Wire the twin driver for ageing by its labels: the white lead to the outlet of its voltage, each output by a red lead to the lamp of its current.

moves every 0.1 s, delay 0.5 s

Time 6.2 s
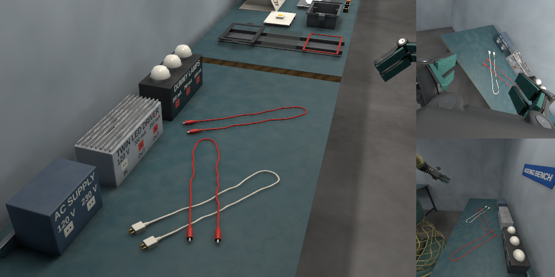C533 R571574393422563498473470592112e624479498

hold
B505500503
B518500509
B533500516
B544501522
B549501526
R500500498 B547501524
R502499499 B539501520
B525500512
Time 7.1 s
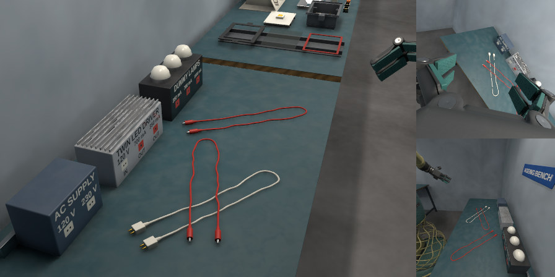C533 R568573392422563497472470591112e620479498

hold
hold
hold
hold
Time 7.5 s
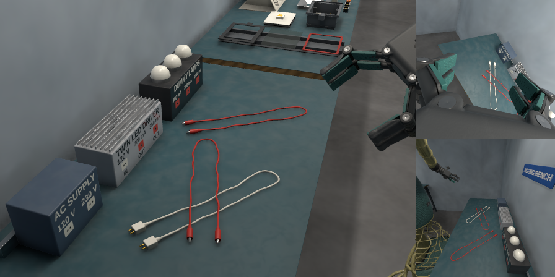C533 R548574385423563491465470589112e594479495

R490501491501495501495
R484500482501490503489
R476500473502484504500
R469501467503480505494
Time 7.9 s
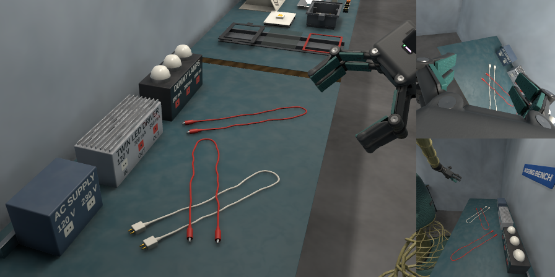C533 R545574384423563490464470588112e586479494

R467502466503478507500
R469502468504478508494
R471502471505478509500
R473503474506478509494
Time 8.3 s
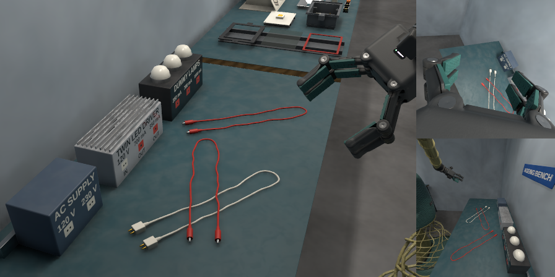C533 R540574379423561483456468584101e584481494

R475505477506478510500
R477506479507479510494
R479508481508479510500
R481509484508479510495
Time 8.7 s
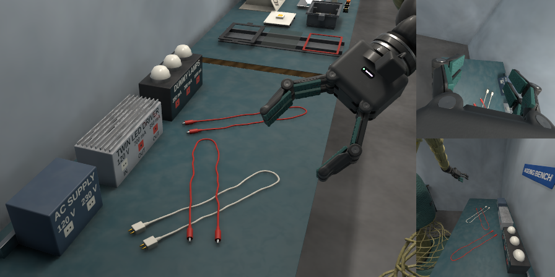C533 R526575365425556464437457564090e574487493

R482511487509480510500
R483513490510480510494
R484516491510480511500
R485517494511480511494
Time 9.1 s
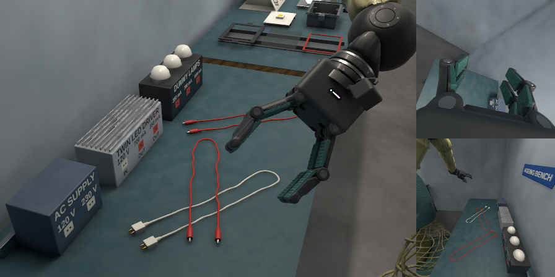C533 R515577355432551447428442537079e567493492

R486520498512480510500
R487520500512480510497
R488523502512480510500
R488525506513481510500
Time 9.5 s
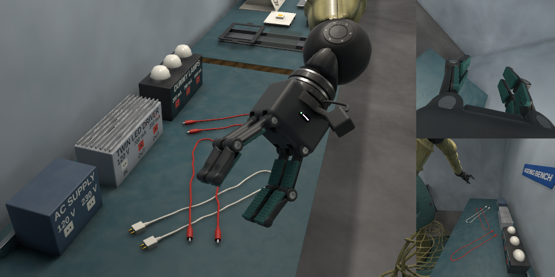C533 R507582350442550436431428506068e564496491

R488526509514481509500
R489528511515480509500
R488530515516479509500
R488531520516480509500
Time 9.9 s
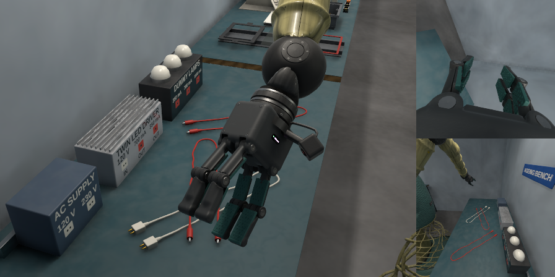C533 R501593349456555429449420469060e562497485

R488531524517480508500
R488532527518479508500
R487533530518479507500
R487533534519479506500
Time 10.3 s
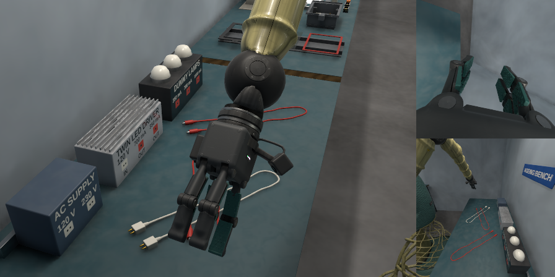C533 R496603353467564430470423443060e563495478

R486532539519479505500
R486530541520480505500
R486528544520481504500
R486524545520481503500
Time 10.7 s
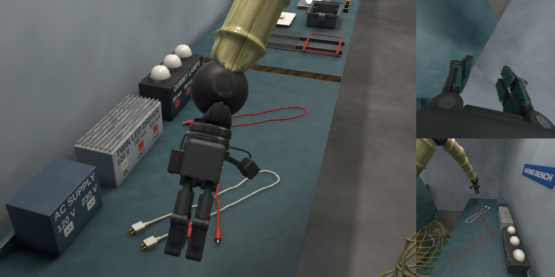C533 R491617364479578440501439421060e563496470

R485521546520482502500
R485519545519483501500
R487515539517486500500
R490512533514489500500
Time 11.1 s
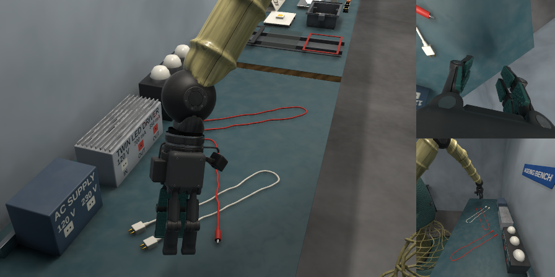C533 R485631382489591460532465412060e561498462

R493507523510493500500
R496504514506496500500
R498502505503498500500
R500501501
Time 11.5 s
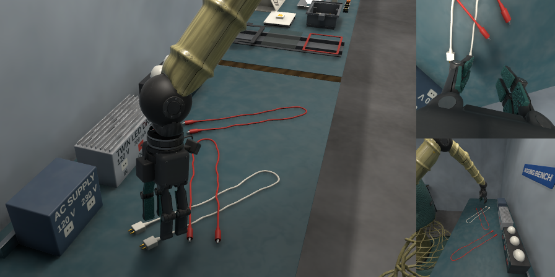C533 R479640402495599484556489418060e559501454

hold
hold
R499509496500503500472
R499519493500506500500
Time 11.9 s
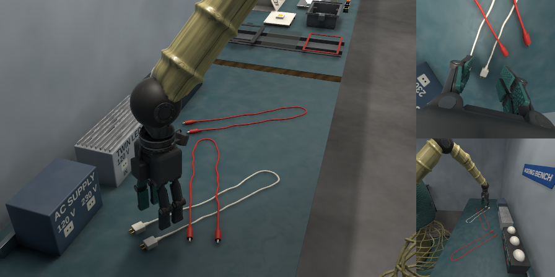C533 R476643411497600496564499423060e558503450

R499526493500507500500
R500525495500505501500
R500519498500503501500
R500512499
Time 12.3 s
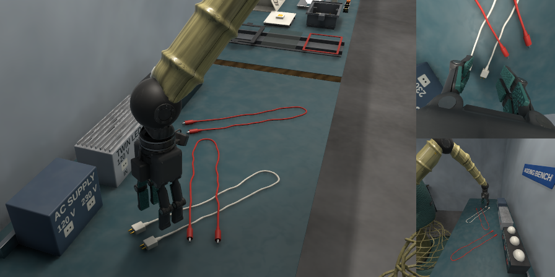C533 R476643411497600497563500423060e558504449

R500508500
R501506500
R501503500
R500501500
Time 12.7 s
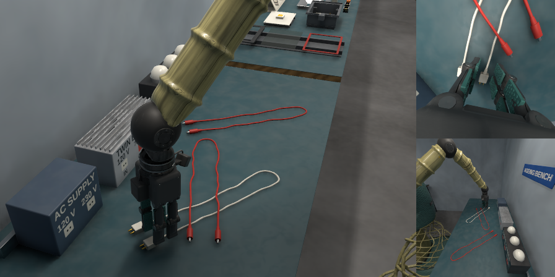C533 R476654408496600497557500418032e554509444

R500500500500500500468
hold
hold
hold
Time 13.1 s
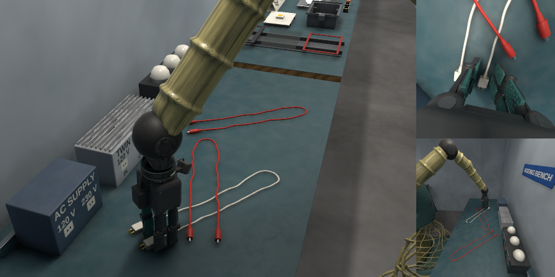C533 R476657408496600497556500417032e553512443

hold
hold
R500489502
R500477505500501500500
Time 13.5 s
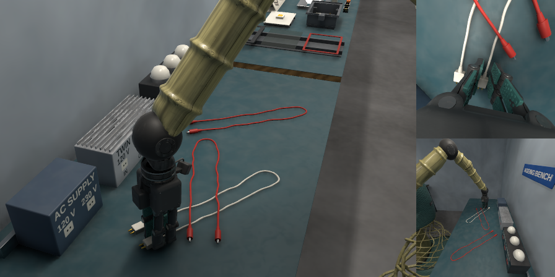C533 R476658408496600497556500417019e553512443

R501466514500505500500
R501463523500511500500
R500473534500519499500
R500489542501526499500
R500499545501529499500
R500501544501530500500
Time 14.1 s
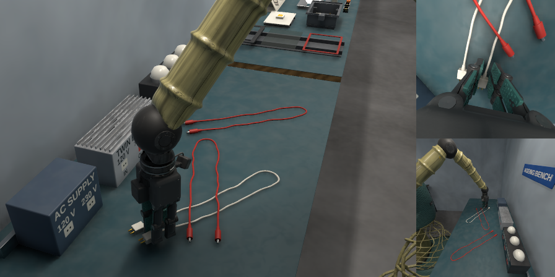C533 R476653409496600497556500417019e555509444

R501501544501529500500
R501502543501528500500
R499504538501524500500
R497506531501520501500
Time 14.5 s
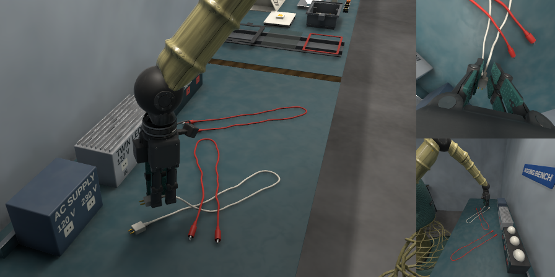C533 R476642423495600498531500405019e561500448

R494509522500513501500
R491512514500507500500
R491512508500503500500
R493510504
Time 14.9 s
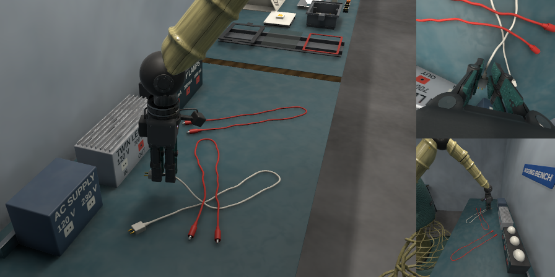C533 R477643442496600500488500401019e562499450

R495504502
R497501501
R498500500
hold
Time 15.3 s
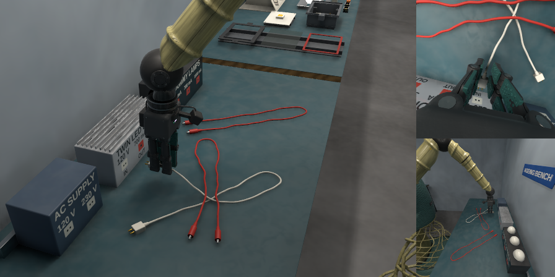C533 R474647453496600501467500406019e559502451

hold
hold
hold
R493500499
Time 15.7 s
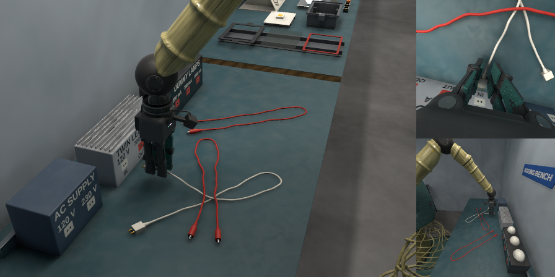C533 R472649454495600501466500406019e557504452

R486500498500501500500
R484501499
R485501500
R488500501
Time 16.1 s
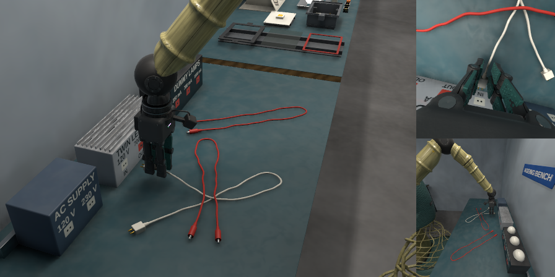C533 R472649454495600501466500406019e557504452

R492500502
R494499502
R496499502
R496499502
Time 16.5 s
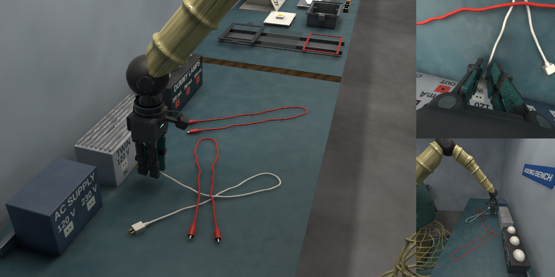C533 R467650454496600501465500406019e554507452

R495500502
R494500502
R493500502
R492500503
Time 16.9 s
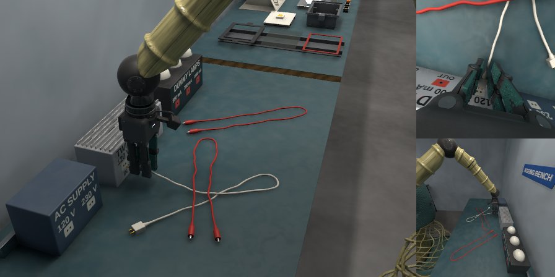C533 R463650455495600501465500406019e552509452

R492501503
R492501503
R493501502
hold
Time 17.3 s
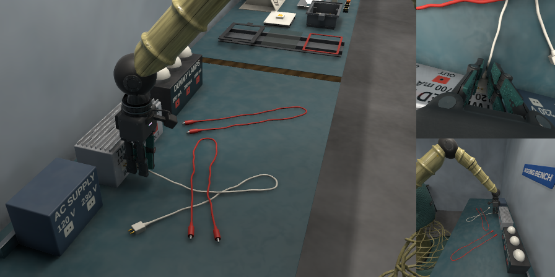C533 R461649455496600501465500406019e552510453

hold
hold
R497501501
R499500501
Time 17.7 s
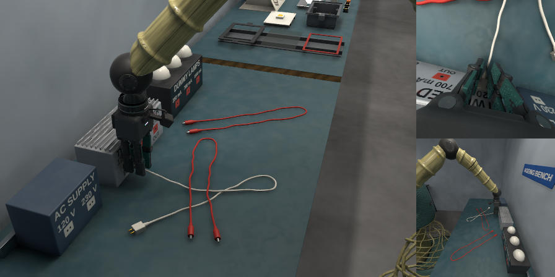C533 R459649456496600501465500406019e550512454

R500500500
R501500500
hold
hold
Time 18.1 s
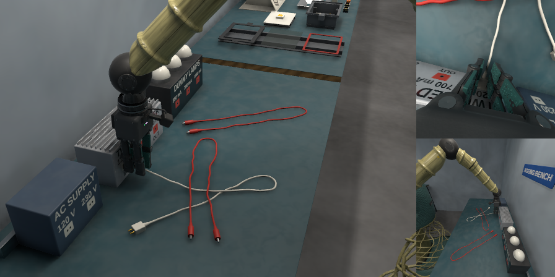C533 R459649456496600501465500406019e550512454

R501500500501500500517
hold
hold
hold
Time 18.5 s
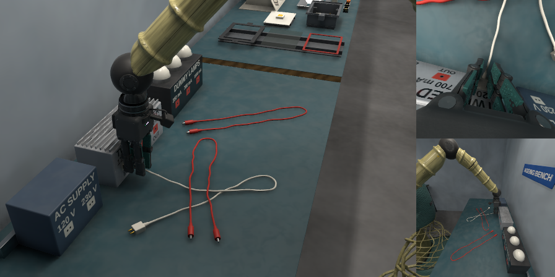C533 R459649456495600501465500406019e551511454

R504495498
R510486496
R516481488500494500514
R518481478500484499500
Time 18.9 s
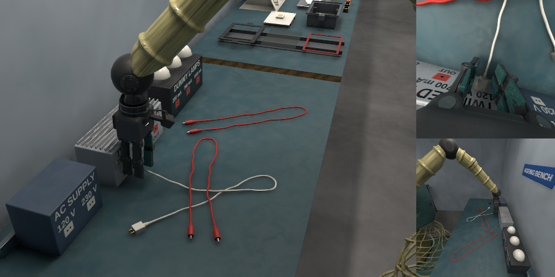C533 R460650456495600502465500406036e551511453

R514488471500476499500
R507496469499472499500
R504502469499470499500
R502503469500469499500
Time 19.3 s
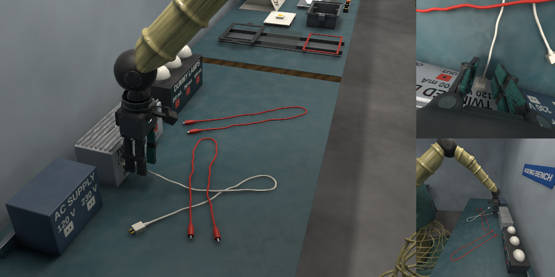C533 R462646455495600502466500406036e553508452

R502504469500470500500
R502504469499471500500
R502503472499473500500
R502502477499477500500
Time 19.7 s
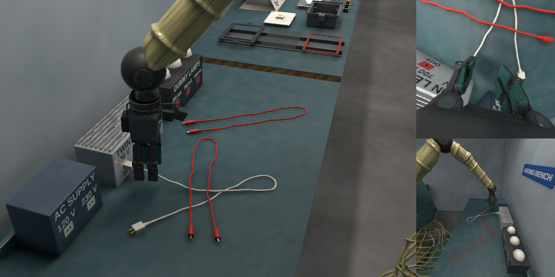C533 R467642442495600500502500400050e558503453

R502502482499483500500
R501501488500489500500
R500501494500494500500
R500500497
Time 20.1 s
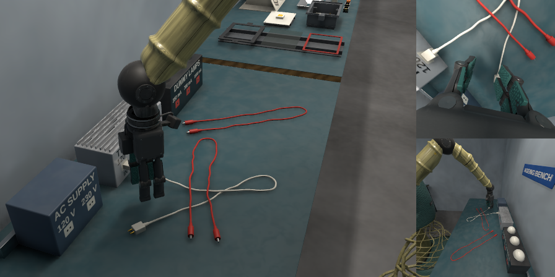C533 R468643429496600498546500411050e556505455

hold
hold
R500509495500504500482
R500518490500507500500
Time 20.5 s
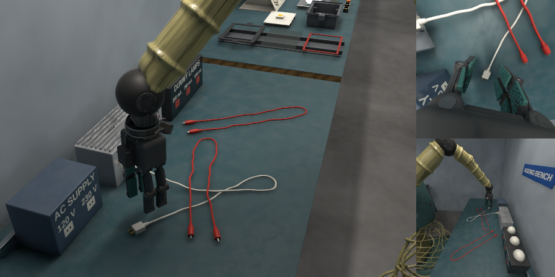C533 R468644422497600497565500424050e554507457

R500524489500507500500
R499524492500506501500
R500520496
R500513499500501500500
R501509500
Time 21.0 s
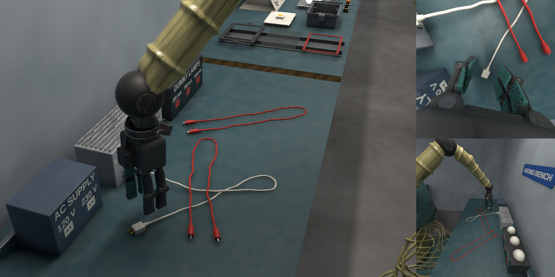C533 R468645421497600497564500423049e553508456

R501506500
R500503500
R500502500500500500490
R500502500500500500490
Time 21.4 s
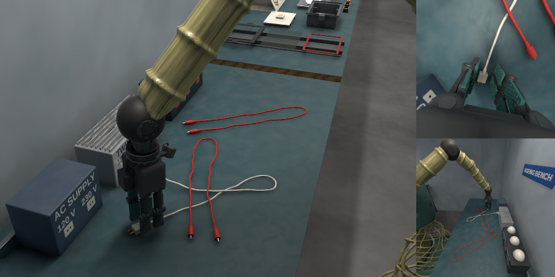C533 R468655418496600497557500418032e550513450

R500502500500500501490
R500502500500500501477
hold
hold
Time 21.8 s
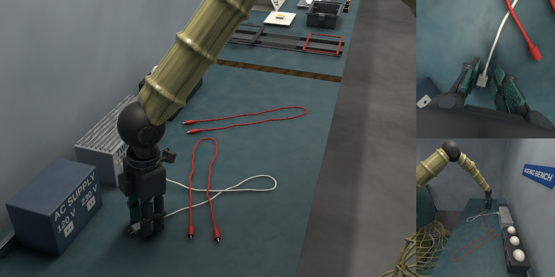C533 R468658418496600497557500418032e549515450

hold
hold
hold
R499490499500500500500
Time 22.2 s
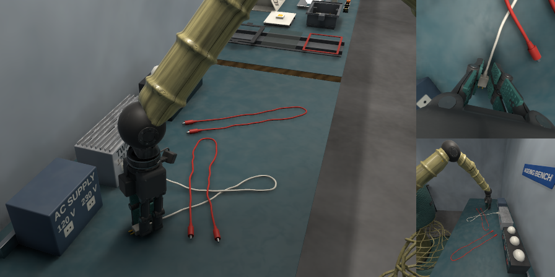C533 R468658417496600497557500418019e549515450

R497478497500502500500
R493471490500512500500
R489472483500522500500e508494483
R486482479500527500500e501502488
R486493479500529500500e494510496
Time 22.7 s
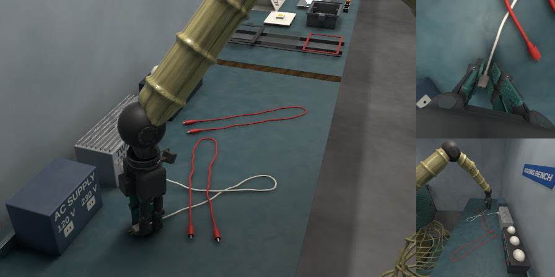C533 R468658417496600497557500418019e549515450

R487500481500530500500e490514499
R487501481500530500500e490515500
R488503482500528501500e490515499
R488504485500525501500e491515498
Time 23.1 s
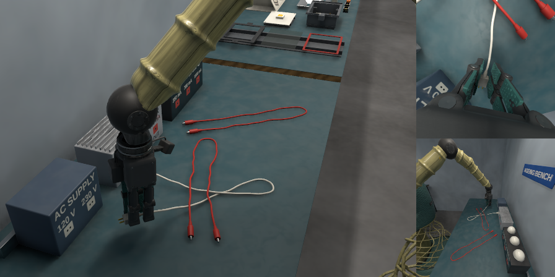C533 R464646412495600498537500407019e553511446

R487505490500519501500e491515495
R486506494500514501500e491515498
R487507497500509501500e491514503
R489506501e492512506
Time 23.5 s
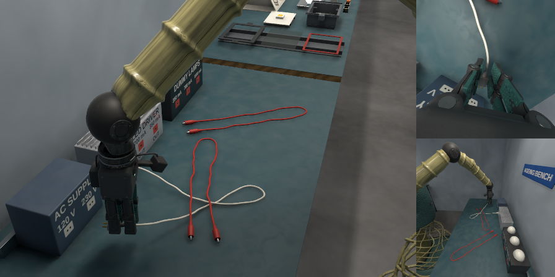C533 R459646404496600500493500400019e549516445

R493503502499501500500
R497501501
hold
R500500500
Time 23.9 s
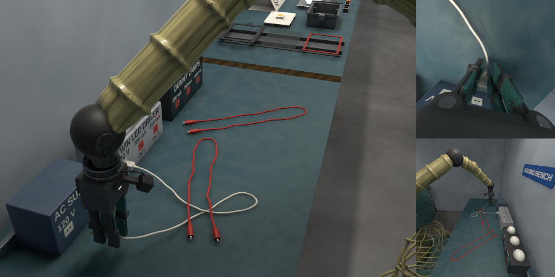C533 R453648400495600502467500406019e545523443

hold
hold
R494500500
R488500501
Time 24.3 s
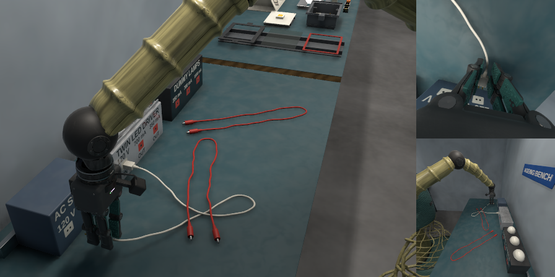C533 R450650401495600501465500406019e543527445

R486500502
R487500503
R489499503
R492500502
R494500502
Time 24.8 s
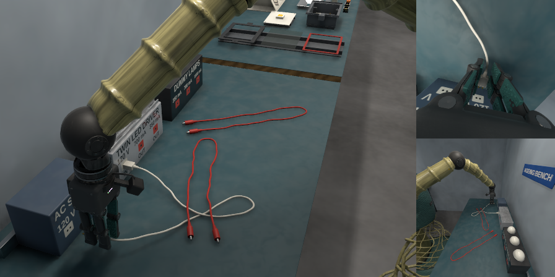C533 R448649401495600501466500406019e542527445

R495500502
R495499501
R495499501
R494500502
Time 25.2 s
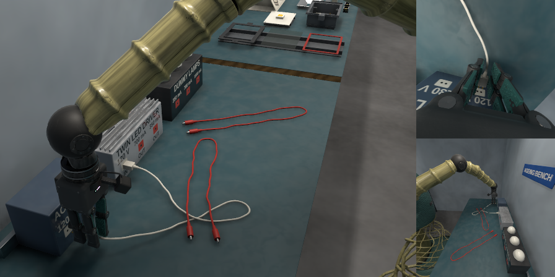C533 R443650402495600501466500406019e540532446

R493500503
R491500503
R491500503
R491500503
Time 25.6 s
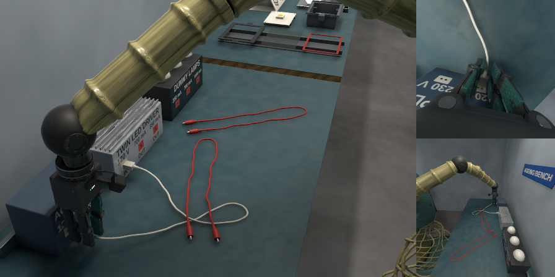C533 R441650403496600501465500406019e539534446

R492501502
R493501502
hold
hold
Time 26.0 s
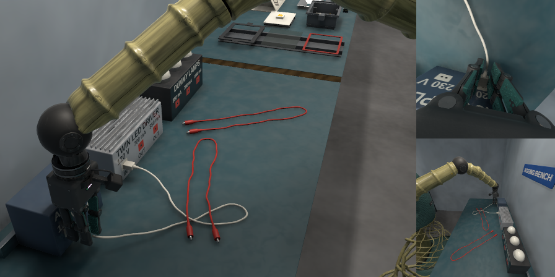C533 R439649404496600501465500406019e538535446

R496501501
R499500501
R500500500
R501500500
hold
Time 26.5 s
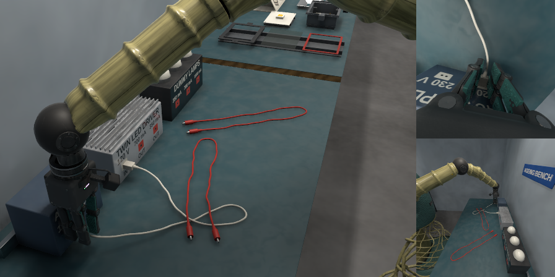C533 R439649404497600501465500406019e537537447

hold
hold
R501500500500500500517
hold
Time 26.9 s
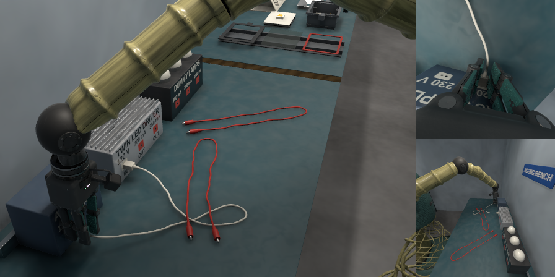C533 R439649404496600501465500406019e538536447

hold
hold
R504495499
R510486496
R519479497500494502514
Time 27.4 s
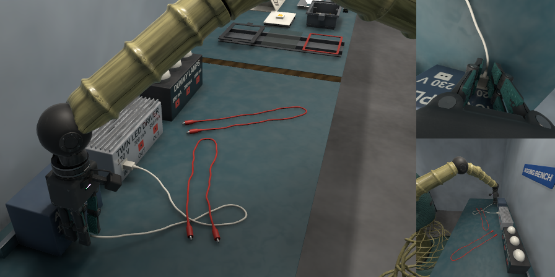C533 R439650404495600501465500406035e538535446

R527477500499485505500
R530481504499477508500e520457522
R527488508499473509500
R523494509500472509500
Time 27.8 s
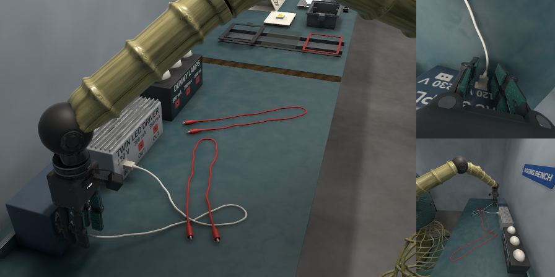C533 R441647403495600501465500406036e540532446

R521497509501472509500
R521497510503472508500
R522497511504471507500
R523500511505471505500
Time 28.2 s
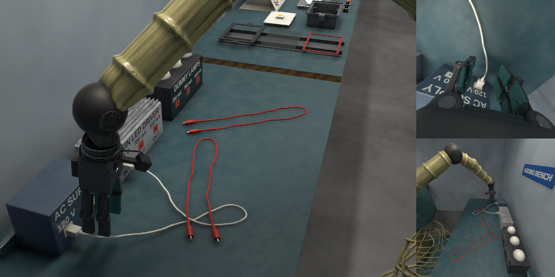C533 R452640404486599498490497401050e546518451

R523501511506471503500
R523502511507471501500e501497530
R523503511507471499500e498502533
R523505511507472496500e495508535
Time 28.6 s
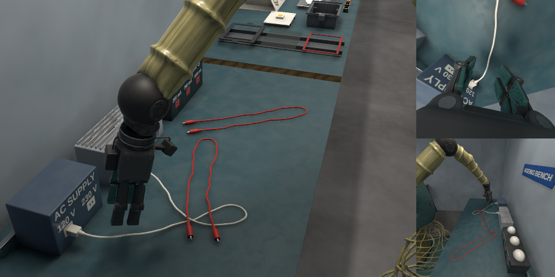C533 R461638408474596493533502406050e553507461

R523506510508472494500e492513536
R522507510507472492500e490517535
R522507510506473491500e489519533
R520507509505475491500
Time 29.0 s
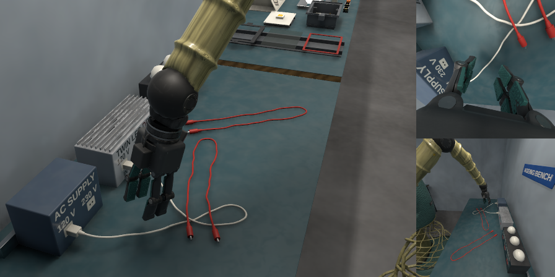C533 R471639413474596490570512430050e556503472

R517505508503479492500
R513504506502484494500
R508503503502490496500
R505502501501494497500
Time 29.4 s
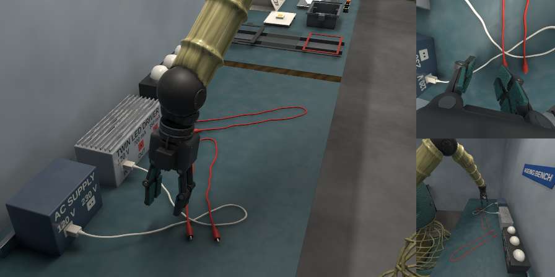C533 R482642418488599493595509472050e552509490

hold
hold
hold
hold
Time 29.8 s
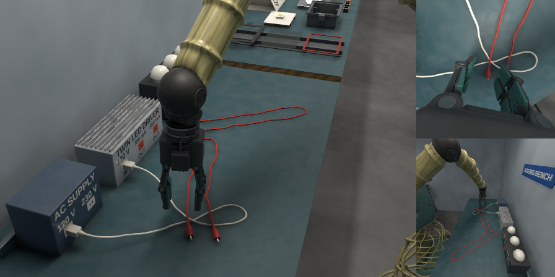C533 R488643420498600494600502495050e550514497

hold
R502508495502495500475
R504517491504490501500
R503524489504489501500
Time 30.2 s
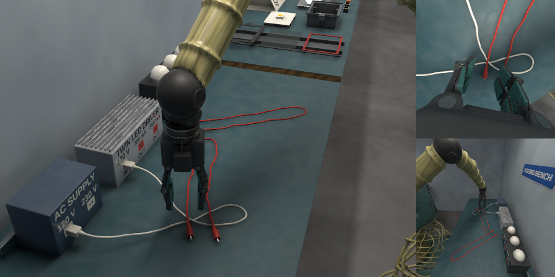C533 R488644420500600495600500499050e549515498

R503524492502492500500
R502519497501496500500e491513495
R501513499e495509498
R500508499e497505498
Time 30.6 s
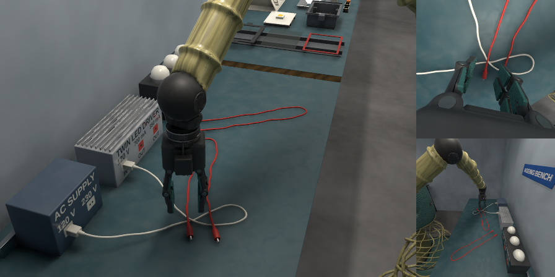C533 R489646419500600497600500504040e549516497

R500504499e499502499
Re499501500
hold
R500501500
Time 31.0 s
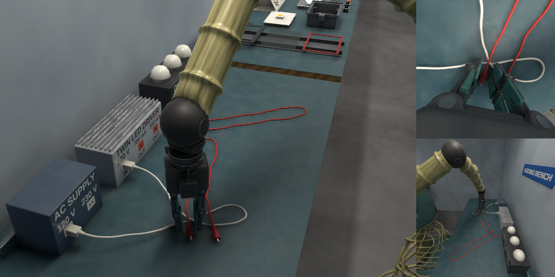C533 R490655417500600500599500514025e544521491

R500501500500500500490
R500501500500500500490
R500501500500500500490
R500500500500500500492
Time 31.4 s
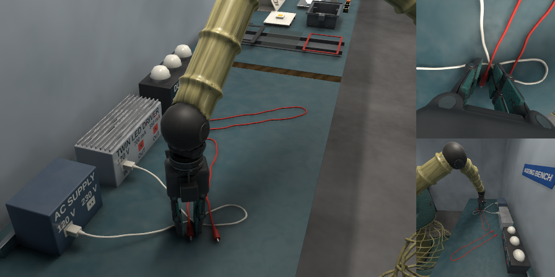C533 R490657416500600500599500514025e544522490

R500500500500500500492
R500500500500500500494
R500500500500500500494
R499500500500500500494
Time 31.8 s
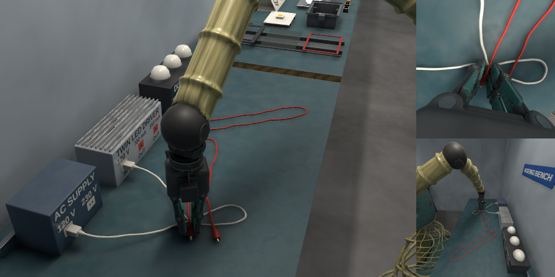C533 R490657416500600500599500514015e544522490

hold
hold
hold
R500488502
R499476506500501500500
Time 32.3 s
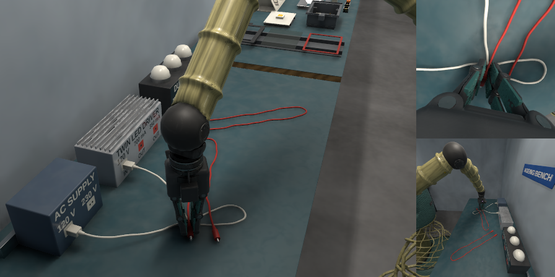C533 R490657416500600500599500514012e544522490

R498466514500509500500
R497466523500519500500
R496476527500526500500
R496489528500529500500
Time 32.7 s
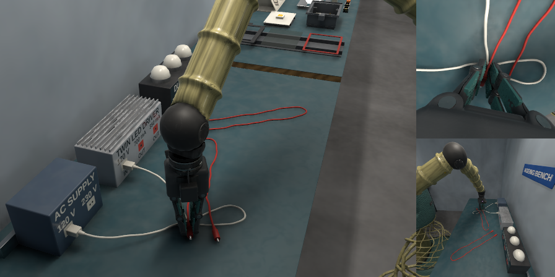C533 R490657417500600500599500514012e543522490

R495498528500531500500e510489505
R495500528501531500500e508491503
R495500528501531500500
R496500527500531500500
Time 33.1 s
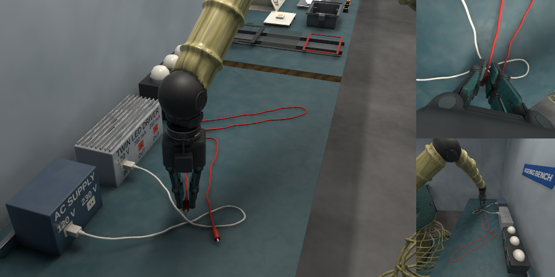C533 R489643424500600500600500495012e550514495

R496501527500531500500
R495501528501531500500
R496501527501531500500
R496500527501531500500
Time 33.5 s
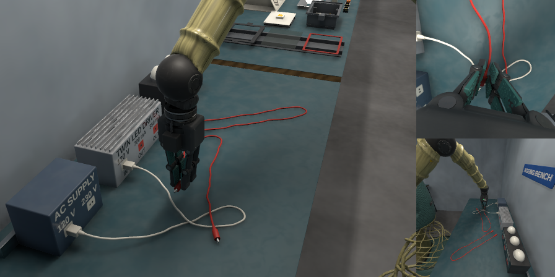C533 R487642436500600500587500450012e555508498

R496500527501530500500e505494498
R496501527500530500500
R495501527500531500500
R495500527501530501500
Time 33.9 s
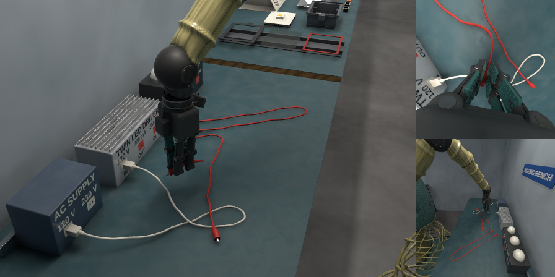C533 R485642448500600500554500416012e558504497

R495501524501527501500
R494504521500523500500
R492509517500516500500
R490512513501511500500
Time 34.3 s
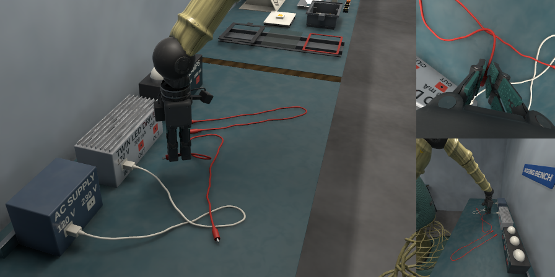C533 R483643460500600500511500401012e560501496

R490511507501506500500
R492509504
R495506503
R496502501
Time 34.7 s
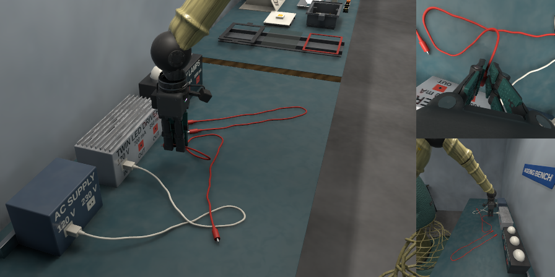C533 R481644471500600500473500404012e561500494

hold
hold
hold
hold
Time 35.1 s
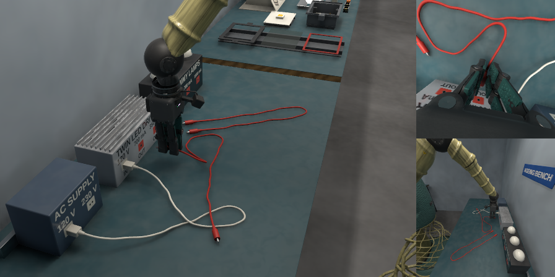C533 R477649474500600500465501406012e557504493

R495500500
R489500500
R487500500
R487500501
R490500502
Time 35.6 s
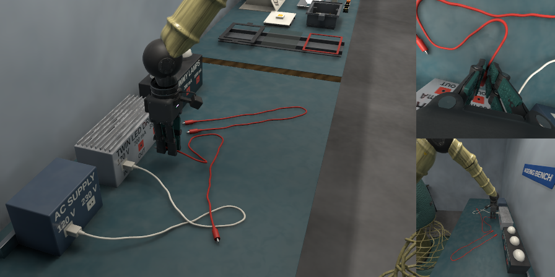C533 R476649474500600500466500406012e557504493

R492499502e497505507
R494500502e498504507
R495500502e498503503
R496500501e498502500
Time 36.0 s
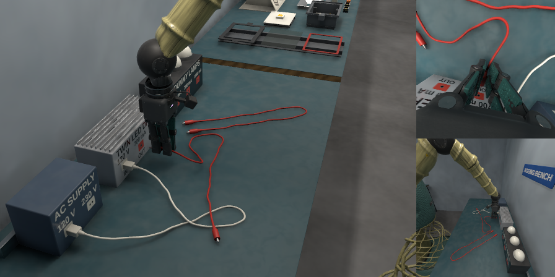C533 R473649474500600500466500406012e555506493

R495499501e499502500
R495500502e498503501
R493500502e498503501
R491500503e498504501
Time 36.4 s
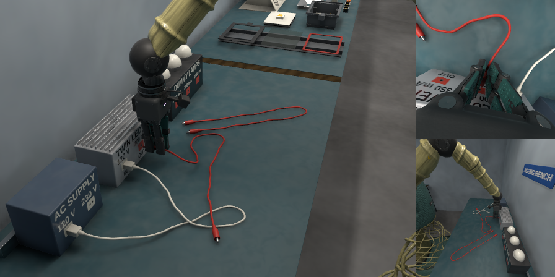C533 R469649475500600500465500406012e553509494

R490501503e497505501
R491501502e497504501
R492501502e498502501
Re499501500
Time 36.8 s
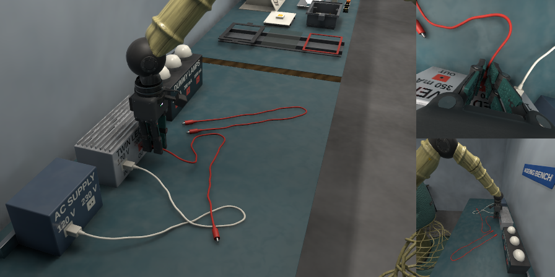C533 R467649476501600500466501406012e553510495

hold
R494500501500500502500
hold
hold
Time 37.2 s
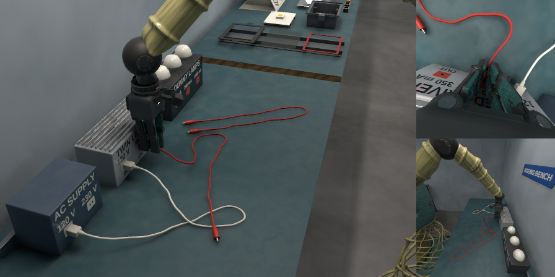C533 R466649476501600500465501406012e552511495

R497500501
R499500501
R500499500
R501499500
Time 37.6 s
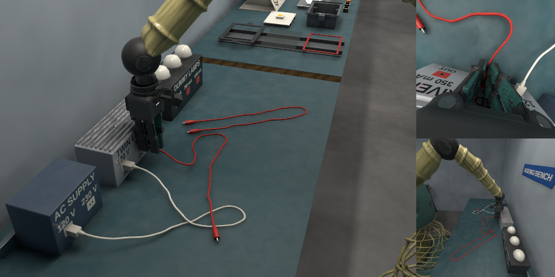C533 R465649477502600500465501406012e551512495

hold
hold
R501499500500500500517
hold
hold
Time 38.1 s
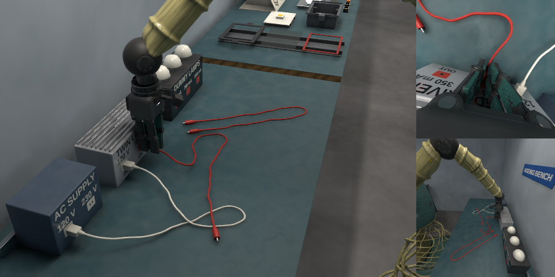C533 R465649477500600500465500406012e552511495

hold
R504495498
R511487495
R518479489500496504521
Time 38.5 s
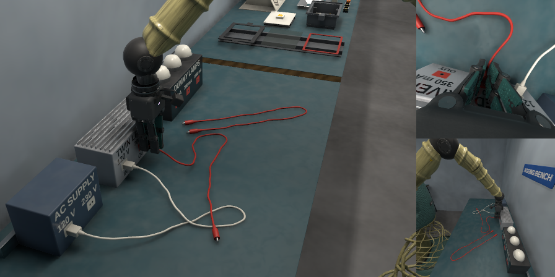C533 R465649477500600500465500406012e552511495

R523477482499488510500
R522481477499481515500
R518489475500478517500
R514495475502477518500
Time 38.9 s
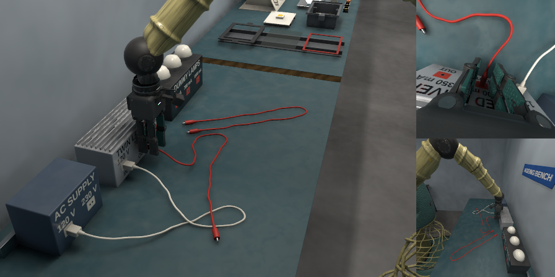C533 R466649477500600500465500406029e553510495

R512497475503477518500
R513497474505477518500
R515497473507476517500
R516498472509476513500
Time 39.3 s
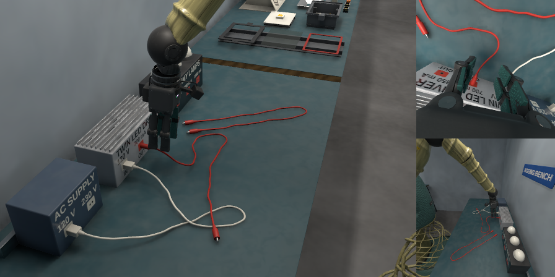C533 R475640469486599498481496402050e563497494

R516499471511475510500
R516501471513474506500
R517503470514474501500
R517505471513475496500
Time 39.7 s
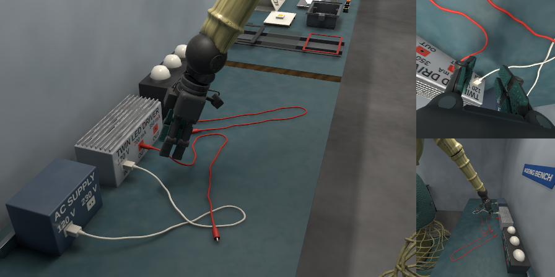C533 R481638457459591494521503402050e573486472

R517506472512475492500
R515506475511477490500
R513505478509479488500e475514574
R512505478508480486500
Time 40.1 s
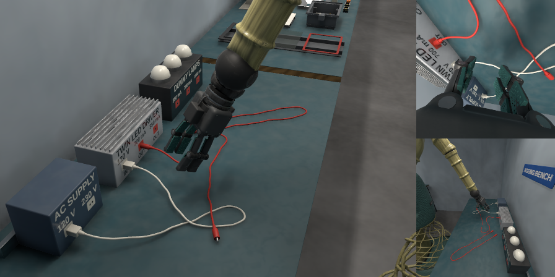C533 R487638446450586492551521417050e577485451

R513506478507479484500
R514506479505479484500
R512505481503481485500
R510504483502484488500
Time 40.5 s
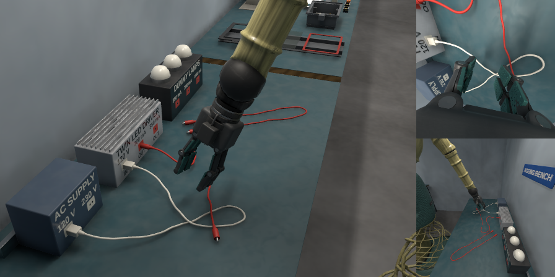C533 R494640433462592492579528446050e575485461

R507503488501489491500
R504502493501494494500
R502501497500497497500
R501500499
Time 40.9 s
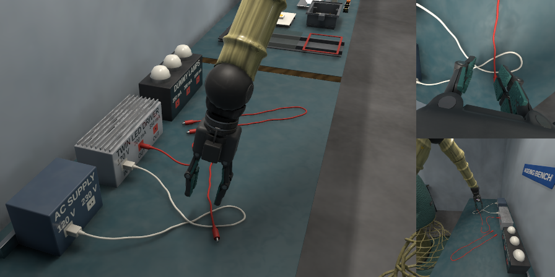C533 R500643424485599494596514476050e562497488

hold
hold
R500507496502494501475
R500515493503488501500
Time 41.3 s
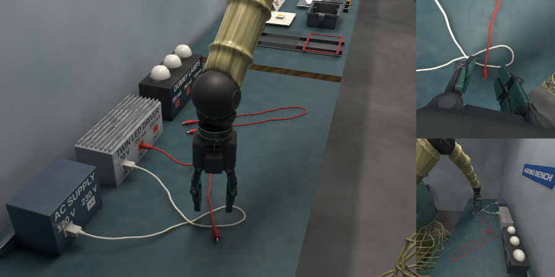C533 R503644419499600495600500494050e555506494

R500522491503486500500
R500524493503488500500
R501521496502492500500e489513491
R501515498
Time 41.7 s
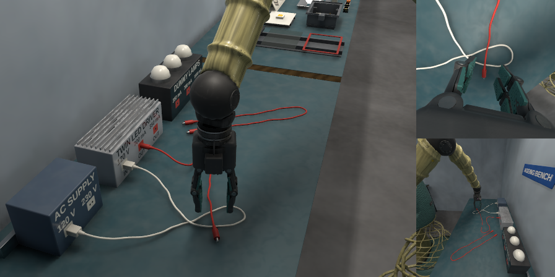C533 R503644418500600495600500495050e555507495

R500509500
R500504501
R500501500
hold
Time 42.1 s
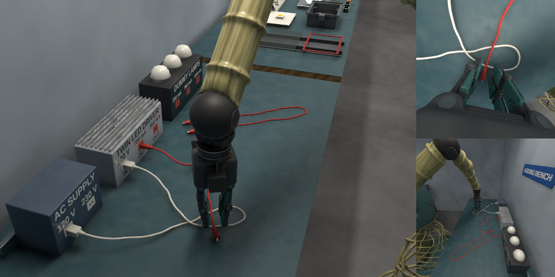C533 R503652415500600500599500513025e550512489

hold
R500501500500500500490
R500501500500500500490
R500500500500500500490
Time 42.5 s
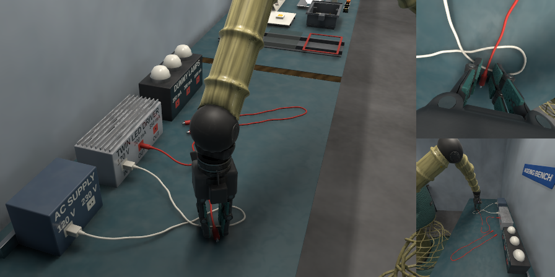C533 R503657415500600500599500516025e548515488

R500500500500500500492
R500500500500500500493
R500500500500500500494
R501500500500500500494
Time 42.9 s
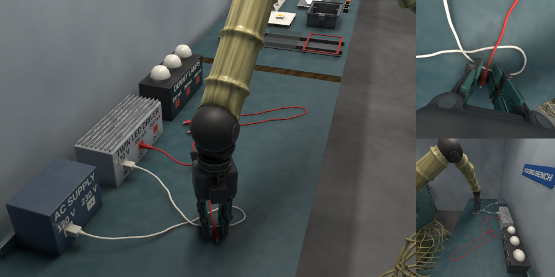C533 R503657415500600500599500516018e548515487

R501500500500500500494
hold
hold
R500489502
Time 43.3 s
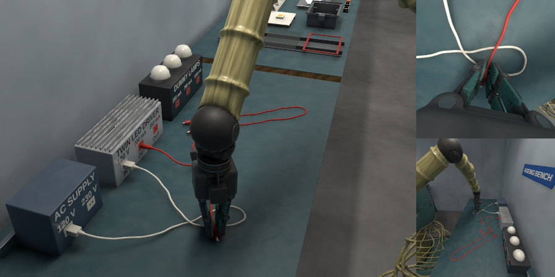C533 R503657415500600500599500516012e548515487

R500477506500501500500
R501466515500505500500
R501465526500509500500e521479528
R501475539500516500500e522482531
R502489548500521499500e520485528
R502497552500524499500e519487525
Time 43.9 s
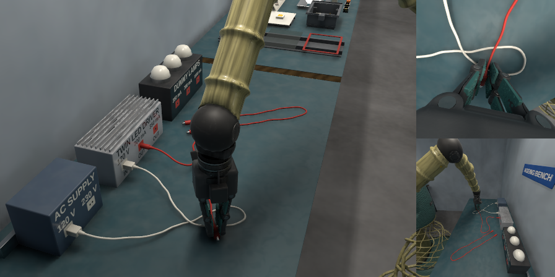C533 R503656415500600500599500516012e548514488

R502500553501525500500e518489523
R502500553501525500500
R502500552501524500500
R502500552501524500500
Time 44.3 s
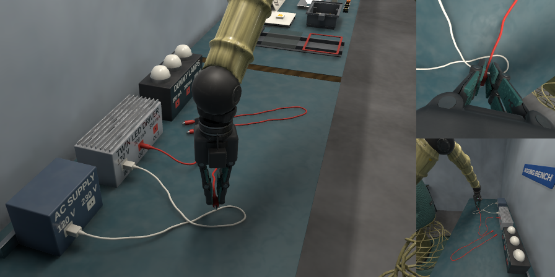C533 R504642426499600500600501502012e557505499

R501500552501524500500
R502501552501524500500e517494519
R502501553501525500500e516495519
R502500553501525500500
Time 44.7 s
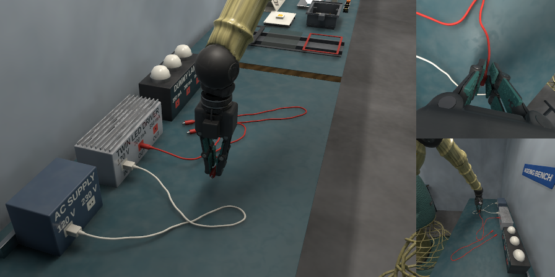C533 R505642449500600499594500466012e566500510

R501499552501525500500
R502500552501524500500
R502500553501524500500e514498516
R502501552501524500500
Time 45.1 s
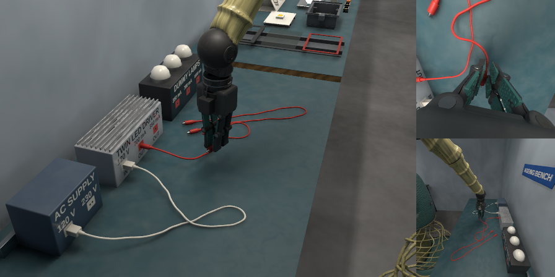C533 R506642472500600499575500434012e574497518

R502501552501524500500
R501500552501525500500
R502500552500525500500
R502500552500524500500e509503514
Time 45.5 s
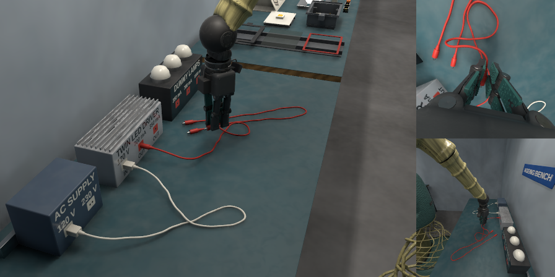C533 R507642495500600500546500411012e581495526

R502501550501523500500e508504513
R500502543501520500500
R498503535501516500500
R494507525501511500500
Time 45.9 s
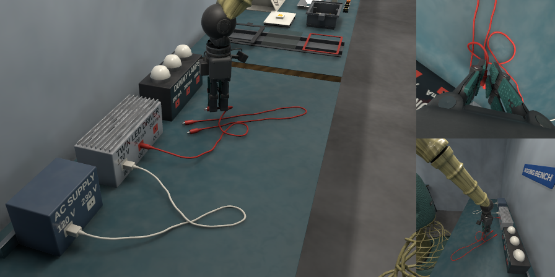C533 R508643518500600500510500401012e586495533

R492511515501506500500
R491512507
R492510503
R495505501
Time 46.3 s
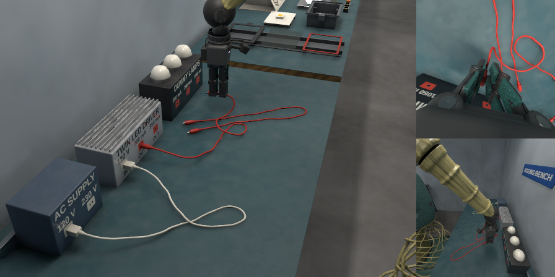C533 R509644540500600499476499403012e590497539

R497501501
R498499500
R500499499500501500500
R500500499
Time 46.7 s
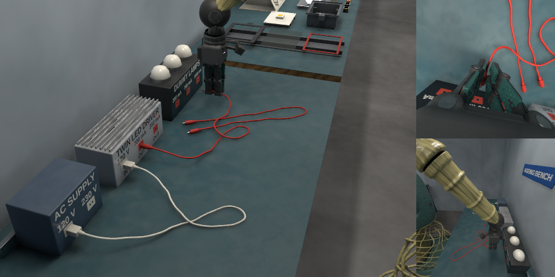C533 R506648548500600500466500406012e586501541

hold
hold
hold
hold
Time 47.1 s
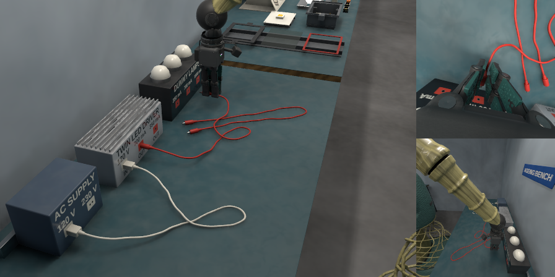C533 R504649549500600500466500406012e585502541

R500499499
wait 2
R500499500
hold
R497499500
R492499500
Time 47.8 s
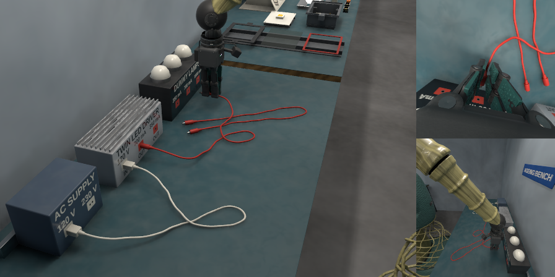C533 R504649548500600500465500406012e584502541

R488500501
R487500502
R488500502
R491499502
R493499502
R495499502
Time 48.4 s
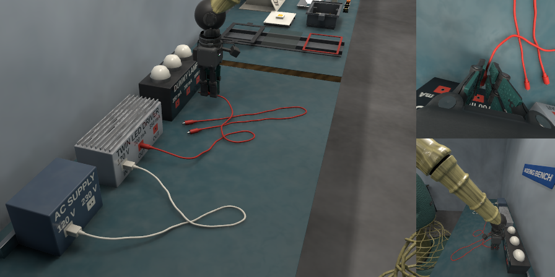C533 R503649549500600500465500406012e584503541

R496500501
R496500501
R495500501
R494500501
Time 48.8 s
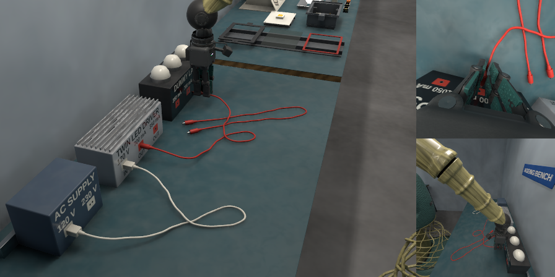C533 R498649550500600500465500406012e581505541

R493500502e498505504
R492500502
R491500503
R492500502
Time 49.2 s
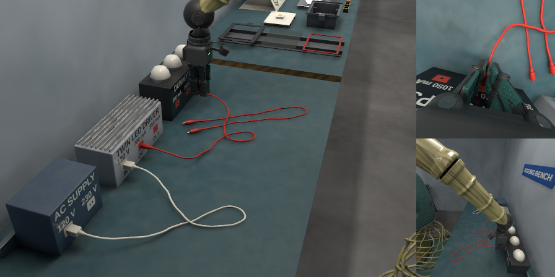C533 R496649551500600500465500406012e580506541

R494500502
hold
R494500502
hold
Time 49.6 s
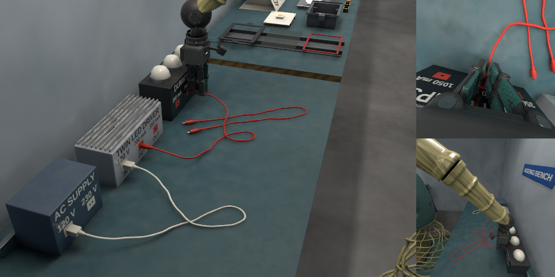C533 R494649551501600500465500406012e579508542

hold
R497500501
R499500500
R500499500
R501499499
hold
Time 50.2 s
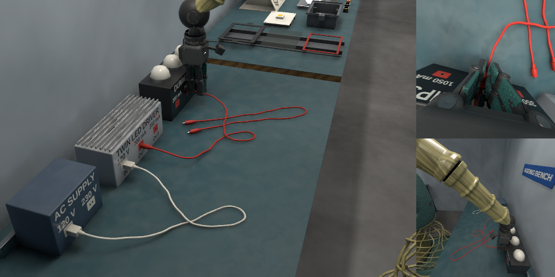C533 R493649552502600499465500406012e578509542

hold
R501499499500499500517
hold
hold
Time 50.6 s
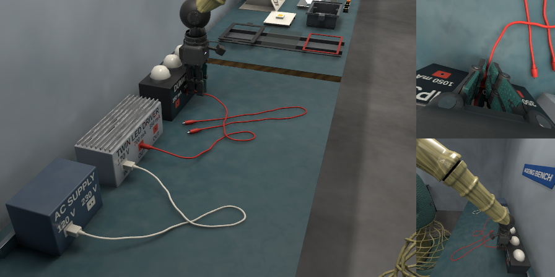C533 R493649552500600500465500406012e579508542

hold
R503495498
R510487496
R513482487500496501521
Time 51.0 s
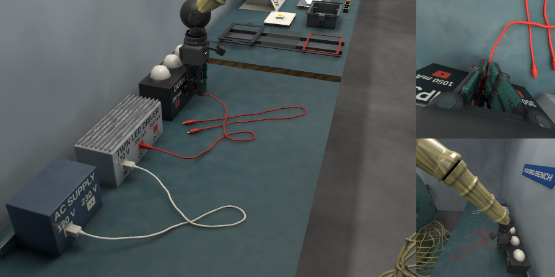C533 R493649552500600500465500406014e579508542

R513481474500488501500
R506488463500480501500
R497498459500475502500e501498498
R493505462500476502500e495504500
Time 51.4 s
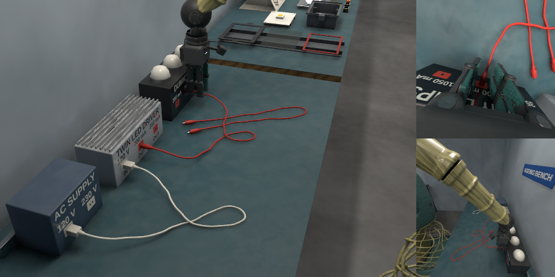C533 R494648551500600500466500406029e580507542

R493506468500479502500
R495504475500484501500
R497502482500490501500
R498501491500494501500
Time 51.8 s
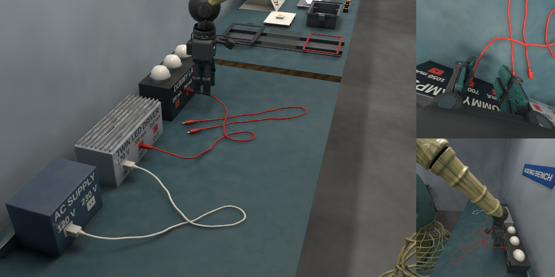C533 R499641541498600500482500402050e586500539

hold
R500500499499500500500
hold
hold
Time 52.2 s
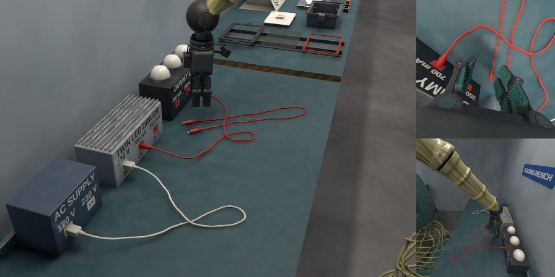C533 R496644527496600500514500401050e583501538

R498509496500497500475
R495519493500494500500
R493525493500494500500
R494525494500495500500
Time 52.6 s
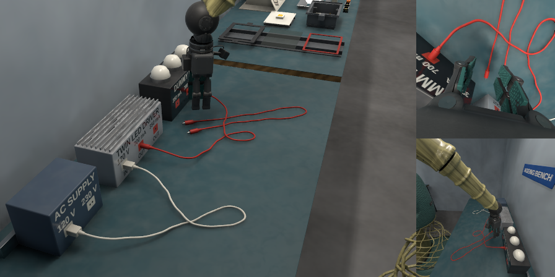C533 R495644525495600499519500402050e582502538

R498519496
R500513498500499500500
R500508499
R500506500
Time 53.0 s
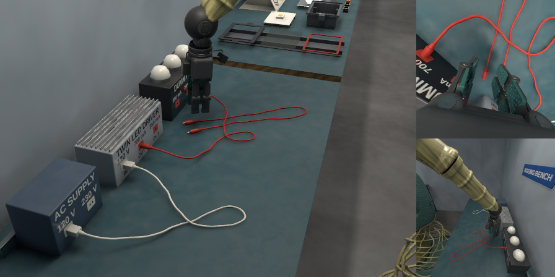C533 R494648523495600499523500403029e579504538

R500503500
R501501500500500501490
R500501500500500501490
R500501500500500500479e501502503
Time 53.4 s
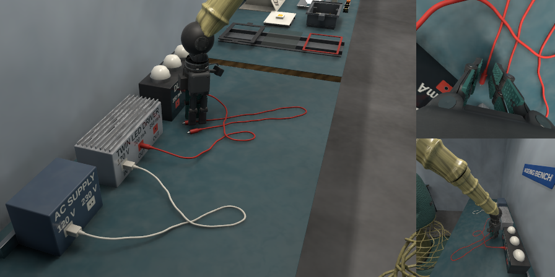C533 R492657522496600499527500404025e573509537

R500501500
hold
hold
hold
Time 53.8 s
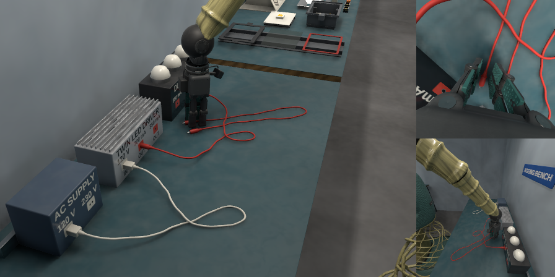C533 R492658522495600498528500404021e573510537

hold
R501491500
R502480501500502500500
R507473503500510500500
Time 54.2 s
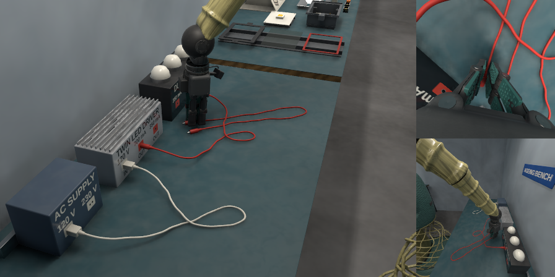C533 R492658522495600498528500404011e573511538

R512473505500519500500
R514481506501524500500
R514491506501525499500e506483483
R511499506500524499500
R508503507500521500500
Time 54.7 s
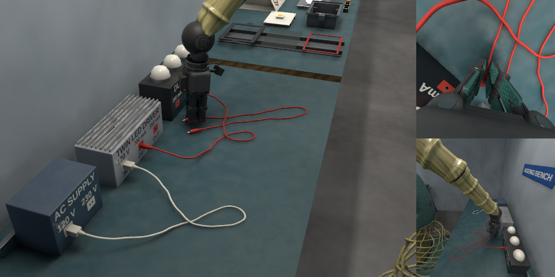C533 R493654522495600498527500404011e575508538

R503504506500516500500
R499505505501512500500
R495506505501508500500
R494506504
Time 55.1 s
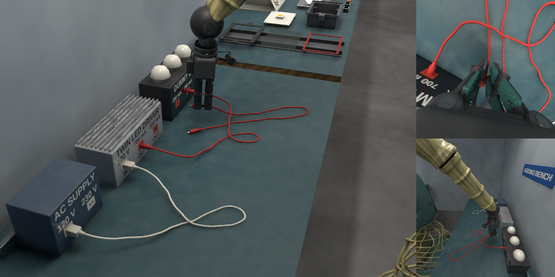C533 R498646524495600500494500400011e581499532

R495504502500501500500
R496501501
hold
hold
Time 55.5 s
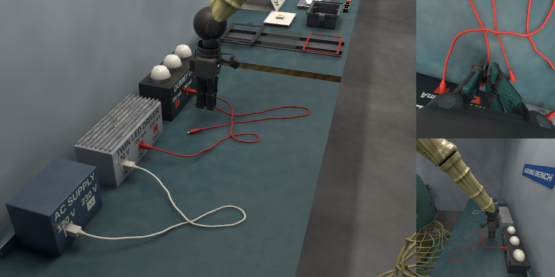C533 R500648527495600502469500405011e579497527

hold
R494500500
R487500500
R484500501
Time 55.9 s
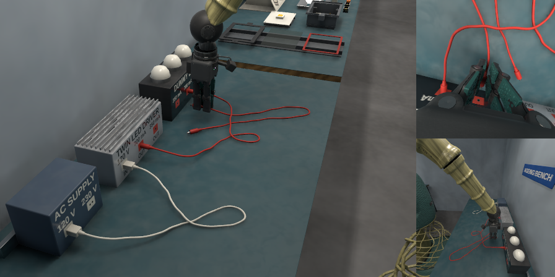C533 R498650529495600502465500406011e576499526

R485500502
R489499502
R492499502
R494500502
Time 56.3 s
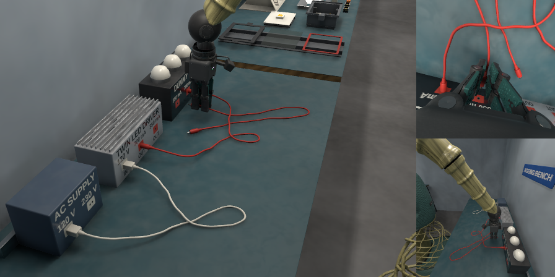C533 R495650529495600502465500406011e575500526

R495500502
R496500501
R495499501
R494500501
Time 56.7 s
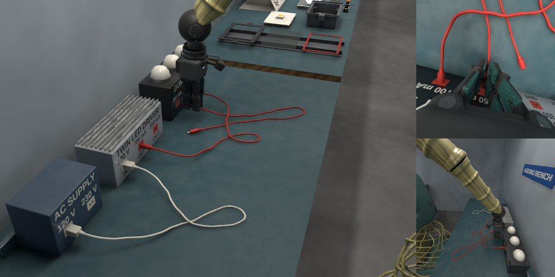C533 R490650530495600502465500406011e573503527

R493500501
R491500502
R490500502
R491500502
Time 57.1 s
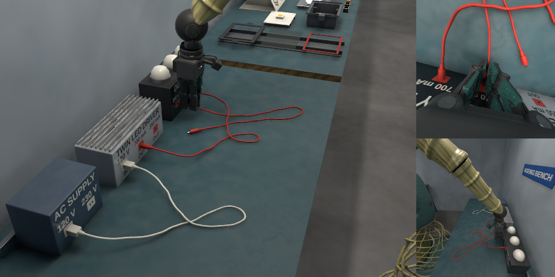C533 R488650531496600502465501406011e572504527

R492500502
hold
hold
hold
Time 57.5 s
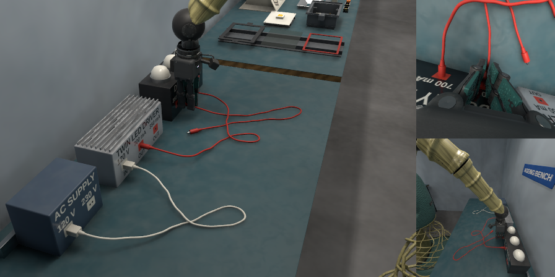C533 R486650531496600502465501406011e571505527

R496499501
R499499500
R500499500500500502500
R501499499
R501499499
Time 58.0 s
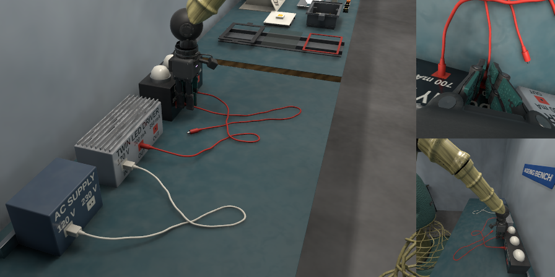C533 R486650532497600502465501406011e570506528

hold
hold
R501499499500500500517
hold
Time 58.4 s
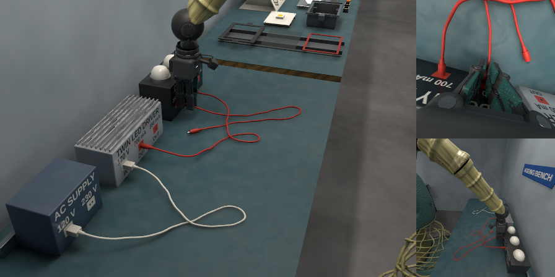C533 R486650532496600502465500406011e571505528

hold
hold
R504495498e505497503
R510488496
R516482490500495500521
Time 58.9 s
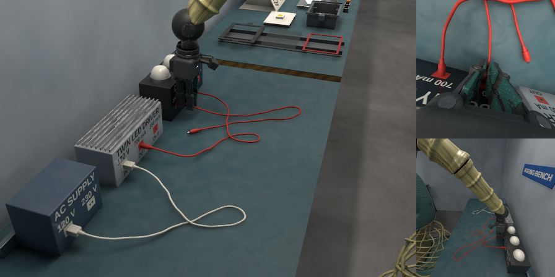C533 R486650532495600502465500406016e571505528

R521481480500486500500
R520487473500479500500
R514497472500475499500
R509503474500476499500
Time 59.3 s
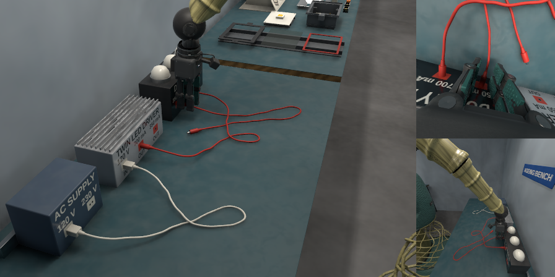C533 R487649531495600502465500406029e572504528

R506505478500479500500
R505503484499484500500
R504501489499490500500
R502501494500495500500
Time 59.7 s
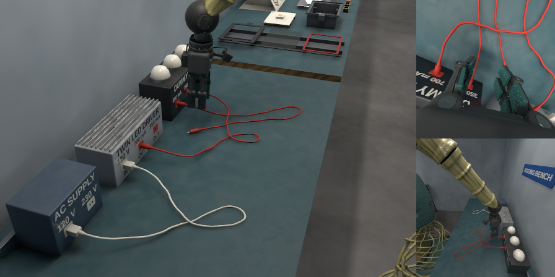C533 R496642521495600501493500400050e580497528

R501500497500498500500
hold
hold
hold
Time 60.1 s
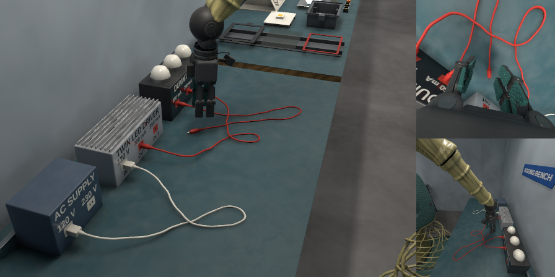C533 R498644514495600499516500401050e580498530

R497508498500493500475e495509508
R495516495500486500500e490516512
R494523494500484500500
R495525495500485500500
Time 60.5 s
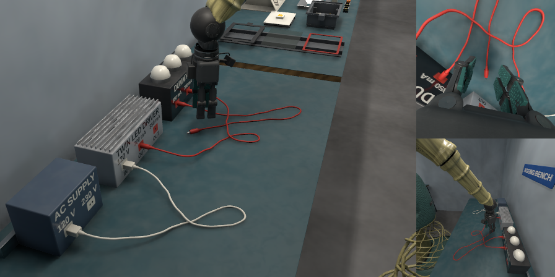C533 R498644513495600499519500402050e581498530

R497521496500490500500
R500515498500496500500
R500510500
R500507500
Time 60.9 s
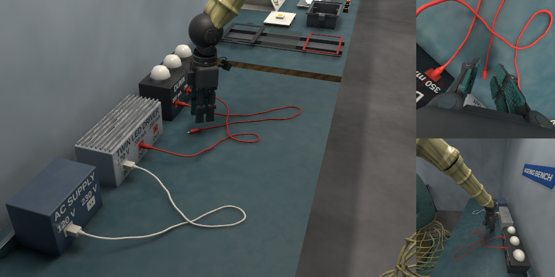C533 R497649512495600498532500405026e578501533

hold
R501501499500500500490
R501501499500500500490
R500501500500500501477
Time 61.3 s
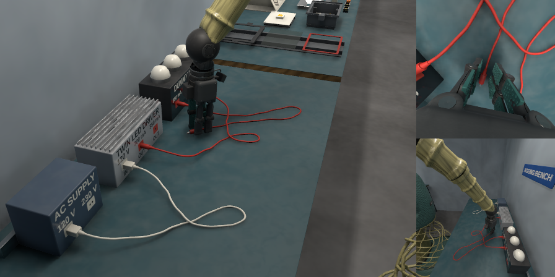C533 R496657510496600498543500410025e573508534

R500501500
hold
hold
hold
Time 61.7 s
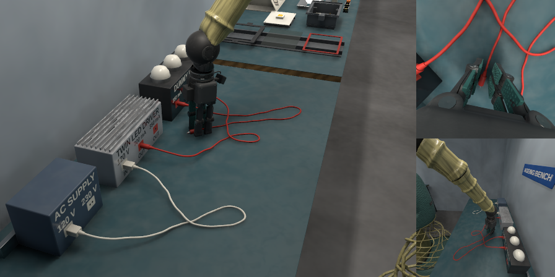C533 R496658510496600498544500410017e572509534

hold
R499489498500501500500
R498476495500503500500
R496470487500513500500
R494472478500524499500e502479471
R493483474501529499500e493483462
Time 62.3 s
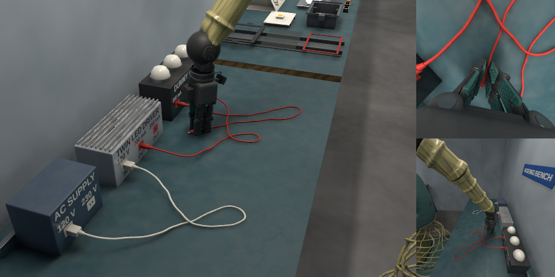C533 R496658510495600498544500410012e572508534

R492494475501530500500e488487457
R493501478500530500500e486492458
R493503480499527500500
R490505484500521501500
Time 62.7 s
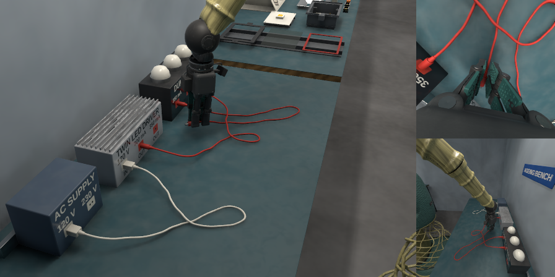C533 R495649507495600498531500405011e575503531

R488506490500516501500
R488507497500510500500
R490507501500504500500
R492504502
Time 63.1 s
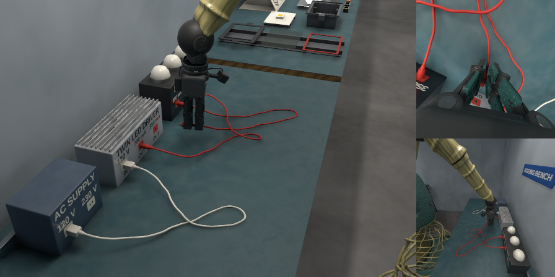C533 R491646496496600501486500401011e570497513

hold
R499499500
hold
R500500500500501500500
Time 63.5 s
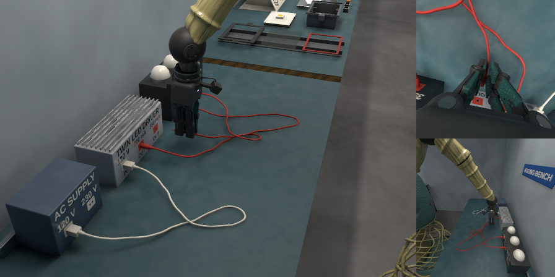C533 R486649493496600502466500406011e565499503

hold
hold
R494500500
R488500501
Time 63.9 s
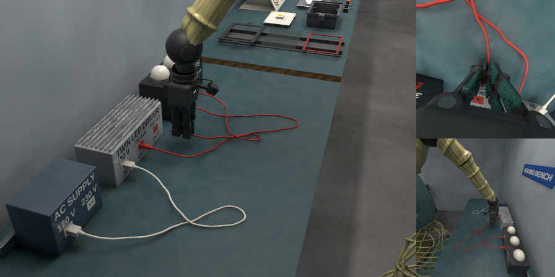C533 R485650493495600502466500406011e563500503

R486500502
R487500503
R489499503
R492499502
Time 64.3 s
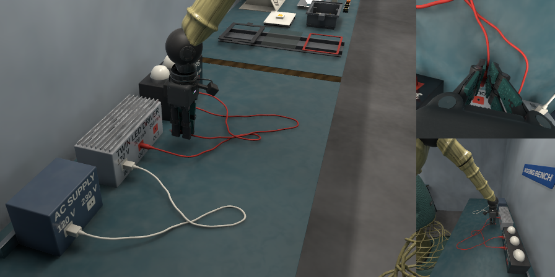C533 R484650493495600502465500406011e563500503

R494500502
R495500501
R496500501
R495499501
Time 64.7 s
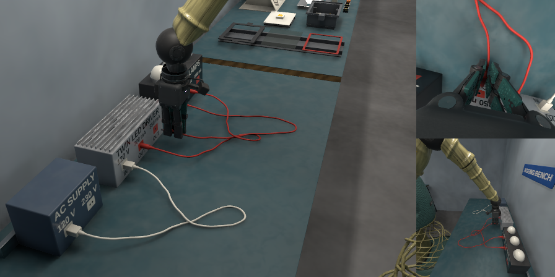C533 R479650495496600502465500406011e561503504

R494499502
R494500503
R493500503
R492500503
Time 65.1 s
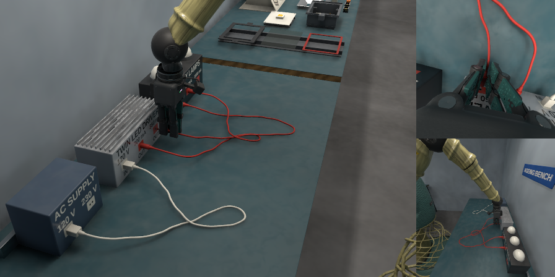C533 R476650495495600502465500406011e560504504

R492500503
R493500502
R494500502
hold
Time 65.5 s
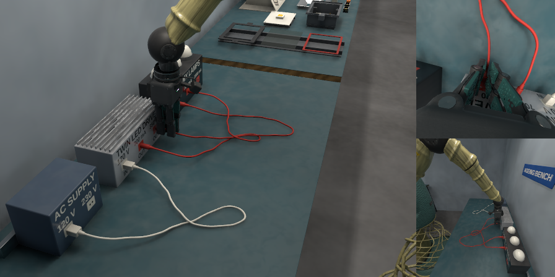C533 R474650496496600501466500406011e559506505

hold
R497500501
R499500500
R500500500
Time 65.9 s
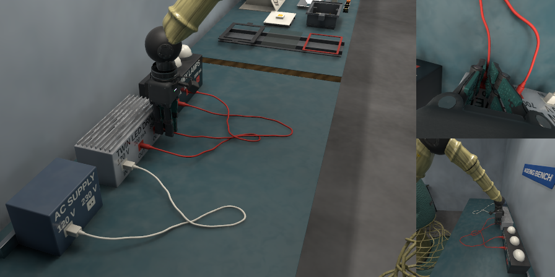C533 R473650496497600501465500406011e558507505

R501500499
hold
hold
R501499499500499500517
hold
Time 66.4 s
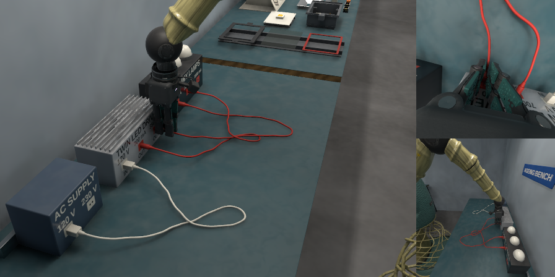C533 R473650496496600502465500406011e559506505

R501499499500500500500
hold
R504495499
R511487496
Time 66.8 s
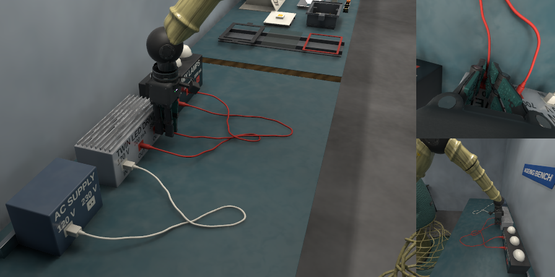C533 R473650496495600502465500406011e559506504

R520476493500500503540e523475499
R528467489500500508540e536463494
R534462488501500515539e546453483
R536462487501500521500e552449468
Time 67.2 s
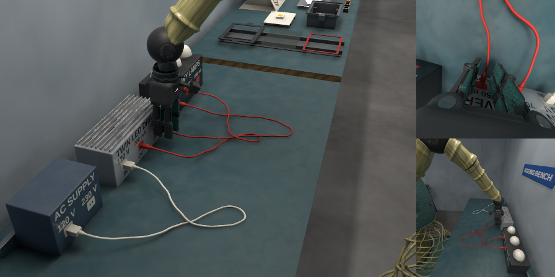C533 R474650496495600502465500406029e559505504

R537463486501499524500
R536464486501500524500
R533467487501500522500
R528473489501500519500
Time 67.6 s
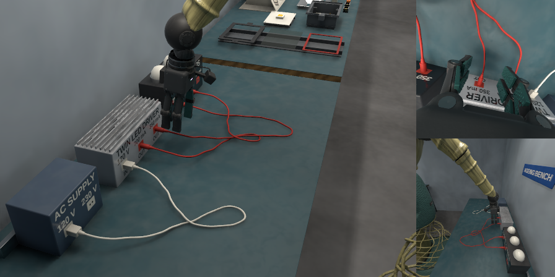C533 R483638493486599502465497406074e568495503

R521480493501500514500
R513487495501500509500
R506493497500500505500
R502497499
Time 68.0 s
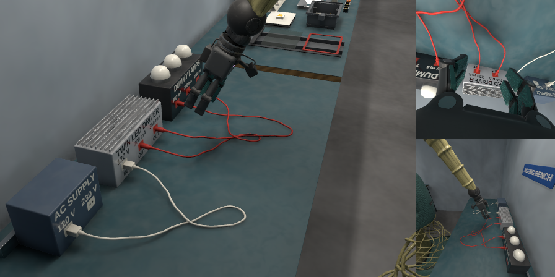C533 R499622487453588504469487406079e591474483

hold
R500500500500500500500
hold
hold
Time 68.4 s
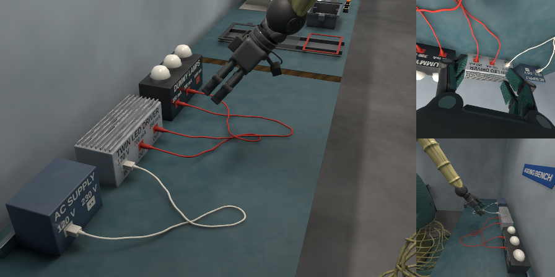C533 R507615483437577505471483406079e604468463

hold
hold
hold
hold
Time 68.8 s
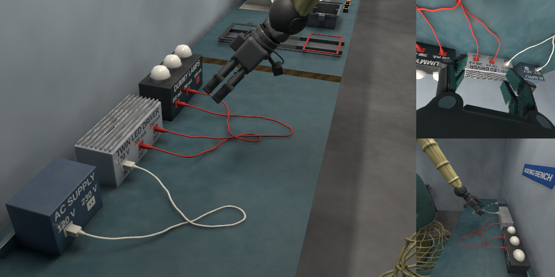C533 R507614483436577505472482406079e605468462

hold
hold
hold
hold
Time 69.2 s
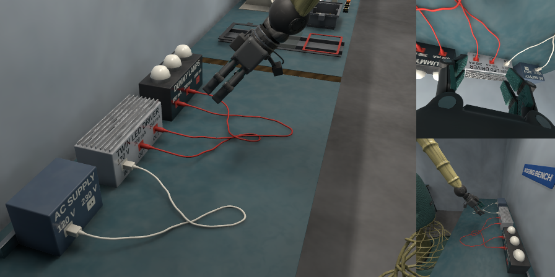C533 R507614483436577505472482406079e605468462

hold
hold
hold
hold
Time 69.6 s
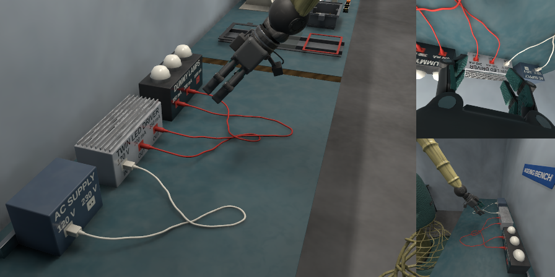C533 R507614483436577505472482406079e605468462

done
